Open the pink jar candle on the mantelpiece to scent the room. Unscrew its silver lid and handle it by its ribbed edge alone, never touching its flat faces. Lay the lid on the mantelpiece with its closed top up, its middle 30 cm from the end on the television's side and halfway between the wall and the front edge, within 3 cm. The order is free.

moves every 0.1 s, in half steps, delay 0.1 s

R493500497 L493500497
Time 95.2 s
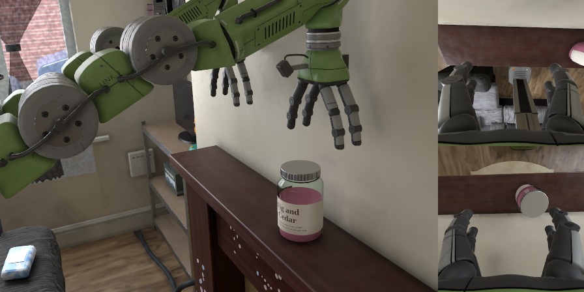C519 R545559440500600500459500591126t518426647i518574647m482574647r482426647e476515409 L504560530500600500542500409126t518574647i518426647m482426647r482574647e436521500

hold
hold
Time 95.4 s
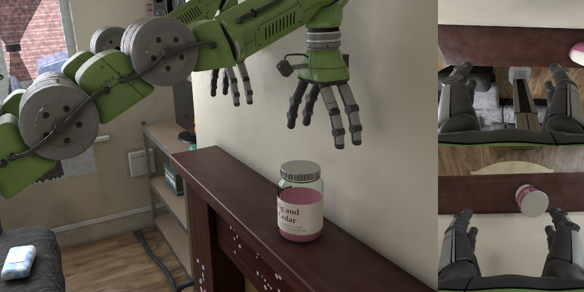C519 R545559440500600500459500591126t518426647i518574647m482574647r482426647e476516409 L504560530500600500542500409126t518574647i518426647m482426647r482574647e437521500

hold
Re506514502
Re507522505
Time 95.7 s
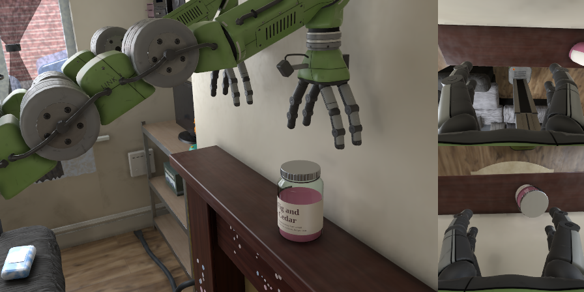C519 R545559441500600500459500591126t518426647i518574647m482574647r482426647e476516409 L504560530500600500542500409126t518574647i518426647m482426647r482574647e437521500

R491502496e509534504 Le502506501
R492502499499500497500 L493492491501496498500t500495500i500505500m500505500r500495500
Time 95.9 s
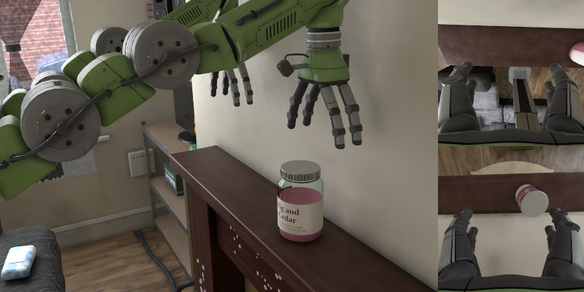C519 R545559441500600500459500591126t518426647i518574647m482574647r482426647e477517409 L504560530500600500541500409126t518574647i518426647m482426647r482574647e437521500

R494500509498502495500 L496474479503488497500t500489500i500511500m500511500r500489500
R494500521496504490500 L501452461505480493500t500488500i500512500m500512500r500488500
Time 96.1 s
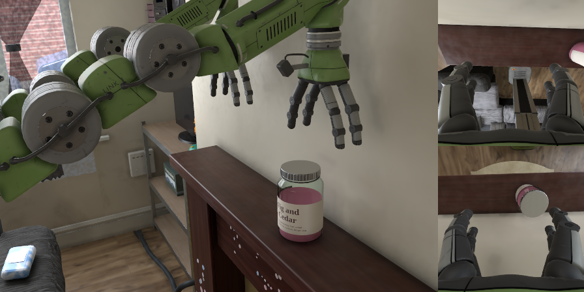C519 R545559441500600500459500591126t518426647i518574647m482574647r482426647e477518410 L504559530500600500542500409126t518573647i518427647m482427647r482573647e437521499

R495502533493506484500 L505432446506472490500t500490500i500511500m500511500r500489500
R490506541494508478500e498584542 L509424435508468486500t500493500i500510500m500510500r500490500e502486479
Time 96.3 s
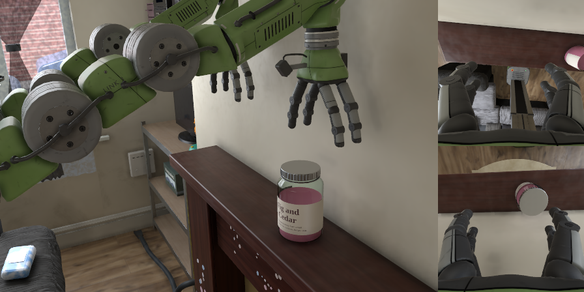C519 R546559444504600497460504592126t518426647i518574647m482574647r482426647e475517412 L506553526503600502550500414109t518563647i518437647m482437647r482563647e436517495

R483510543496508472500 L511426431507468483500t500495500i500504500m500504500r500496500
R472518547499508465500 L515440431508474481500t500495500i500504500m500504500r500496500
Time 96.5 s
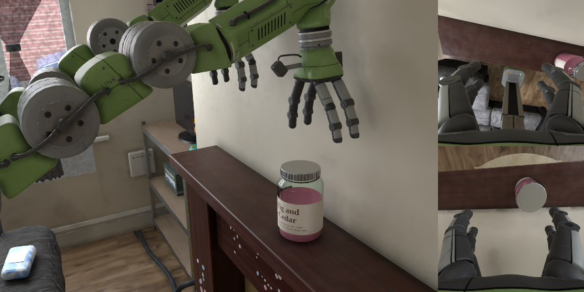C519 R546559448510599494463509592126t518426647i518574647m482574647r482426647e476529418 L507545520508600506560500420099t518558647i518443647m482443647r482557647e437516491

R459524542504506458500 L518454434507482483500t500500501i500508501m500508501r500492501
R445522525505502455500 L518466440504490484500t500505500i500500499m500500499r500500499
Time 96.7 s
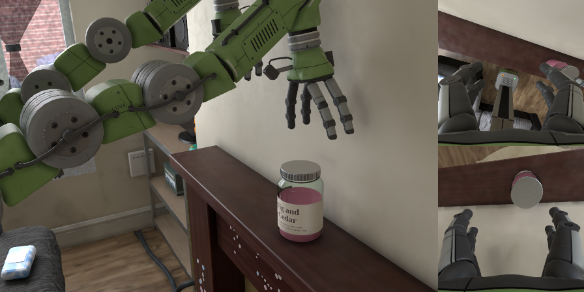C519 R546560452518598493466513593126t518426647i518574647m482574647r482426647e476535421 L510540514513599509566498425097t518556647i518444647m482444647r482556647e437516489

R429522510512498449500 L517482447502498490500t500499500i500500499m500500499r500500499
R416524494521494444500 L516496450502506494500t500490500i500512500m500512500r500488500
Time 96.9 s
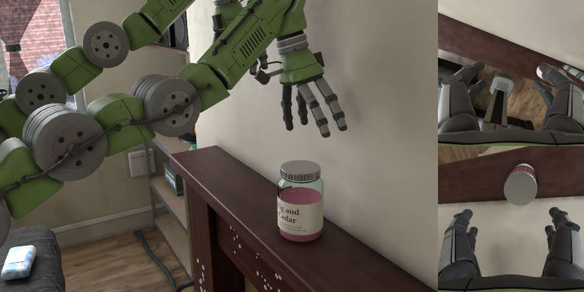C519 R544561457526596489470518594126t518426647i518574647m482574647r482426647e473541425 L512537508520597512568495427094t518557648i518448647m482448647r482552647e436518485

R405530479528488436500 L514512456503514499500t500498499i500499500m500499500r500501500
R493500495500500500500e501502498 L494502498500500500500t500500499i500498500m500498500r500502500e502512501
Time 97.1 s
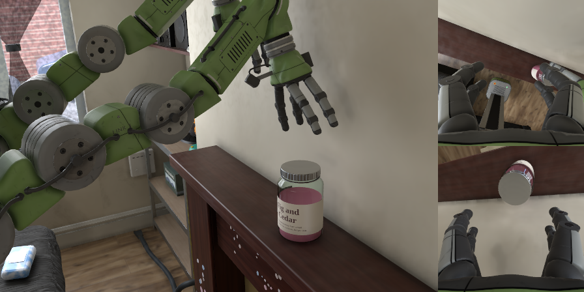C519 R541562461532594486474523594126t518426647i518574647m482574647r482426647e470545429 L514537503526596513567492426091t518555647i518448646m482448646r482552646e435521482

Re513484488 L490496515e506490511
hold
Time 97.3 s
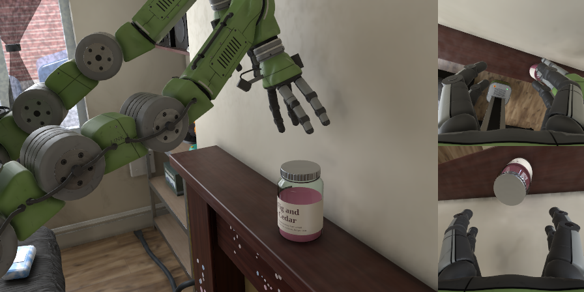C519 R540563462535593485476525594126t518426647i518574647m482574647r482426647e469547430 L514538501528595513565492424090t518554647i518449647m482449647r482551647e434523481

hold
hold
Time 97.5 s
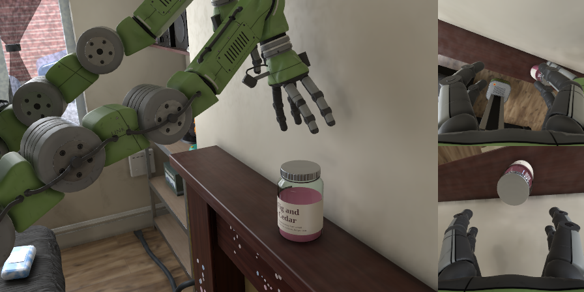C519 R541562461532594486474523594126t518426647i518574647m482574647r482426647e470545429 L514537503526596513567492426093t518555646i518446647m482446647r482554647e435520482

R493498495 L489500500
R497496497498494495500 L487500512498500499500
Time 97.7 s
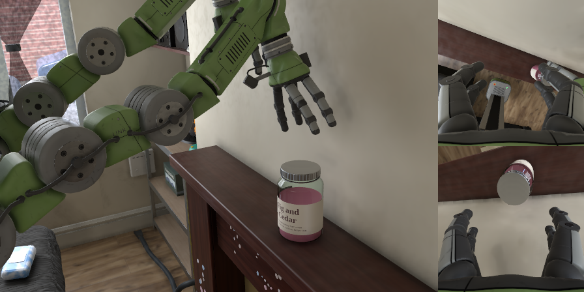C519 R542562461532594486474523594126t518426647i518574647m482574647r482426647e470544429 L514537503526596513567492426093t518555646i518446647m482446647r482554647e435521482

R503490499494486489500 L486502524496500498500
R506488500489478480500 L485504537494502498500
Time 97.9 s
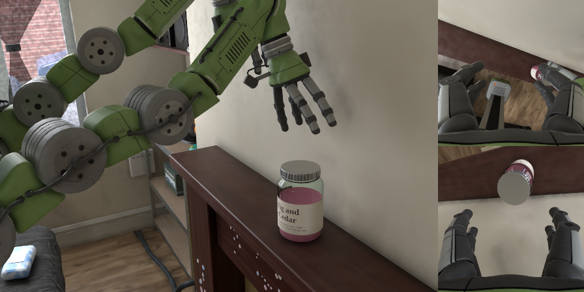C519 R542561461533593486473523594126t518426647i518574647m482574647r482426647e470545429 L513537504526596513567492426093t518555646i518446647m482446647r482554647e434520482

R509482504486476475500 L486508546494502498500
R507482505488476471500 L485510548494504498500
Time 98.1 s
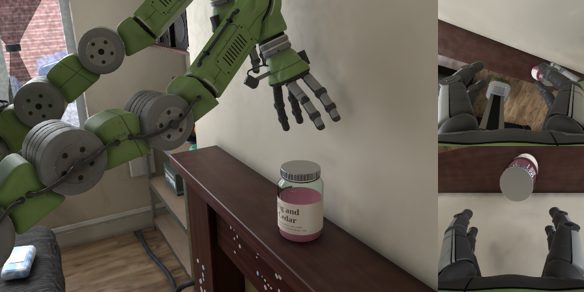C519 R544560461542589485467530589126t518426647i518574647m482574647r482426647e470552432 L512537509527596510566489426093t518555646i518446647m482446647r482554647e434521487

R498480506491478468500e499586528 L487512542494506498500
R483488500497480464500 L487512531497508497500
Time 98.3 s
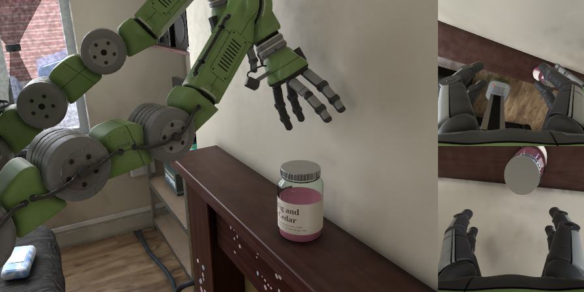C519 R545558462550585486464536586126t518426647i518574647m482574647r482426647e470555433 L512538513527596508565488425093t518555646i518446647m482446647r482554647e434522488

R467494495501484461500 L492516520499512497500
R451500489507488462500 L495518507501516498500
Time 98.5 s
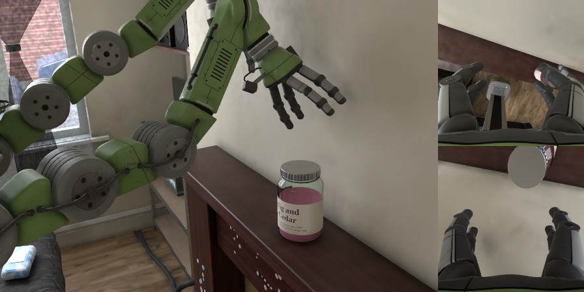C519 R545556463561579489462541583126t518426647i518574647m482574647r482426647e470566436 L511539517528596506563486424093t518555646i518446647m482446647r482554647e434523491

R437510485512490464500 L499516493501518498500
R425526478520492467500 L501520477503522499500
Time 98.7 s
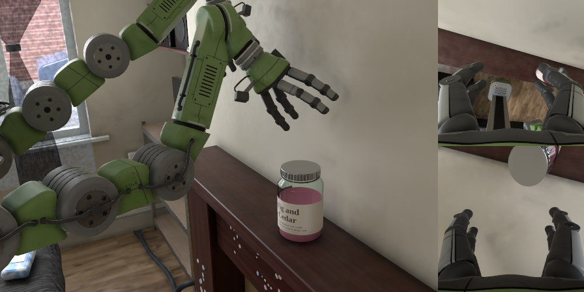C519 R539556462574567495465545582126t518426647i518574647m482574647r482426647e465584439 L512541518529596504558486419093t518555646i518446647m482446647r482554647e434526493

R420542474525494471500 L504526463505526498500
R418558469529494475500 L505532446508532497500
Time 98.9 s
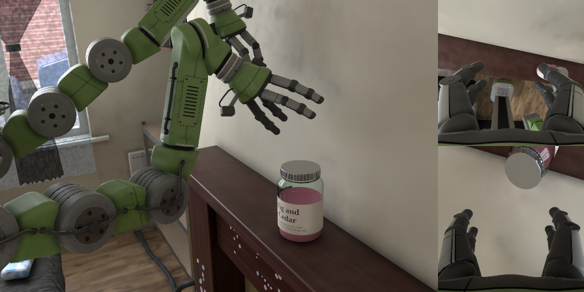C519 R532559461581558503467542584126t518426647i518574647m482574647r482426647e461598438 L512543516530595503551486415093t518555646i518446647m482446647r482554647e435530492

R422574464532496479500 L503536434509534495500
R434588460532496485500 L495542427511534494500
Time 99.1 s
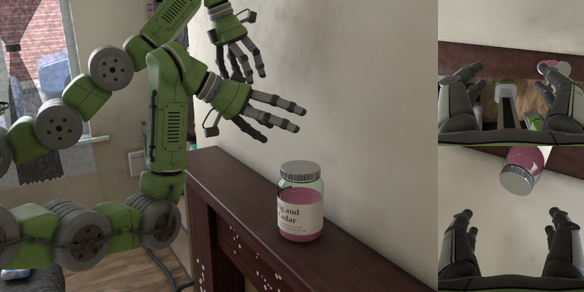C519 R526564459585552508468538587126t518426647i518574647m482574647r482426647e458605437 L513545512531595502543488411093t518555646i518446647m482446647r482554647e436533491

R449600460532496489500 L486548423514534493500
R466606462531496493500 L476558421515532491500
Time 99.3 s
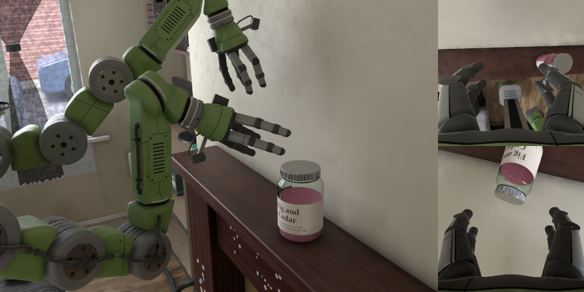C519 R518574454588544517468528591126t518426647i518574647m482574647r482426647e449625428 L513551504534594502529491405093t518555646i518446647m482446647r482554647e434543485

R477606467530496495500e432610390 L468560424515530491500e460578456
R488592476529494499500e433586393 L466556434513526495500
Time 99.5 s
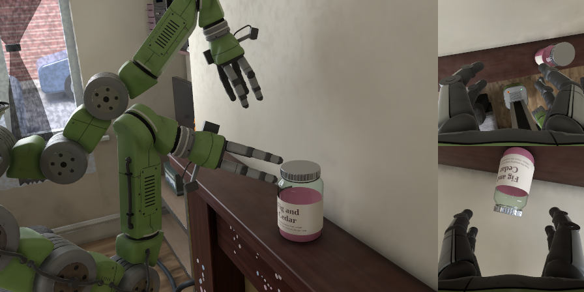C519 R515583451589540522468521592126t518426647i518574647m482574647r482426647e446632423 L512555498537593503520495402093t518555646i518446647m482446647r482554647e432548483

R494576483528494501500 L468548446512524496500
R497556492521494502500 L477538460510518497500
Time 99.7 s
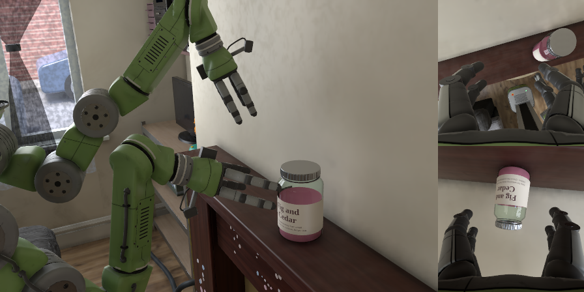C519 R514592449589537527466512593126t518426647i518574647m482574647r482426647e439641411 L509561491539592504511499401093t518555646i518446647m482446647r482554647e427556478

R499540497514496502500 L485526472506512500500
R499520502509498499500 L492512488504506502500
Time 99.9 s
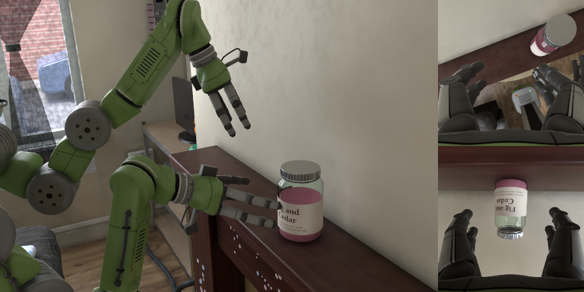C519 R514599448588535532464504593126t518426647i518574647m482574647r482426647e434646404 L506566486541591505504503400093t518555646i518446647m482446647r482554647e424561476

hold
R497498501
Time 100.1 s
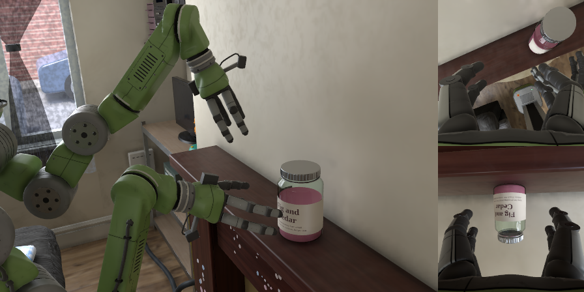C519 R514601448588534534464500593126t518426647i518574647m482574647r482426647e432647401 L506567484541591505501505400093t518555646i518446647m482446647r482554647e424562474

hold
R496496498500500500500
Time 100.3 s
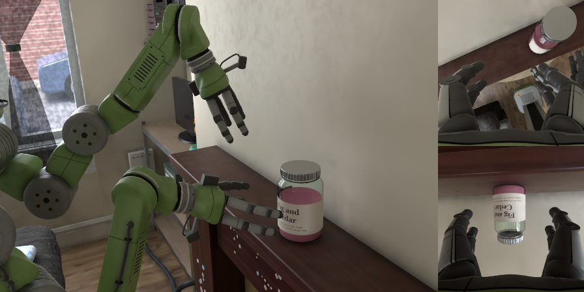C519 R514602448588534534463500593126t518426647i518574647m482574647r482426647e432648401 L506568484540591505501505400093t518555646i518446647m482446647r482554647e424562474

hold
L494498498
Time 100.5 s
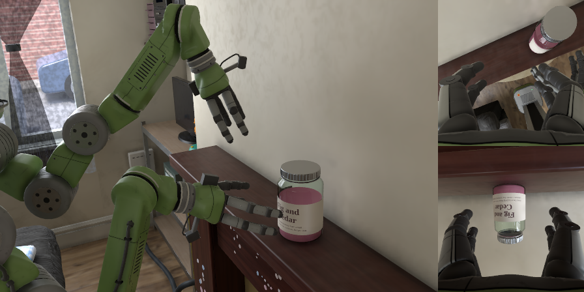C519 R514601448588534534463500593126t518426647i518574647m482574647r482426647e432647401 L506567484540591505501505400093t518555646i518446647m482446647r482554647e424562474

L494498498
hold
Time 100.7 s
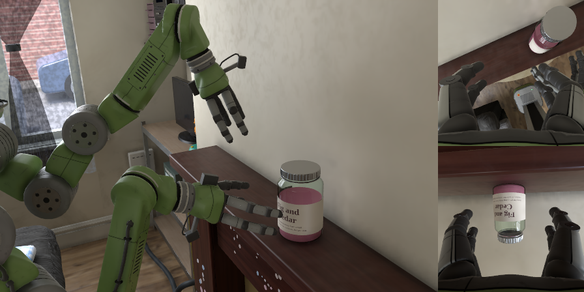C519 R514601448588534534463500593126t518426647i518574647m482574647r482426647e432647401 L505567484540591505501505400093t518555646i518446647m482446647r482554647e423562474

hold
R514502503t500502501i500497501m500497501r500503501e496488490
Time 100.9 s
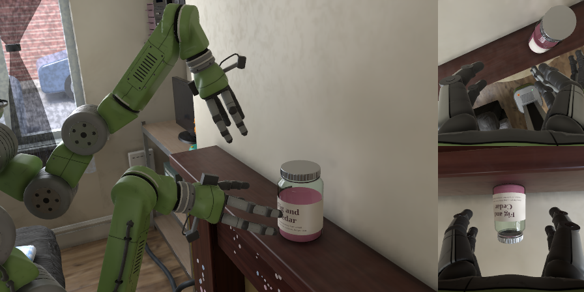C519 R514601448588534534463500593126t518426647i518574647m482574647r482426647e432647401 L505567484540591505501505400093t518555646i518446647m482446647r482554647e423562474

R530506510t500509503i500487504m500487504r500513504
R548508515t500504500i500496500m500496500r500504500 L496498498
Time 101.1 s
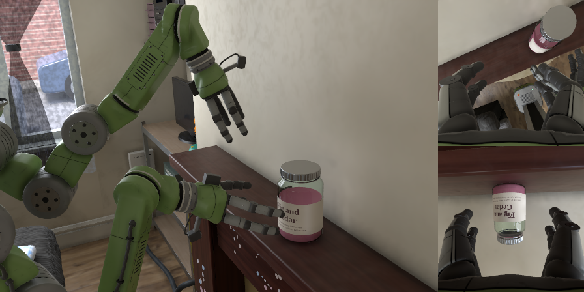C519 R517602449588534534463500593126t518429648i518571648m482571648r482429648e432645400 L505567484541591505501505400093t518555646i518446647m482446647r482554647e423562474

R557512519t500508502i500488503m500488503r500512503
R563510519t500497498i500505498m500505498r500495498
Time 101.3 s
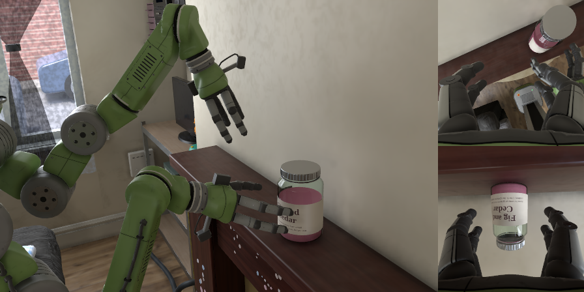C519 R521603450588534534464500593118t518432648i518566649m482566649r482434649e433645400 L505567484540591505501505400093t518555646i518446647m482446647r482554647e423562474

R559508520t500501499i500500498m500500498r500500498
R549504518t500500498
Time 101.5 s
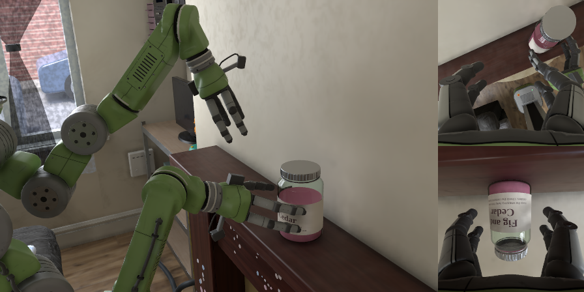C519 R530604453587534534463500593119t518432648i518567648m482567648r482433648e437643402 L505567484540591505501505400093t518555646i518446647m482446647r482554647e423562474

R540502514t500506499i500497498m500497498r500503498
R528502511t500510499i500492499m500492499r500508499
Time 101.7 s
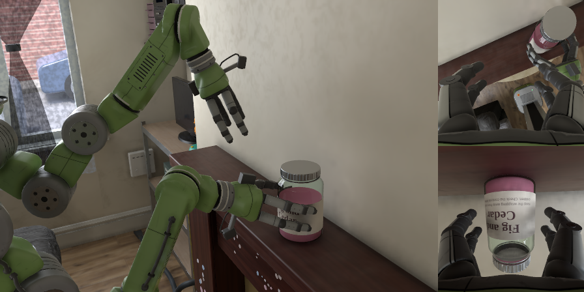C519 R533605455587534534463500593116t518434647i518565647m482565647r482435647e439643402 L505567484540591505501505400093t518555646i518446647m482446647r482554647e423562474

R519500508t500512500i500489500m500489500r500511500
R509500504t500509500i500495500m500495500r500505500
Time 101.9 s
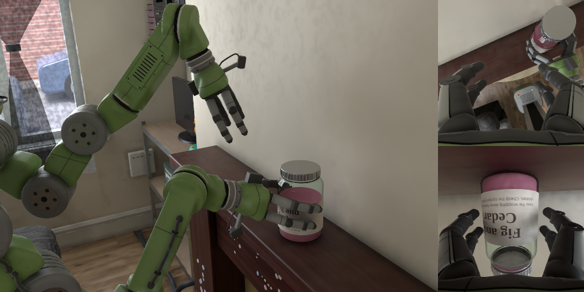C519 R537605456588534534463500593101t518442647i518559647m482559647r482441647e441641403 L505567484540591505501505400093t518555646i518446647m482446647r482554647e423562474

Rt500505502i500488502m500488502r500512502
Rt500494500i500498500m500498500r500502500
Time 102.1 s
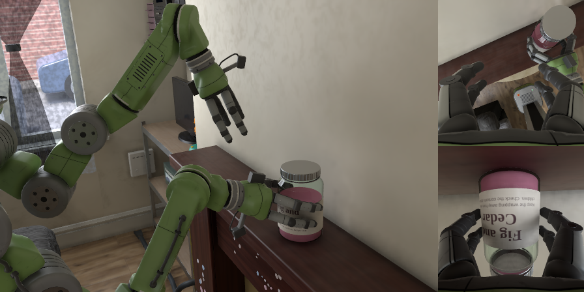C519 R537605456588534534463500593094t518446647i518556647m482556647r482444647e441641403 L505567484540591505501505400093t518555646i518446647m482446647r482554647e423562474

Rt500499500i500495500m500495500r500505500
Rt500505499i500503499m500503499r500497499
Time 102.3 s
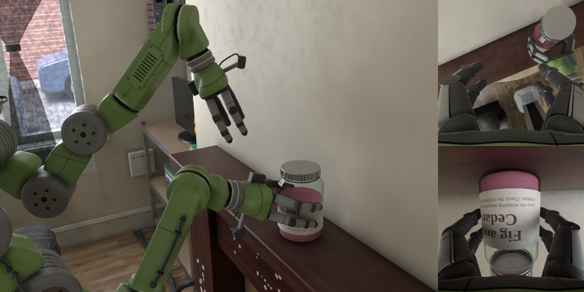C519 R537605456588534534463500593093t518443648i518553647m482554647r482447647e441641403 L505567484540591505501505400093t518555646i518446647m482446647r482554647e423562474

Rt500512499
Rt500512500
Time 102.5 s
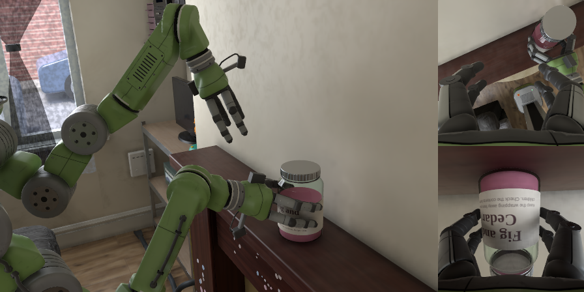C519 R537605456588534534463500593091t518446647i518553647m482554647r482446647e441641403 L505567484540591505501505400093t518555646i518446647m482446647r482554647e423562474

Rt500508500i500484500m500484500r500515500
Rt500519499i500464497m500463497r500535497
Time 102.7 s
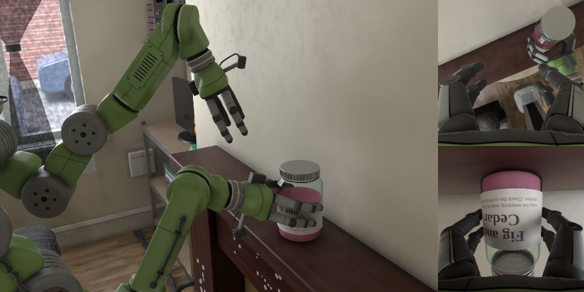C519 R537605456588534534463500593088t518450647i518555647m482556647r482447647e441641403 L505567484540591505501505400093t518555646i518446647m482446647r482554647e423562474

Rt500530496i500447489m500446489r500550490
Rt500532495i500451489m500449489r500546490
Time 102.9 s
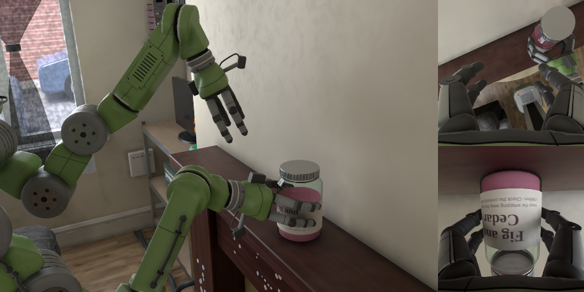C519 R537605456587534534463500593086t518450647i518552647m482553647r482450647e441641403 L505567484540591505501505400093t518555646i518446647m482446647r482554647e423562474

Rt500533495i500452490m500451490
Ri500453490m500452490
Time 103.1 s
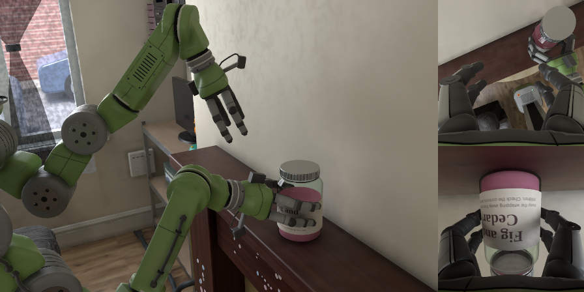C519 R537605456587534534463500593085t518450647i518551647m482552647r482450647e441641403 L505567484540591505501505400093t518555646i518446647m482446647r482554647e423562474

hold
hold
R494486498e498486499 L504486495497498501500
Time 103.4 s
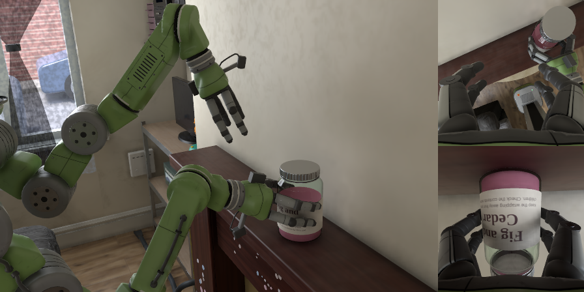C519 R537605456587534534463500593085t518450647i518551647m482552647r482450647e441641403 L505567484540591505501505400093t518555646i518446647m482446647r482554647e423562474

R494472500 L513472488493498501500
R488458502500500494500 L526454478490496504500
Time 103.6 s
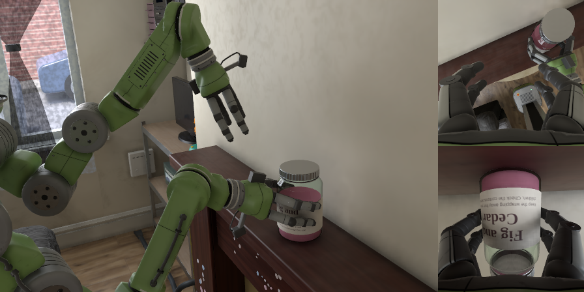C519 R537603456587534534463500593085t519450647i518551647m482552647r482450647e441639403 L507565483540592503502503400093t518555646i518446647m482446647r482554647e425559474

R483458504501502487500 L534446471489494506500
R476462505499504480500t500532495i500452489r500546490 L542442455488494508500
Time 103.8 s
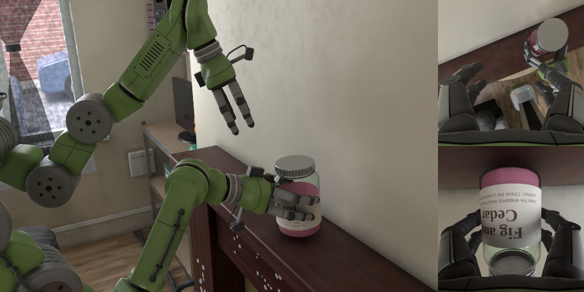C519 R536600457589531534464501593085t519449647i518551647m482549647r482451647e441639404 L511560480537593500504499400093t518555646i518446647m482446647r482554647e429551474

R470476509499504476500 L544456440490498509500
R468490511499504476500 L537490431498508510500
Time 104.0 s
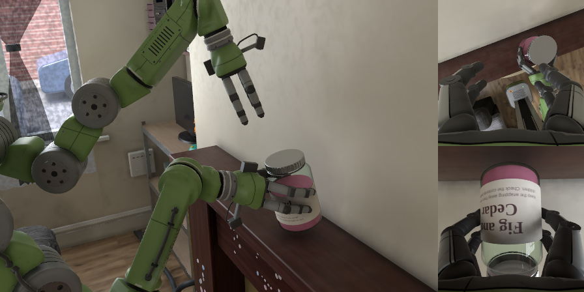C519 R534598457591526533465504594085t519450647i518551647m482547647r482452647e440639405 L515556477534594498505496400093t518555646i518446647m482446647r482554647e431547473

R470498509499502480500i500451489m500458491r500543491 L526526431504516510500
R475500507499502487500 L515546441508520507500
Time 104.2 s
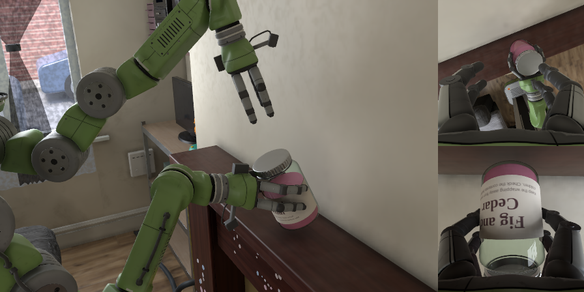C519 R532597458593519531467507594085t519450646i518551647m482546647r482454647e436642404 L519556470530595497502496400093t518555646i518446647m482446647r482554647e436541470

R483500504499500491500 L507548455509520506500
R488498504500500494500 L501542470507516505500
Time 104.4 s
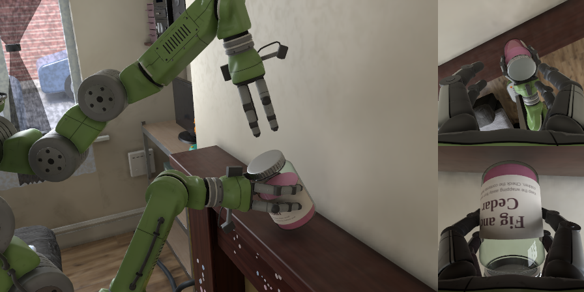C519 R530598459594515531468509594085t519450646i518551647m482546647r482454647e432643402 L521562463526596498493500400093t518555646i518446647m482446647r482554647e438543466

R492498503 L499532480505512504500
L496516490
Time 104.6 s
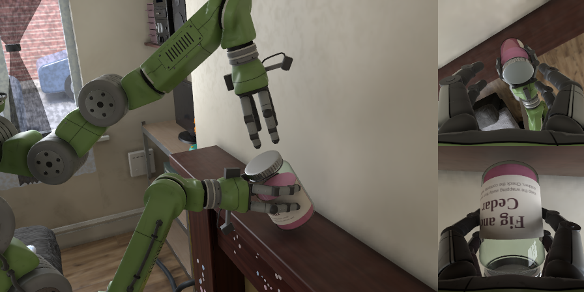C519 R529598459594513531468509594085t519450646i518551647m482546647r482454647e431644401 L521566461524597499488501401093t518555646i518446647m482446647r482554647e439545464

hold
hold
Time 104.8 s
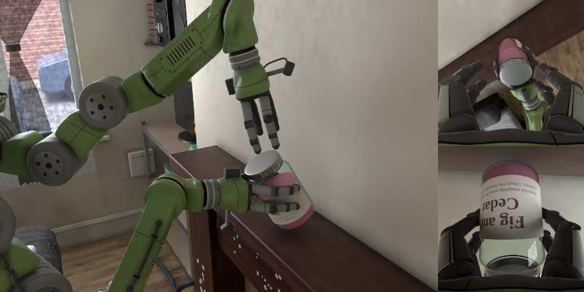C519 R529598459594513531468509594085t519450646i518551647m482546647r482454647e431644401 L521567460524597499487502401093t518555646i518446647m482446647r482554647e439545464

hold
hold
L496498500
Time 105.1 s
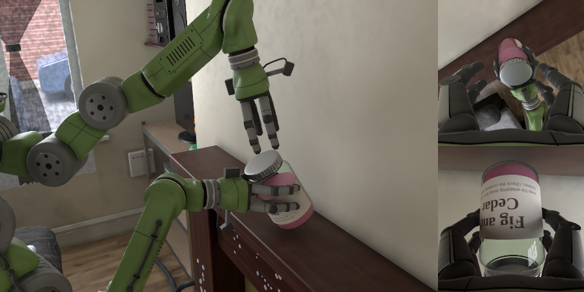C519 R529598459594513531468509594085t519450646i518551647m482546647r482454647e431644401 L521567460524597499488502401093t518555646i518446647m482446647r482554647e439546464

R494494500
R492494499
hold
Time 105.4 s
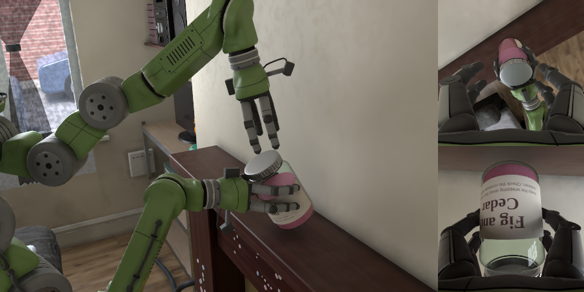C519 R529598459594513531468509594085t519450646i518551647m482546647r482454647e431644401 L521567460524597499488502401093t518555646i518446647m482446647r482554647e439545464

R494494500
L494498500
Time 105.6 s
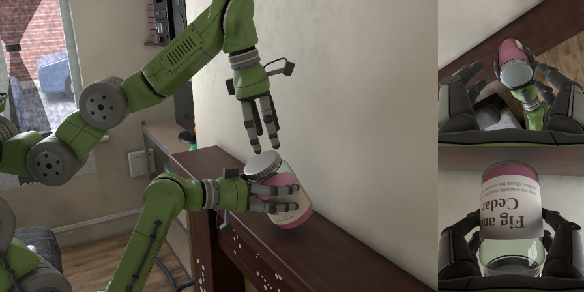C519 R529598459594513531468509594085t519450646i518551647m482546647r482454647e431644401 L521567460524597499488502401093t518555646i518446647m482446647r482554647e439545464

hold
R499494502499500502500e501484498 L494494500
R503492503499500508500 L494488500
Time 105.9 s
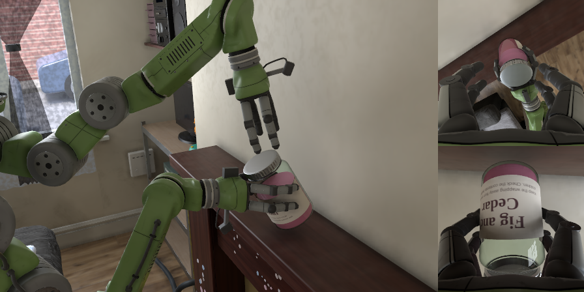C519 R529597459594514531468509594085t519450646i518551647m482546647r482454647e431643401 L521567460524597499488502401093t518555646i518446647m482446647r482554647e439545464

R507490503497500518500 L494480500
R511494505496500526500 L494480500
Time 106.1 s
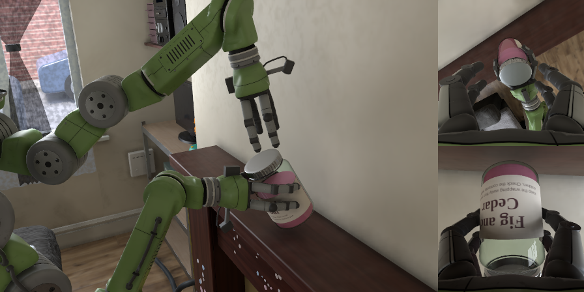C519 R529597460594517531468508594085t519450646i518551647m482546647r482454647e433640403 L521566460524597499488502401093t518555646i518446647m482446647r482554647e439544464

R515492506494500530500 L496476500
R514496508493500534500 L496480500
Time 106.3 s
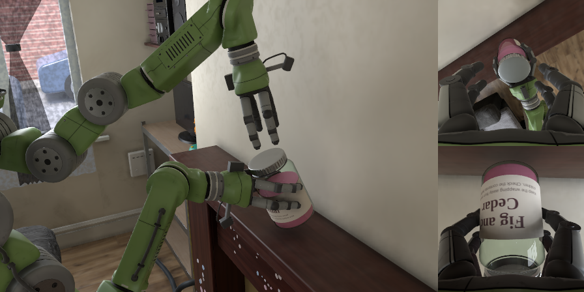C519 R531597460592524531467507594085t519450646i518551647m482546647r482454647e435639405 L521564460524597499488502401093t518555646i518446647m482446647r482554647e439542464

R510500506495500535500 L495486502
R507506505496500531500 L493488501
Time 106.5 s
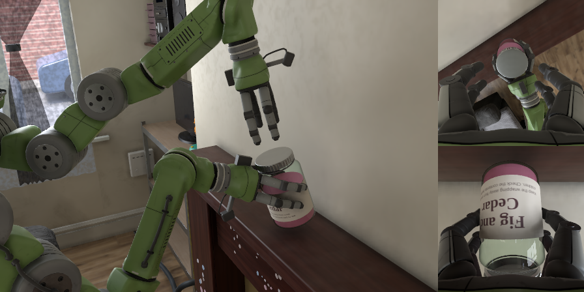C519 R533598461587539530466505594085t519450646i518551647m482546647r482454647e444633411 L521562460524597499488502401093t518555646i518446647m482446647r482554647e439540464

R503508503496500526500t499532495i501452489m501459491r501541491
R499508502495500524500
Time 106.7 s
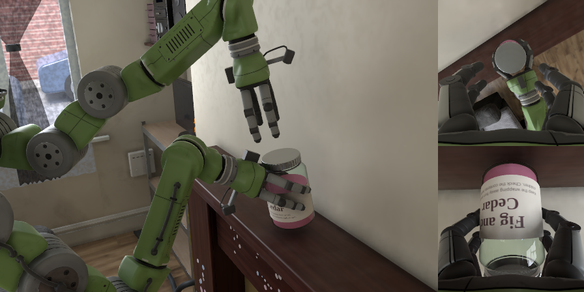C519 R534600461583548529466502594085t519450646i518551647m482546647r482454647e447630413 L521561460524597499488502401093t518555646i518446647m482446647r482554647e439539464

R497508501497500518500
R498512499499500513500i501451489m501459491r501541491 L494498500
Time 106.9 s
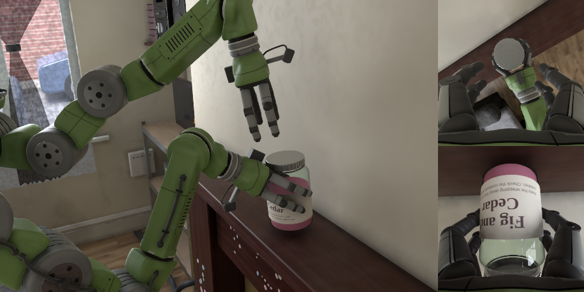C519 R534601462580554528466502594085t519450646i518551647m482546647r482454647e449629414 L521561460524597499488502401093t518555646i518446647m482446647r482554647e439539464

R498514499499500508500i501451489m501459491r501541491
R496510500i501451489m501459491r501541491
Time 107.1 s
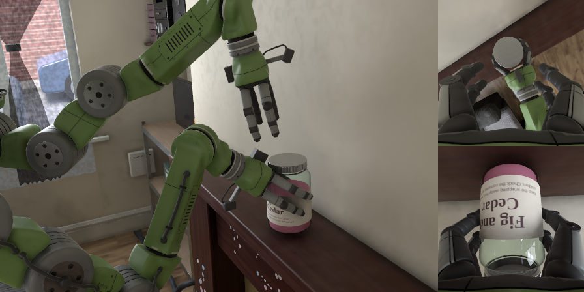C519 R534602462577557528466500594085t519450646i518551647m482546647r482454647e450628414 L521561460524597499488502401093t518555646i518446647m482446647r482554647e439539464

R496506500t499518500i501472498m501476498r501524498
R496502500t500502500i500497500m500498500r500502500
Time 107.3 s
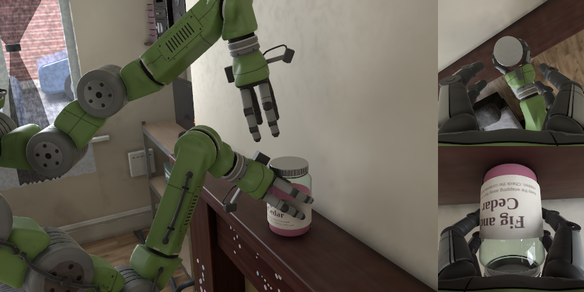C519 R535604462576559528466500594085t519450646i518551647m482546647r482454647e450628414 L521561460524597499488502401093t518555646i518446647m482446647r482554647e439539464

Rt500499500i500501500m500501500r500499500
Rt500499500i500501500m500501500r500499500
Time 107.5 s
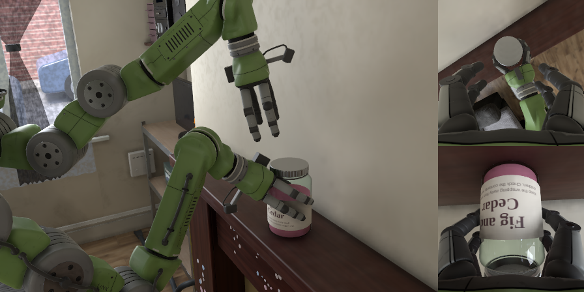C519 R535604461576559528466500594086t519449647i518552647m482547647r482453647e450628413 L521561460524597499488502401093t518555646i518446647m482446647r482554647e439539464

Rt500499500i500501500m500501500r500499500
Rt500498500i500502500m500502500r500499500
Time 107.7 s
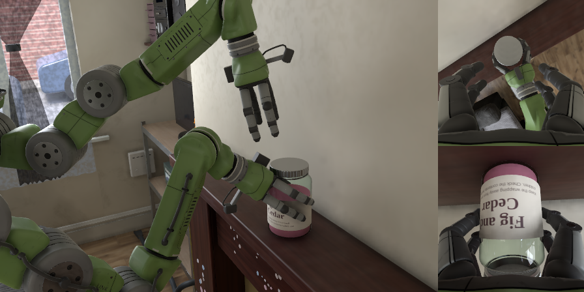C519 R534604461576559528466500594091t519447646i518554647m482549647r482451647e450628413 L521561460524597499488502401093t518555646i518446647m482446647r482554647e439539464

Rt500493500i500508500m500509500r500491500 L496498500
Rt499493500i500509500m500511500r500488500
Rt499495500i500506500m500508500r500490500
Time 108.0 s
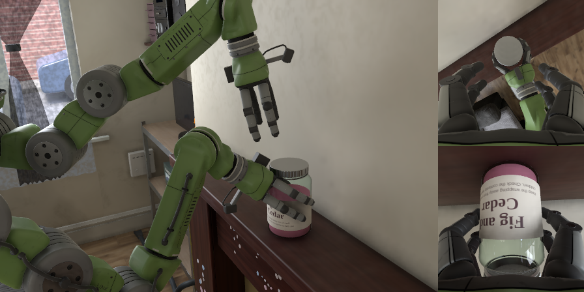C519 R534604462576559528466500594095t519445646i518556647m482551647r482449647e450628413 L521561460524597499488502401093t518555646i518446647m482446647r482554647e439539464

Rt499499500i500500499r500496500
Ri500498500
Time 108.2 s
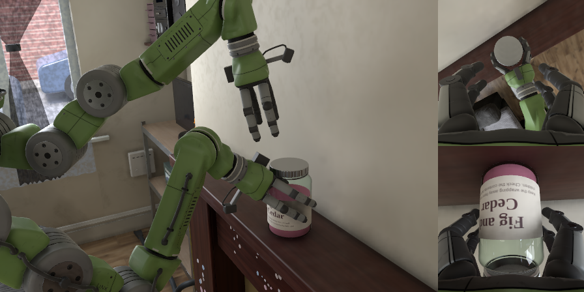C519 R534605462576559528466500594105t519440646i518561647m482559647r482440647e450628414 L521561460524597499488502401093t518555646i518446647m482446647r482554647e439539464

Rt500501500i500498500r500501500
R496500500502500494500
R492500499505500487500
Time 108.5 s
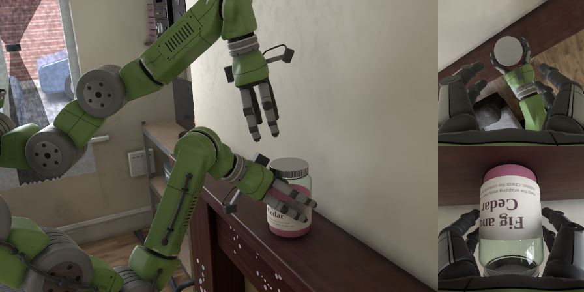C519 R534605462576559528466500594103t518441646i518560647m482559647r482440647e450628413 L521561460524597499488502401093t518555646i518446647m482446647r482554647e439539464

R488502497506500479500
R486500497509502471500
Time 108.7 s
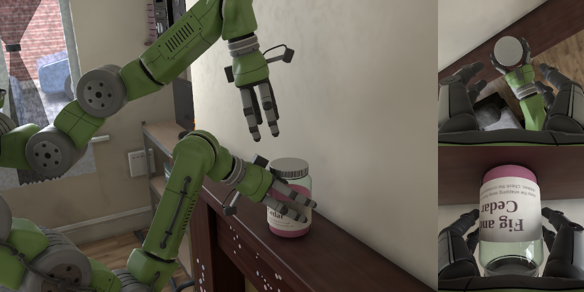C519 R534605462578556529465500594102t518441646i518559647m482559647r482440647e448630412 L521561460524597499488502401093t518555646i518446647m482446647r482554647e439539464

R486500497512500470500
R488500497511500474500
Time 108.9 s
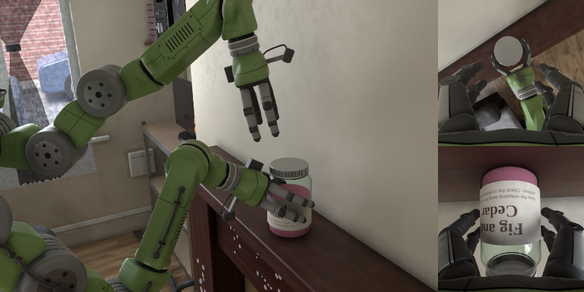C519 R533605461584545530466500594102t518441646i518559647m482559647r482440647e441636408 L521561460524597499488502401093t518555646i518446647m482446647r482554647e439539464

R490500498508500481500
hold
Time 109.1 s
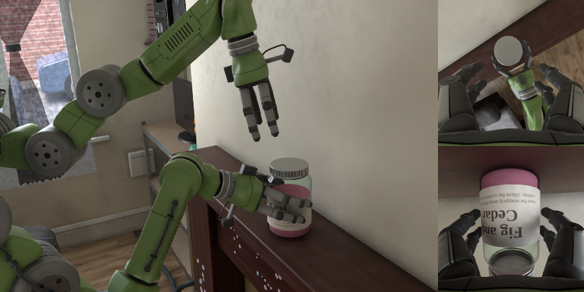C519 R532605461587538532466500594102t518441646i518559647m482559647r482440647e439637406 L521561460524597499488502401093t518555646i518446647m482446647r482554647e439539464

hold
hold
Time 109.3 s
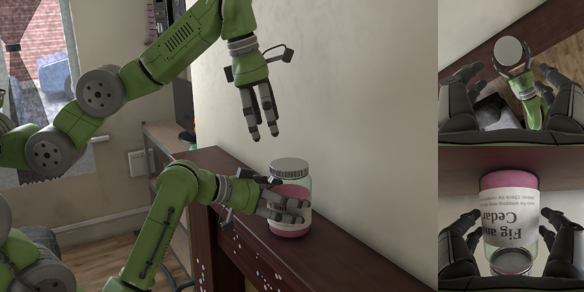C519 R532605461588534532466500594102t518441646i518559647m482559647r482440647e437639405 L521561460524597499488502401093t518555646i518446647m482446647r482554647e439539464

Rt500504500i500495500m500496500r500504500
Rt500510500i500490500m500491500r500510500
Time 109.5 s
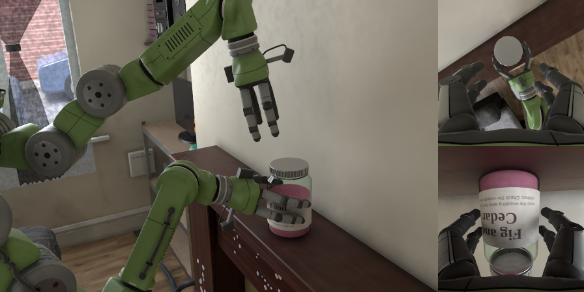C519 R532605461588534532466500594102t518441646i518559647m482559647r482440647e437639405 L521561460524597499488502401093t518555646i518446647m482446647r482554647e439539464

Rt500511500i500488500m500489500r500511500
Rt500506501i500488500m500489500r500511500
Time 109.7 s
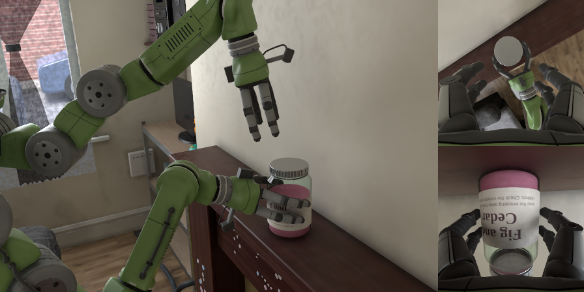C519 R532605461588534532466500594091t518446646i518553647m482554647r482446647e437639405 L521561460524597499488502401093t518555646i518446647m482446647r482554647e439539464

Rt500500501i500495500m500495500r500505500
Rt500513501i500476499m500476499r500523499
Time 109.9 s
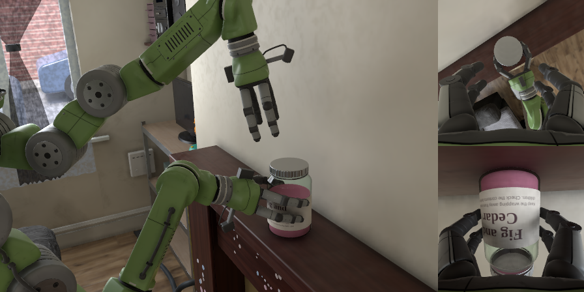C519 R532605461588534532466500594088t518447647i518551646m482552647r482448647e437639405 L521561460524597499488502401093t518555646i518446647m482446647r482554647e439539464

Rt500527498i500459493m500458493r500541494
Rt500533496i500452490m500451490r500550490
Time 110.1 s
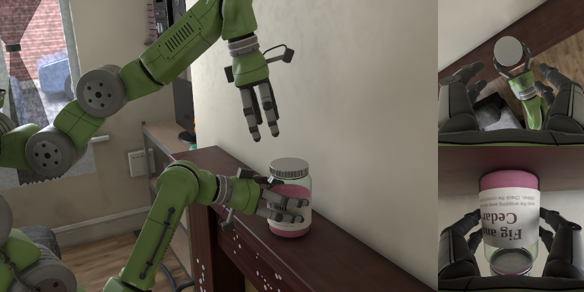C519 R532605461588534532466500594088t518447647i518550647m482552647r482448647e437639405 L521561460524597499488502401093t518555646i518446647m482446647r482554647e439539464

Rt500533496m500453490
Ri500453489
hold
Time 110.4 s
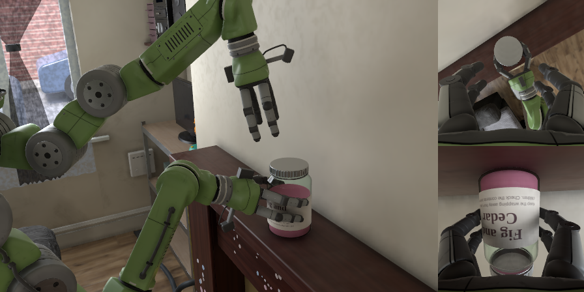C519 R532605461588534532466500594085t518448647i518549647m482550647r482449647e437639405 L521561460524597499488502401093t518555646i518446647m482446647r482554647e439539464

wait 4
L495500502
hold
hold
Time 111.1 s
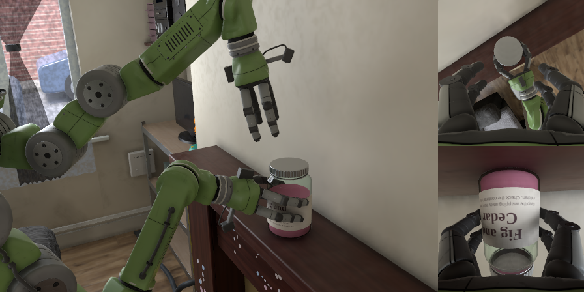C519 R532605461588534532466500594085t518448647i518549647m482550647r482449647e437639405 L521561460524597499488502401093t518555646i518446647m482446647r482554647e439539464

hold
R498490499e497486497
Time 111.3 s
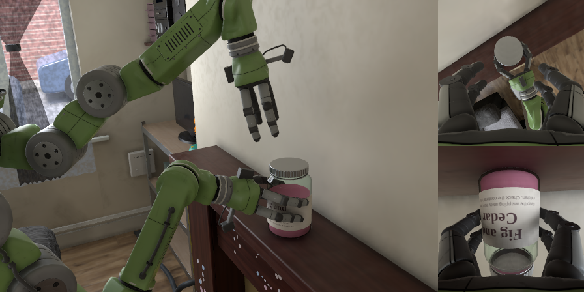C519 R532605461588534532466500594085t518448647i518549647m482550647r482449647e437639405 L521561460524597499488502401093t518555646i518446647m482446647r482554647e439539464

R496480498501500498500 L494500500
R494462498499500491500 L494504500
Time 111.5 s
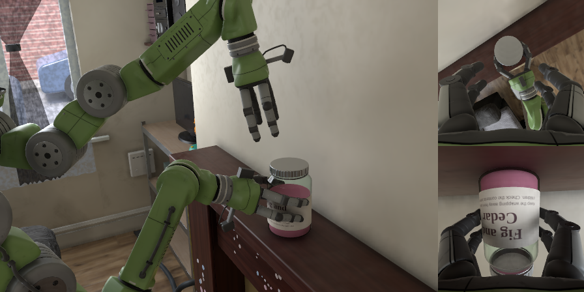C519 R532604461588534532466500594085t519448647i518549647m482550647r482449647e436637404 L521561460524597499488502401093t518555646i518446647m482446647r482554647e439539464

R488452497499500487500 L494510500
R480454496498502478500 L494510500
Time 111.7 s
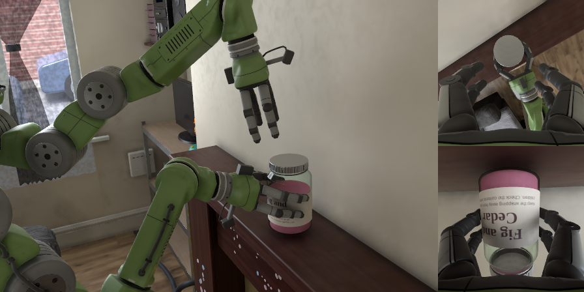C519 R532600461590531532466502594085t519448647i518549647m482550647r482449647e436637405 L521562460524597499488502401093t518555646i518446647m482446647r482554647e439540464

R476474495499502471500 L494514500
R476494495500502474500 L494518500
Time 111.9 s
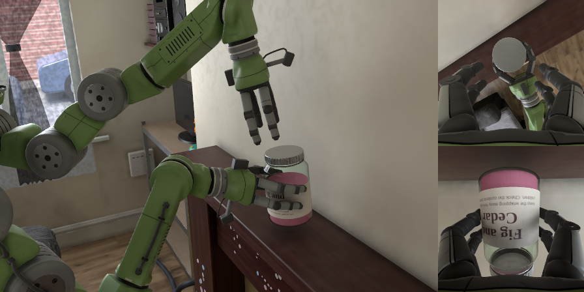C519 R531597460592525531467504594085t519448647i518549647m482550647r482449647e436637405 L521563460524597499488502401093t518555646i518446647m482446647r482554647e439541464

R483500495499500480500 L494516500
R488500497500500489500 L494516500
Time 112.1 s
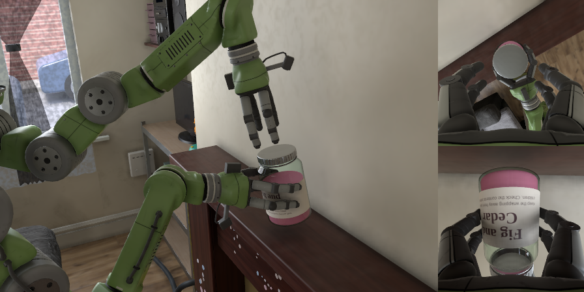C519 R528597460594516531468508594085t519448647i518549647m482550647r482449647e430640401 L521565460524597499488502401093t518555646i518446647m482446647r482554647e439544464

R492498499500500494500 L496510500
L495506502
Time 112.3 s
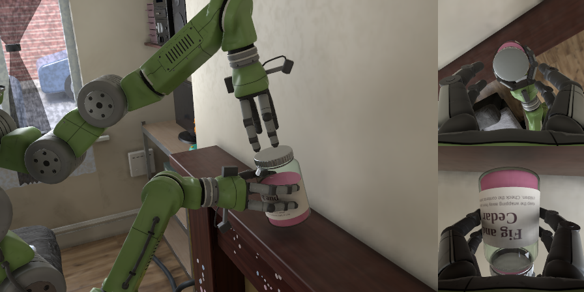C519 R528597459594514531468508594085t519448647i518549647m482550647r482449647e429641400 L521567460524597499488502401093t518555646i518446647m482446647r482554647e439544464

L495500502
hold
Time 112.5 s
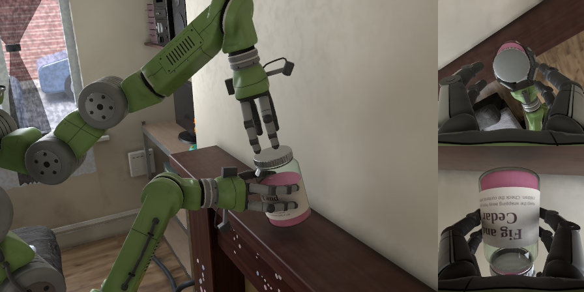C519 R528597460594513531468508594085t519448647i518549647m482550647r482449647e429641399 L521567460524597499488502401093t518555646i518446647m482446647r482554647e439545464

hold
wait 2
R496496500e494488493 L498508499
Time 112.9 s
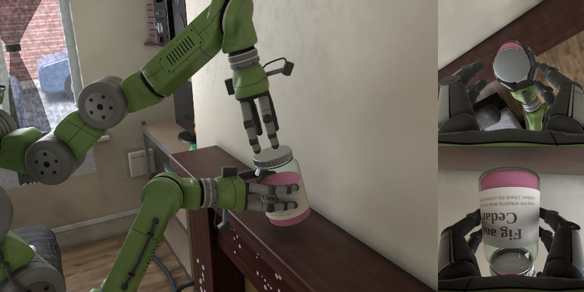C519 R528597459594513531468508594085t519448647i518549647m482550647r482449647e429641399 L521567460524597499488502401093t518555646i518446647m482446647r482554647e439545464

L501520498
L503530497
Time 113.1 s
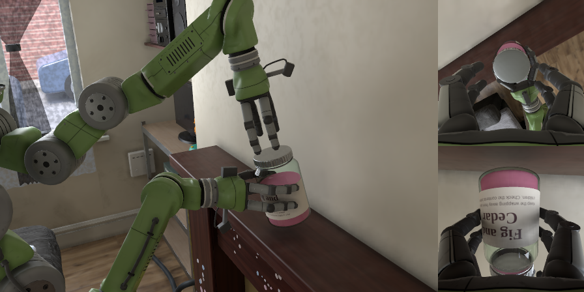C519 R528597460594513531468508594085t519448647i518549647m482550647r482449647e428639399 L522569460524597499488502401093t518555646i518446647m482446647r482554647e439547464

L502534494
L503528497
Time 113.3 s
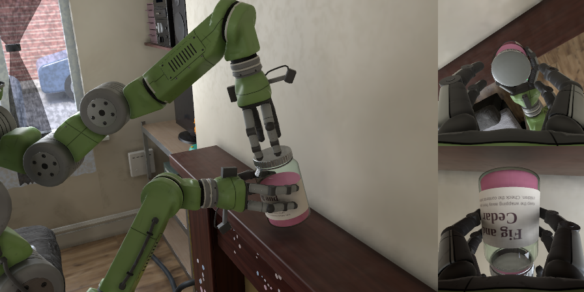C519 R528598460594514531468508594085t519448647i518549647m482550647r482449647e427639398 L522572460524597499488502401093t518555646i518446647m482446647r482554647e439548464

L503520499t500496500i500503500m500503500r500497500
L500516500t500494500i500505500m500505500r500495500
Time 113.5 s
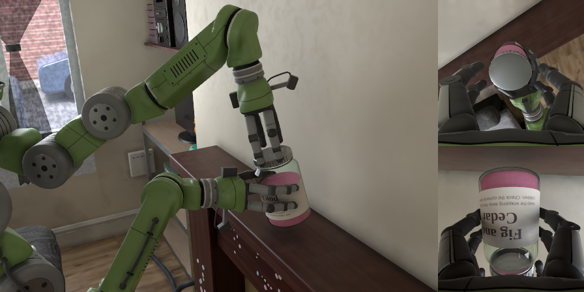C519 R528597460594514531468508594085t519448647i518549647m482550647r482449647e428639398 L523575460524597499488502401092t518554646i518446646m482446646r482554647e440552464

L496510500i500505500m500505500r500495500
L494506500i500505500m500505500r500495500
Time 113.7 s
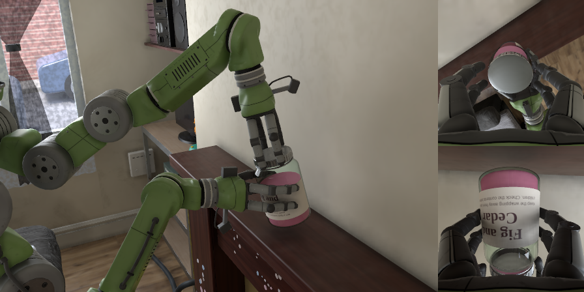C519 R528597460594514531468508594085t519448647i518549647m482550647r482449647e428639398 L524576460524597499488502401084t518550646i518450646m482450646r482550646e440553464

hold
L496498500t500499500
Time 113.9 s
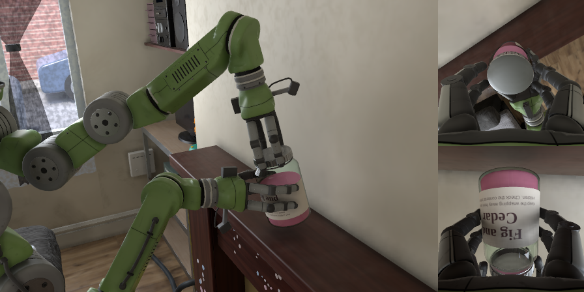C519 R528597460594513531468508594085t519448647i518549647m482550647r482449647e428639398 L524577460524597499488502401081t518549646i518452646m482452646r482548646e440553464

Lt500496500i500504500m500504500r500496500
Lt500490500i500509500m500509500r500491500
Lt500490500i500512500m500512500r500488500
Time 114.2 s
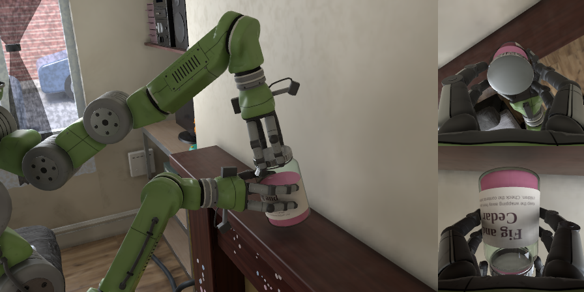C519 R528597460594513531468508594085t519448647i518549647m482550647r482449647e428639398 L524577460524597499488502401077t518547646i518454646m482454646r482546646e440553464

Lt500491500i500505500m500501500r500495500
Lt500495500i500508500m500509500r500492500
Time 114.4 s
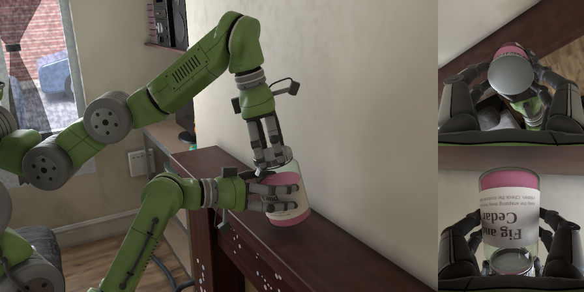C519 R528597460594513531468508594085t519448647i518549647m482550647r482449647e428639398 L524577460524597499488502401070t518543646i518457647m482456647r482542647e440553464

Lt500483497i500527495m500527495r500474495
Lt500471493i500544487m500544487r500458487
Lt500467491i500547484m500547484r500454484
Lm500546485
Lt499469492
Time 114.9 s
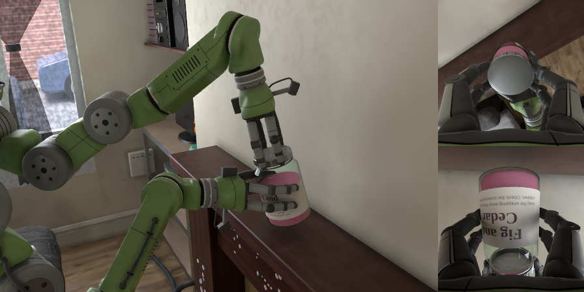C519 R528597460594513531468508594085t519448647i518549647m482550647r482449647e428639399 L524577460524597499488502401066t519540646i518459646m482458646r482540646e440553464

Lr500455485
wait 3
L494498500498484499500
L494498500494466500500
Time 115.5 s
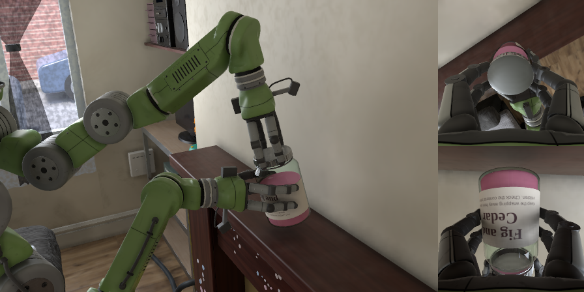C519 R528597460594513531468508594085t519448647i518549647m482551647r482449647e428639399 L524577460524597499491501400066t519540646i518459646m482458646r482540646e440554464

L494496500487442501500
L494496500480422501500
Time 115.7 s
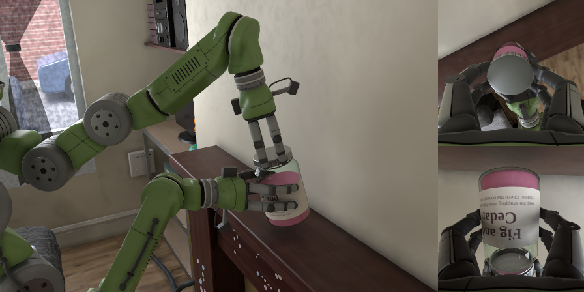C519 R528597460594514532467508594085t519448647i518549647m482551647r482449647e428639398 L524577460524597499502499400066t518540646i518459646m482458646r482540646e441554464

L496496500476404501500e510508502
L494498500474392500500e506504502
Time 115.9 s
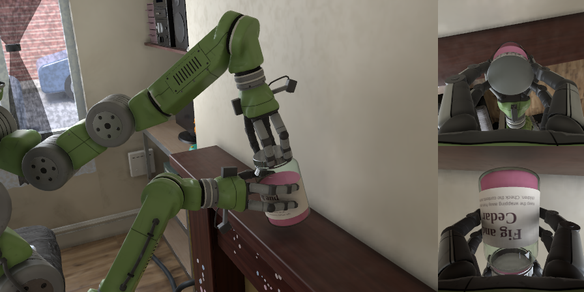C519 R528597460594514533466508594085t519448647i518549647m482551647r482449647e428639398 L524577460524597499530492405066t519540646i518459646m482458646r482540646e441555464

L494496500472388499500e504500502
L494498500471386501500e502500501
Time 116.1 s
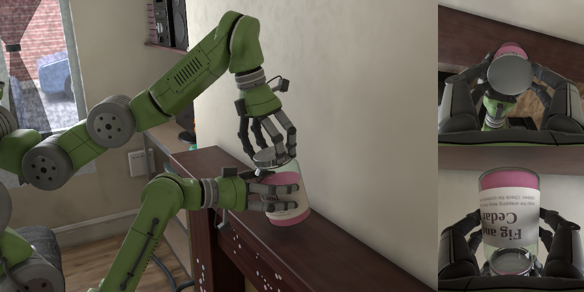C519 R528597460594514532467508594085t519448647i518549647m482550647r482449647e427639398 L524577460524597500563484424066t519540646i518459646m482458646r482540646e442555463

L494496500471386501500e504496502
L494496500471386501500e504498502
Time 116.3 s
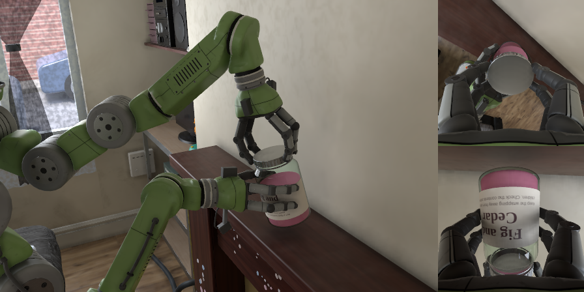C519 R528597460594513531468508594085t519448647i518549647m482550647r482449647e427639398 L524577460524597499587478456066t519540646i518459646m482458646r482540646e442556463

L494498500471388501500e504500502
L494498500471390501500e502498501
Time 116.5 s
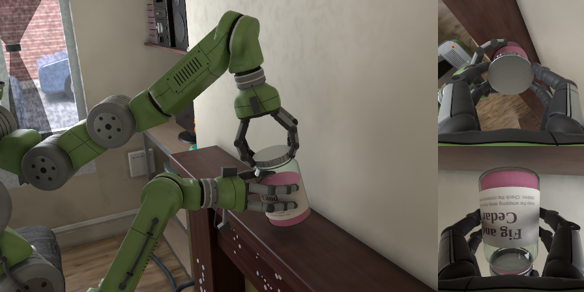C519 R528597459594513531468508594085t519448647i518549647m482550647r482449647e427639398 L524577460524597499597476506066t519540646i518459646m482458646r482540646e442555463

L494496500471388501500e502498501
L494498500473388502500e504500502
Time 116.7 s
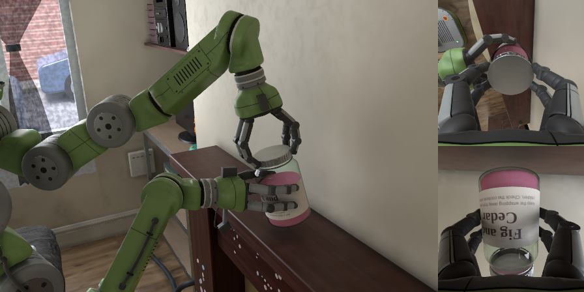C519 R528597459594513531468508594085t519448647i518549647m482550647r482449647e427639398 L524577460524597499587479544066t519540646i518459646m482458646r482540646e442555464

L494496500471388501500e504500500
L494498500472388499500e504498502
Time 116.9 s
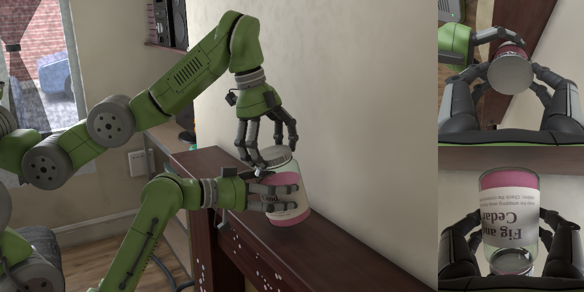C519 R528597459594513531468508594085t519448647i518549647m482550647r482449647e427639398 L524577460524597500563485576066t519540646i518459646m482458646r482540646e442555463

L494498500472388499500e502498501
L494496500471388501500e504498502
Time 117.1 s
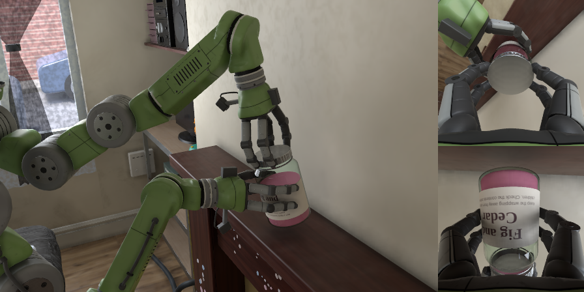C519 R528597459594513531468508594085t519448647i518549647m482550647r482449647e427639398 L524577460524597500529493596066t519540646i518459646m482458646r482540646e442555463

L494496500471388501500e506500502
L494498500471388501500e504500502
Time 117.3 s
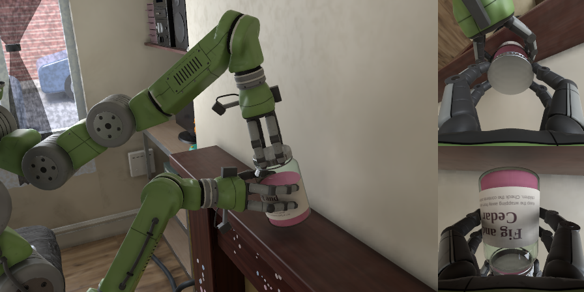C519 R528597459594513531468508594085t519448647i518549647m482550647r482449647e427639398 L524576460524597500490503599066t519540646i518459646m482458646r482540646e442555463

L494498498472390499500e504500502
L494496500472390499500e503500503
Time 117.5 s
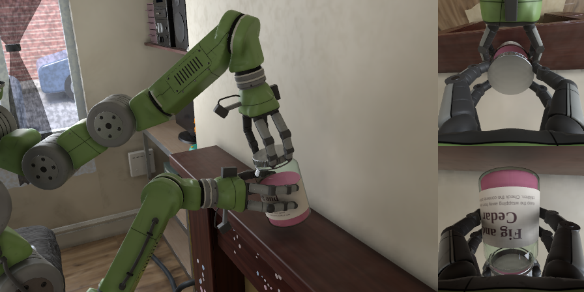C519 R528597459594513531468508594085t519448647i518549647m482550647r482449647e427639398 L524576460524597500453512587066t519540646i518459646m482458646r482540646e442555463

L494494500472388499500e503500503
R496494500498502499500 L494492500472388499500e503498503
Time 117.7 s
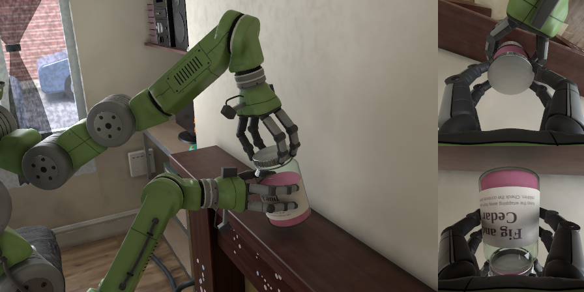C519 R528597459594513531468508594085t519448647i518549647m482550647r482449647e427639398 L523576460523597500423519561066t519540646i518459646m482458646r482540646e442555463

R496496500 L494492500472388499500e503498503
L494492500472388499500e503500503
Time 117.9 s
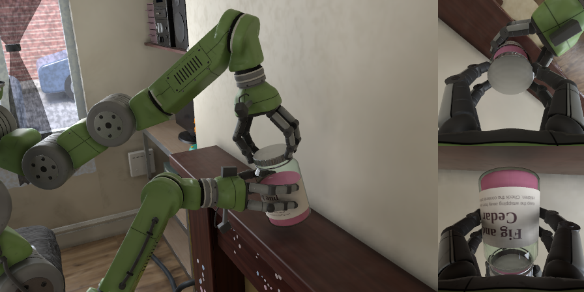C519 R528597459594513531468508594085t519448647i518549647m482550647r482449647e427639398 L523576460524597500409522535066t519540646i518459646m482458646r482540646e442555463

L494492500472388499500e503500503
L494492500472392499500e506502502
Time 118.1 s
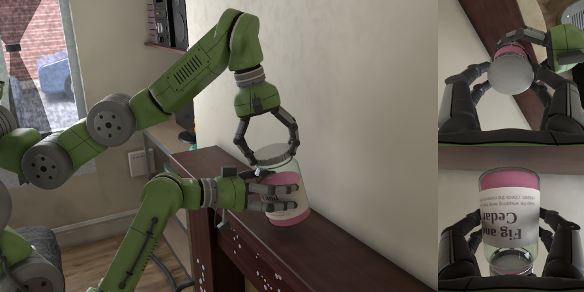C519 R528598460594514530468509594085t519448647i518549647m482550647r482449647e427639398 L523575460524597499404524485066t519540646i518459646m482458646r482540646e442554463

L493494501478412502500
L493496501485434500500
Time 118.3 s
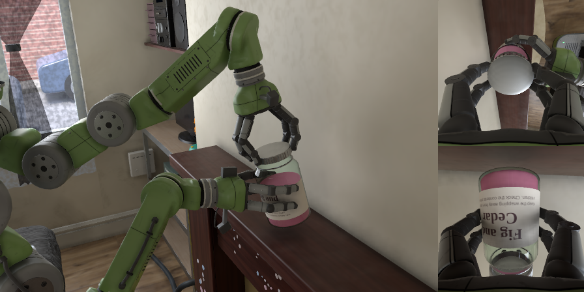C519 R528597459594514530468508594085t519448647i518549647m482550647r482449647e427639398 L523575460524597499412521458066t519540646i518459646m482458646r482540646e442555463

Rt500531496m501452490 L494496500492464499500
hold
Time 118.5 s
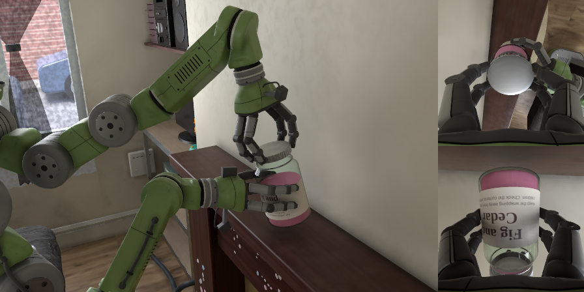C519 R528597460594514530468509595085t519448647i518549647m482550647r482449647e427639399 L523575460524597499423519439066t519540646i518459646m482458646r482540646e443556463

hold
hold
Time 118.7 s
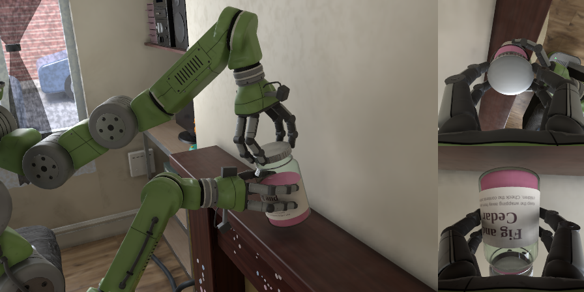C519 R528597459594513530468509595085t519448647i518549647m482550647r482449647e427639399 L523575460524597499423519439066t519540646i518459646m482458646r482540646e443556463

L493498501500500500500
Re496486494 L493496501
L491486501
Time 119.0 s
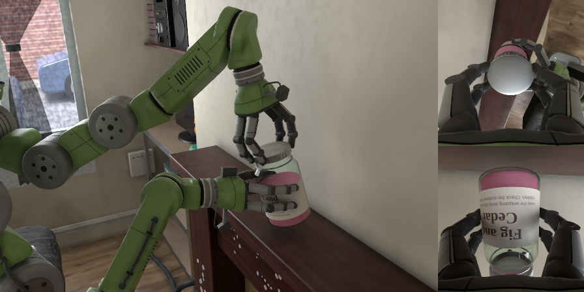C519 R528597459594514530469509595085t519448647i518549647m482550647r482449647e427638398 L523575460524597499423518438066t519540646i518459646m482458646r482540646e443556463

L488474502500502500500
R498500499499498502500 L484480513502508501500
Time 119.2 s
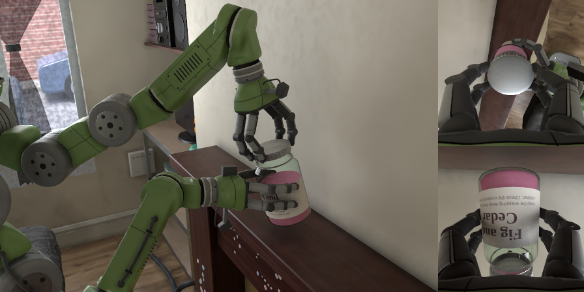C519 R528597460594513530469509595085t519448647i518549647m482550647r482449647e427637398 L523573460524597499423518438066t519540646i518459646m482458646r482540646e442555463

R503494497 L483484530504516502500
R506492496500498504500 L479498552506526502500
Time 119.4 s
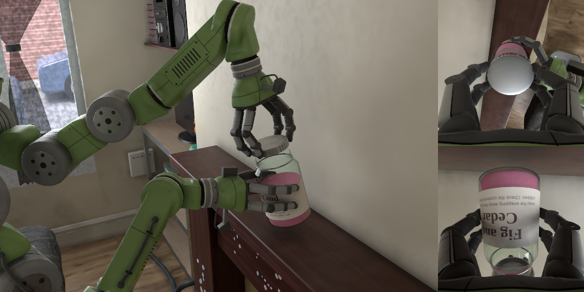C519 R528597459594514531468509594085t519448647i518549647m482550647r482449647e427637398 L522571461524597499421519441066t519540646i518459646m482458646r482540646e442553464

R509492495500500506500 L475504566507534503500
R510490496501500507500 L472512575509538504500
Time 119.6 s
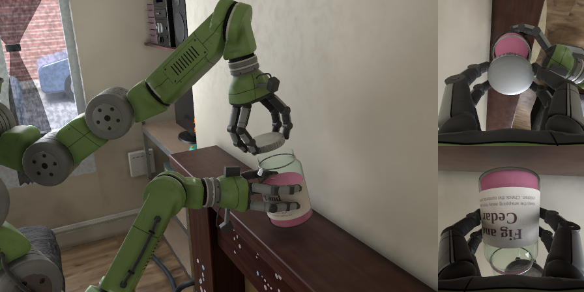C519 R529597459594516531467508594085t519448647i518549647m482550647r482449647e428637398 L520571467523597499415519450066t519540646i518459646m482458646r482540646e441552467

R509490495501498507500 L471518577509538504500
R506492496501498507500 L470526579509538504500
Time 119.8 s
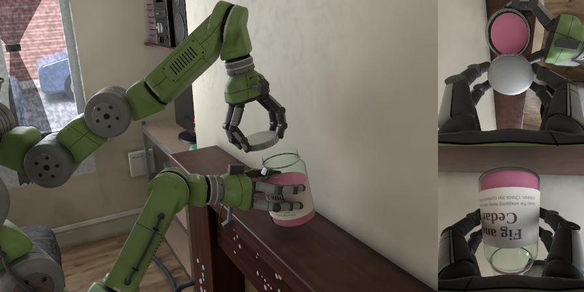C519 R531597458593518531467507594085t519448647i518549647m482550647r482449647e429636399 L518573474521598499409520463066t519540646i518459646m482458646r482540646e438552470

R507492494500500506500 L471530581509536506500
R507492494499500508500 L471534581509536506500
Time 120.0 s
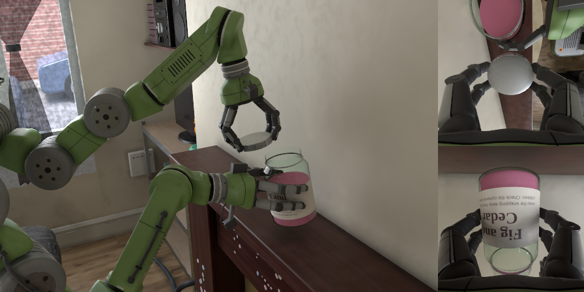C519 R532597458592521532466505594085t519448647i518549647m482550647r482449647e431636399 L515576483520598499405519476066t519540646i518459646m482458646r482540646e436553474

R507492494501498509500 L472538584509536506500
R506494496501498509500 L472544584509538506500
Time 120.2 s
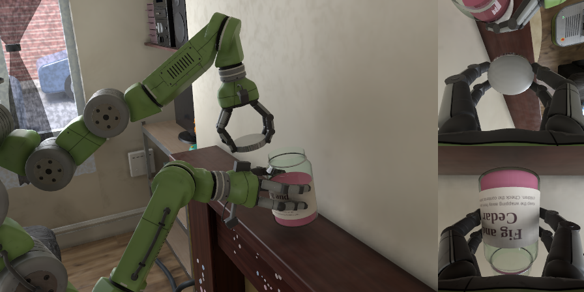C519 R533596457591525533465504594085t519448647i518549647m482550647r482449647e434635401 L512581493518598500402517492066t519540646i518459646m482458646r482540646e433555481

R506496496501500507500 L472544584508538507500e494522541
R504496495500500506500 L472546584507538509500e500524541
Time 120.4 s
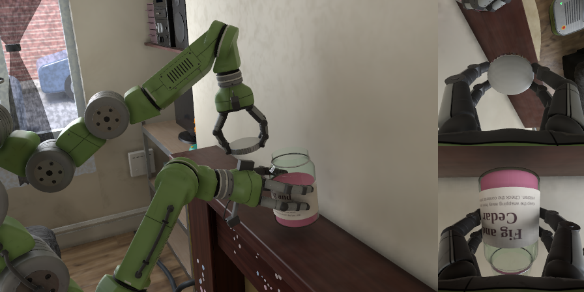C519 R534596457590527533465503594085t519448647i518549647m482550647r482449647e435634401 L509586502515599500401515506066t519540646i518459646m482458646r482540646e432557485

R502500494499498508500 L472548584507536509500e504528543
R502500494501498507500 L472550584505536509500
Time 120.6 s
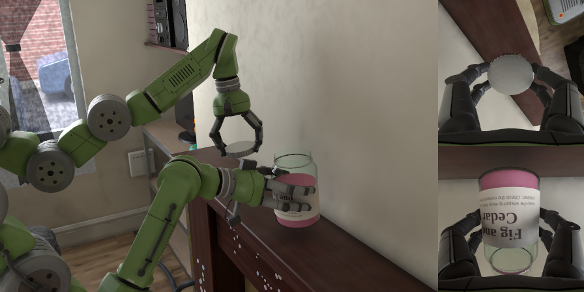C519 R535597457589530533464502593085t519448647i518549647m482550647r482449647e437633402 L507590511512599500403512519066t519540646i518459646m482458646r482540646e432560489

R502506494501498507500 L472554584505536509500
R502510496501500507500 L473556582505538509500
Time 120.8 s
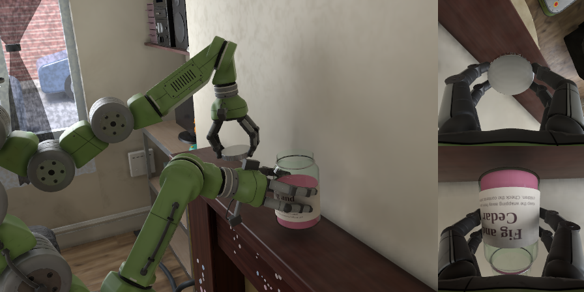C519 R536598457589531534464501593085t519448647i518549647m482550647r482449647e437633402 L505595518509600500405509529066t519540646i518459646m482458646r482540646e432561491

R502514496500500506500 L474558580503538508500e504524543
R501516498500500504500e507500503 L477558573501534509500e507526542
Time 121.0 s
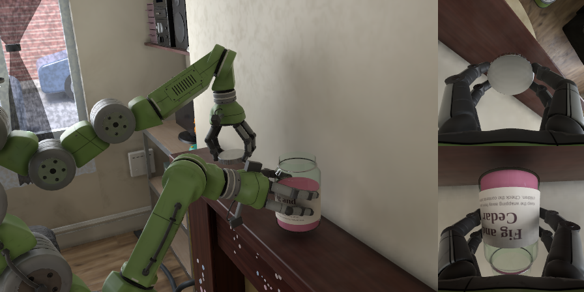C519 R536600456588534534464500593085t519448647i518549647m482550647r482449647e438633401 L502603528506600500411505545066t519540646i518459646m482458646r482540646e431564497

R499516497e498502495 L478554564501530507500i501546485m501546486r501455485e506520537
R497512497 L481550553501526507500i501546485m501546486r501455485
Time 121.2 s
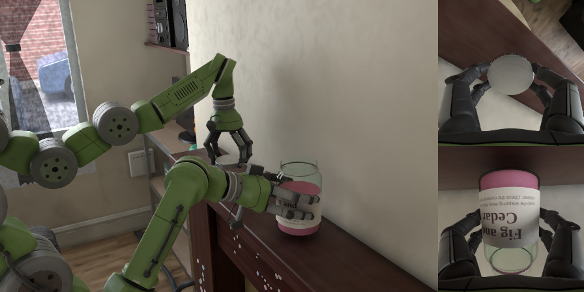C519 R537602457587535534464500593085t519448647i518549647m482550647r482449647e438634401 L501607534503600499415503552066t519540646i518459646m482458646r482540646e432566499

R495512496 L482548538502522505500i501546485m501546486r501455485
R495506496 L488540525501514503500i501546485m501546485r501455485
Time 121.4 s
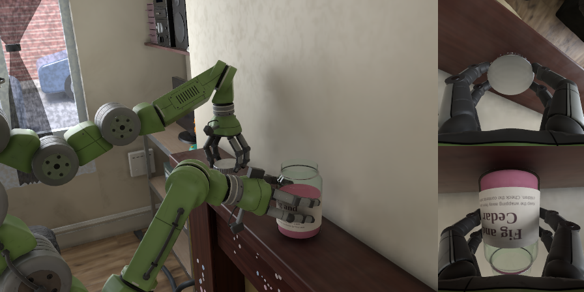C519 R537604456587535534464499593085t519448647i518549647m482550647r482449647e436634400 L499614540500600500421500561066t519540646i518459646m482458646r482540646e432568503

R495504496 L492532514502508501500i501546485m501546485r501455485
R497502497 L493522506i501546485m501546486r501455485
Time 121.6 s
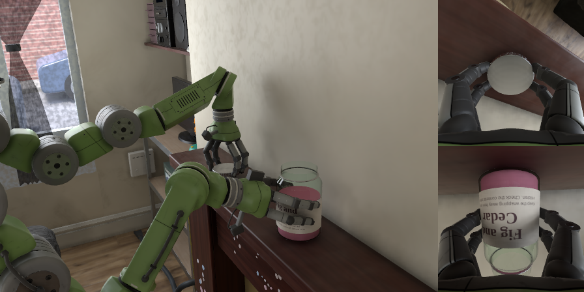C519 R536605456587535534464499593085t519448647i518549647m482550647r482449647e436634400 L498618542499600500423500564066t519540646i518459646m482458646r482540646e432570504

L494514500i501546485m501546486r501455485
Li501546485m501546486r501455485
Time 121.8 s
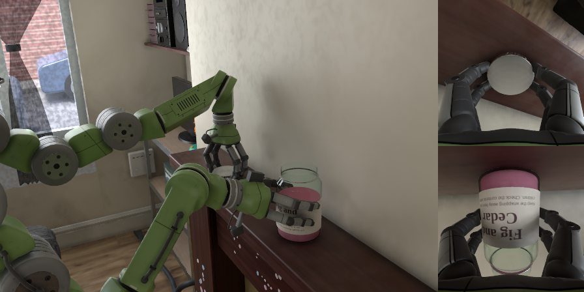C519 R536605456587535534464499593085t519448647i518549647m482550647r482449647e436634400 L498619542499600500423499564066t519540646i518459646m482458646r482540646e432571505

L497502497i501546485m501546485r501455485
L497502497i501546485m501546485r501455485
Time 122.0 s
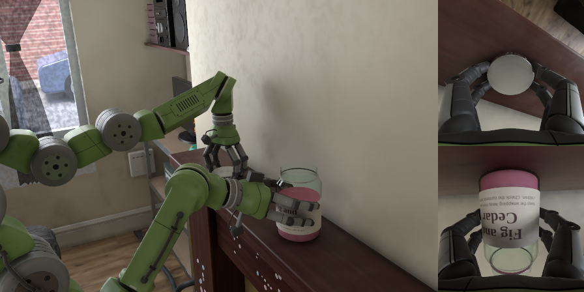C519 R536605456587535534464499593085t519448647i518549647m482550647r482449647e436634400 L498619542500600500423500564066t519540646i518459646m482458646r482540646e432571505

Li501546485m501546485r501455485
Li502546485m502546485r501455485
L497498497i502546485m502546485r502455485
R498500499t499522499i501464495m501463495r501538495 L497496497t499476495i501536491m501536491r501465491
Rt500508500i500487500m500487500r500513500 Lt500492499i500513499m500513499r500488499
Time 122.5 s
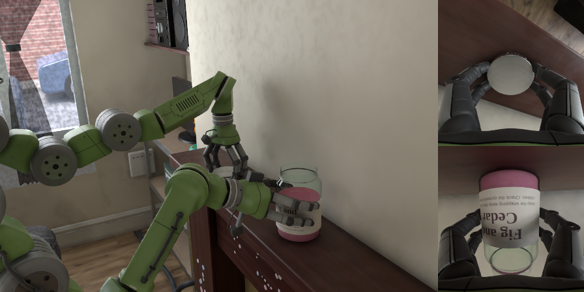C519 R536605456587535534464500593085t519448647i518549647m482550647r482449647e436634400 L498619542500600500423500564066t519540646i518459646m482458646r482540646e432571505

Rt500499500i500501500m500501500r500499500 L497496497500500500500t500501500i500499500m500499500r500501500
Ri500501500m500501500r500499500 Lt500501500i500499500m500499500r500501500
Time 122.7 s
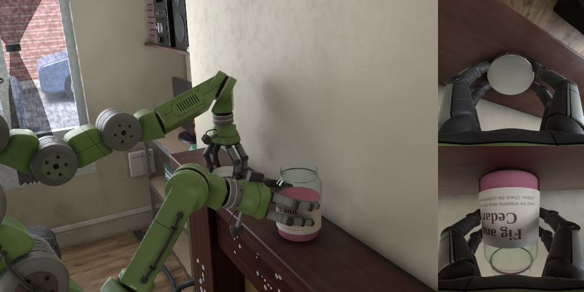C519 R536605456587535534464499593087t518447647i518550647m482552647r482448647e436634400 L498619542500600500423500564068t519542646i518457646m482457646r482542646e432571505

Rt500499500i500502500m500502500r500499500 Lt500501500i500499500m500499500r500501500
Rt500498500i500502500m500502500r500498500 Lt500501500i500499500m500499500r500501500
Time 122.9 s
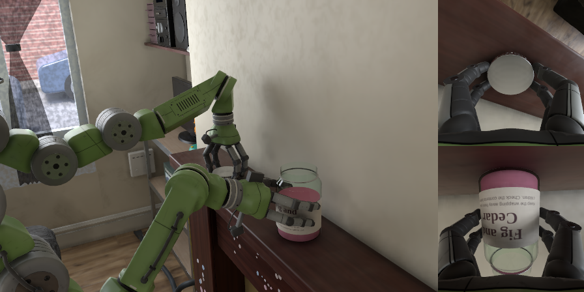C519 R536605456587535534464499593090t518446647i518552647m482553647r482446647e436634400 L498619542500600500423500564071t519543646i518456646m482456646r482543646e432571505

Rt500494500i500505500m500505500r500495500 Lt500505500i500495500m500495500r500505500
Rt500491500i500509500m500509500r500490500 Lt500510500i500491500m500490500r500510500
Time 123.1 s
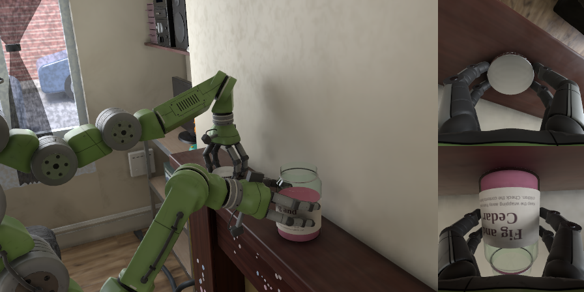C519 R536605456587535534464499593093t519444647i518553647m482555647r482445647e436634400 L498619542500600500423500564074t519544646i518455646m482455646r482544646e432571505

Rt500494500m500507500r500493500 Lt499508500m500492500r500509500
Rt500498500i500505500m500503500r500497500 Lt499504500i500496500m500497500r500505500
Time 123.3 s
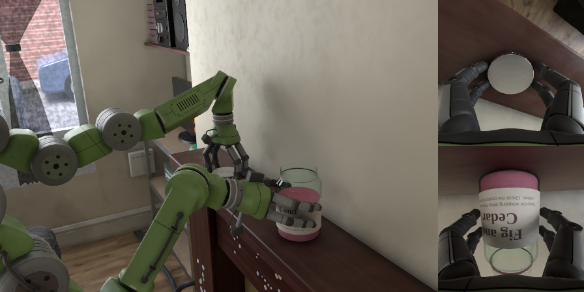C519 R536605456587535534464499593105t519438647i518559647m482561647r482438647e436634400 L498619542500600500423500564087t519551646i518449647m482448647r482550647e432571505

Lr500501500
Rt500501500 Li500501500
R495498496t500499500i500502500m500502500r500499500 L496494498t500501500i500499500m500499500r500501500
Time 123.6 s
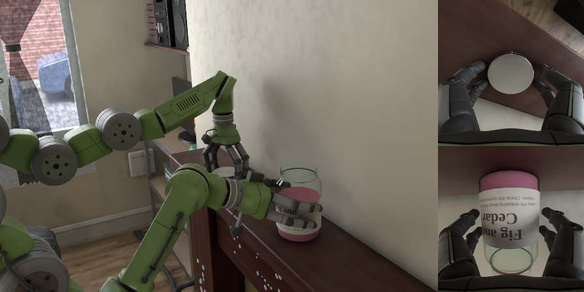C519 R536605456587535534464499593106t519438647i518561647m482561647r482439647e436634400 L498619542500600500423500564088t518552646i518448647m482448646r482552647e432571505

R480496490t500496500i500505500m500505500r500495500 L494478498t500504500i500497500m500496500r500504500
R459492483 L491456494501500498500
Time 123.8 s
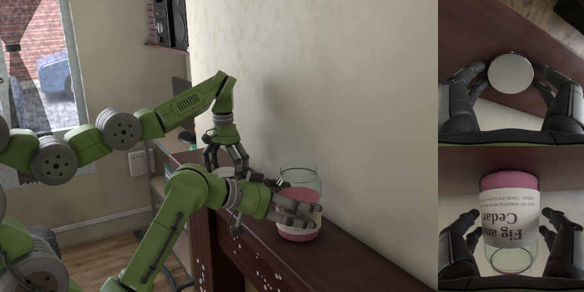C519 R535605456587535534464500593109t519437647i518563647m482563647r482437647e435635399 L498618542500600500423500564090t518553646i518447647m482447646r482553647e432570505

R431486472t500497500 L484430491506500490500
R415482465 L473414487510500480500m500499500r500501500
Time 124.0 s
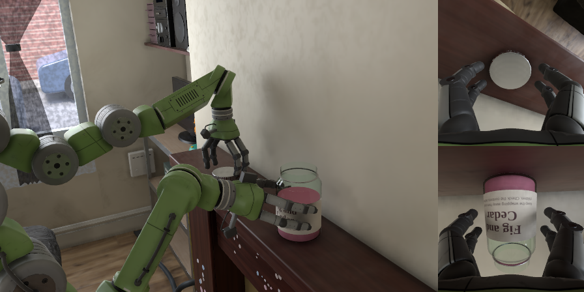C519 R531604454587535534464499593114t519435647i518565647m482565647r482434647e434635398 L498613542501600501423500564093t518555646i518446647m482445647r482555647e431569504

R411482464 L464416481513500473500
R420484468 L461428480515500474500
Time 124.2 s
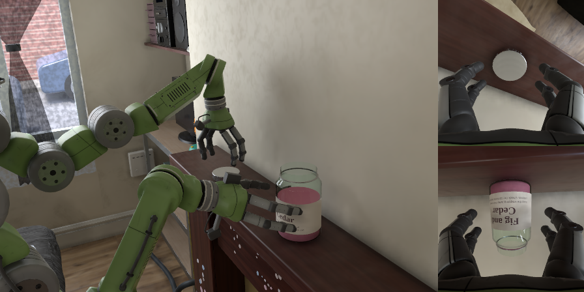C519 R520602450587535534464499593116t519434647i518566647m482566647r482434647e427638395 L494602541512599506423505564094t518555646i518445647m482445646r482555647e424570501

R436488476 L462446482513500479500
R453492483e476500486 L471460486508500486500
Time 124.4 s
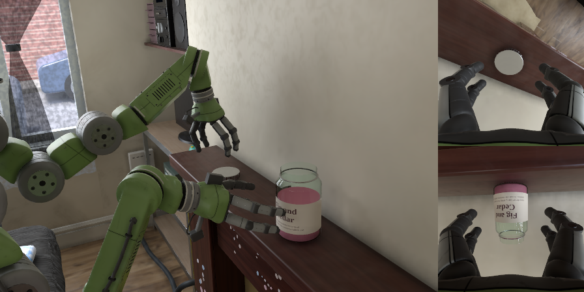C519 R514601447587535534464499593116t519434647i518566647m482566647r482434647e425639393 L491597539519598511424508564094t518555646i518445647m482445646r482555647e421571499

R476496490e485496490 L484480491503500493500
hold
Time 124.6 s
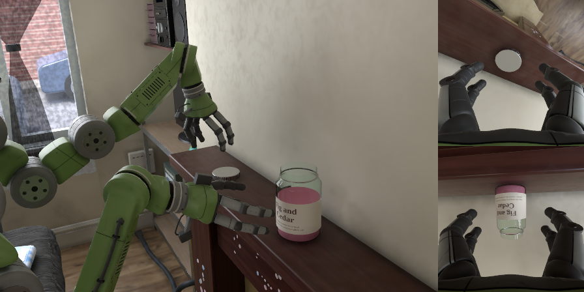C519 R510600446587535534464499593116t519434647i518566647m482566647r482434647e422639392 L489594538523596513424510564094t518555646i518445647m482445646r482555647e418573497

hold
hold
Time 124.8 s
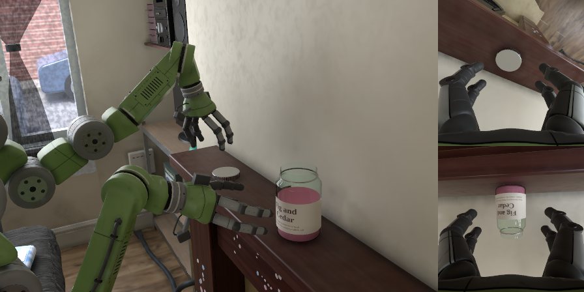C519 R510600446587535534464499593116t519434647i518566647m482566647r482434647e421639391 L489594538524596513424510564094t518555646i518445647m482445646r482555647e417573497

hold
hold
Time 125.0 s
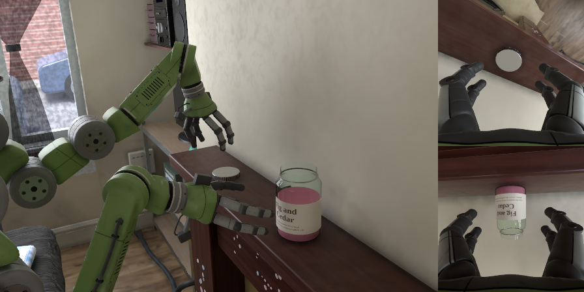C519 R510601446587535534464499593116t519434647i518566647m482566647r482434647e421639391 L489594538523596513424510564094t518555646i518445647m482445646r482555647e417573497

R495498496 L495496496
L498496495
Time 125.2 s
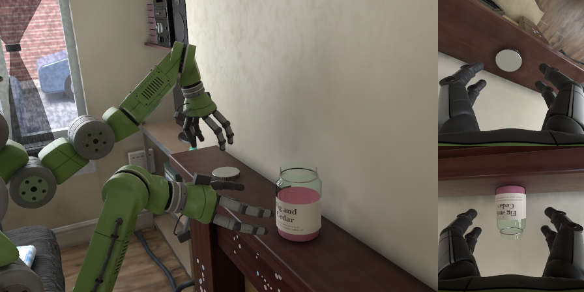C519 R510600446587535534464499593116t519434647i518566647m482566647r482434647e421639391 L489594538523596513424510564094t518555646i518445647m482445646r482555647e417573497

hold
R499498497
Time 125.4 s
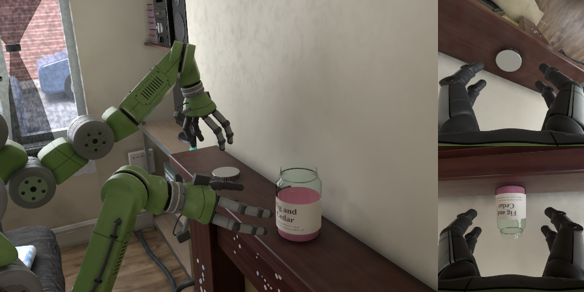C519 R510600446587535534464499593116t519434647i518566647m482566647r482434647e421639391 L489594538523596513424510564094t518555646i518445647m482445646r482555647e417573497

hold
hold
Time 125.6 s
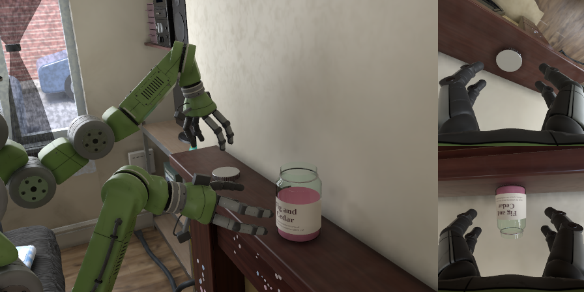C519 R510600446587535534464499593116t519434647i518566647m482566647r482434647e421639391 L489594538523596513424510564094t518555646i518445647m482445646r482555647e417573497

hold
hold
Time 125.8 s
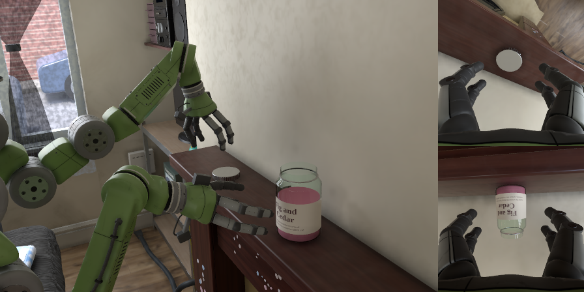C519 R510600446587535534464499593116t519434647i518566647m482566647r482434647e421639391 L489594538523596513424510564094t518555646i518445647m482445646r482555647e417573497

hold
hold
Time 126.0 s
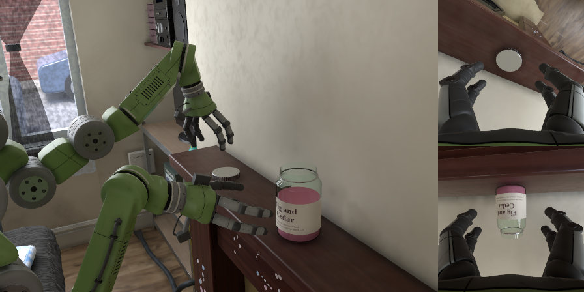C519 R510600446587535534464499593116t519434647i518566647m482566647r482434647e421639391 L489594538523596513424510564094t518555646i518445647m482445646r482555647e417573497

hold
hold
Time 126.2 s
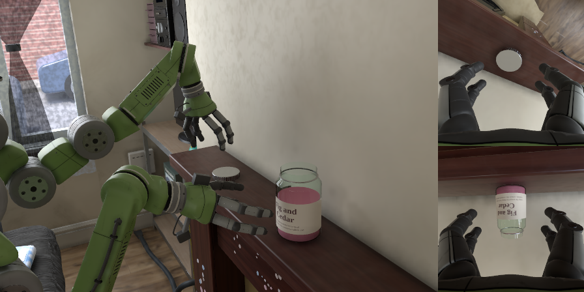C519 R510600446587535534464499593116t519434647i518566647m482566647r482434647e421639391 L489594538523596513424510564094t518555646i518445647m482445646r482555647e417573497

hold
hold
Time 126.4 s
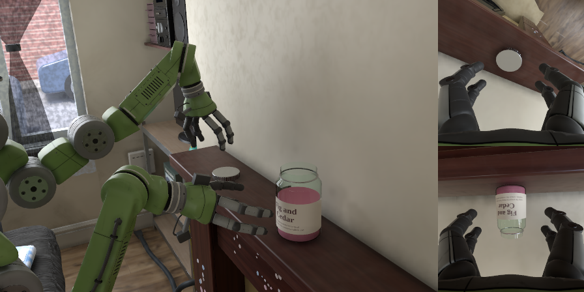C519 R510600446587535534464499593116t519434647i518566647m482566647r482434647e421639391 L489594538523596513424510564094t518555646i518445647m482445646r482555647e417573497

done
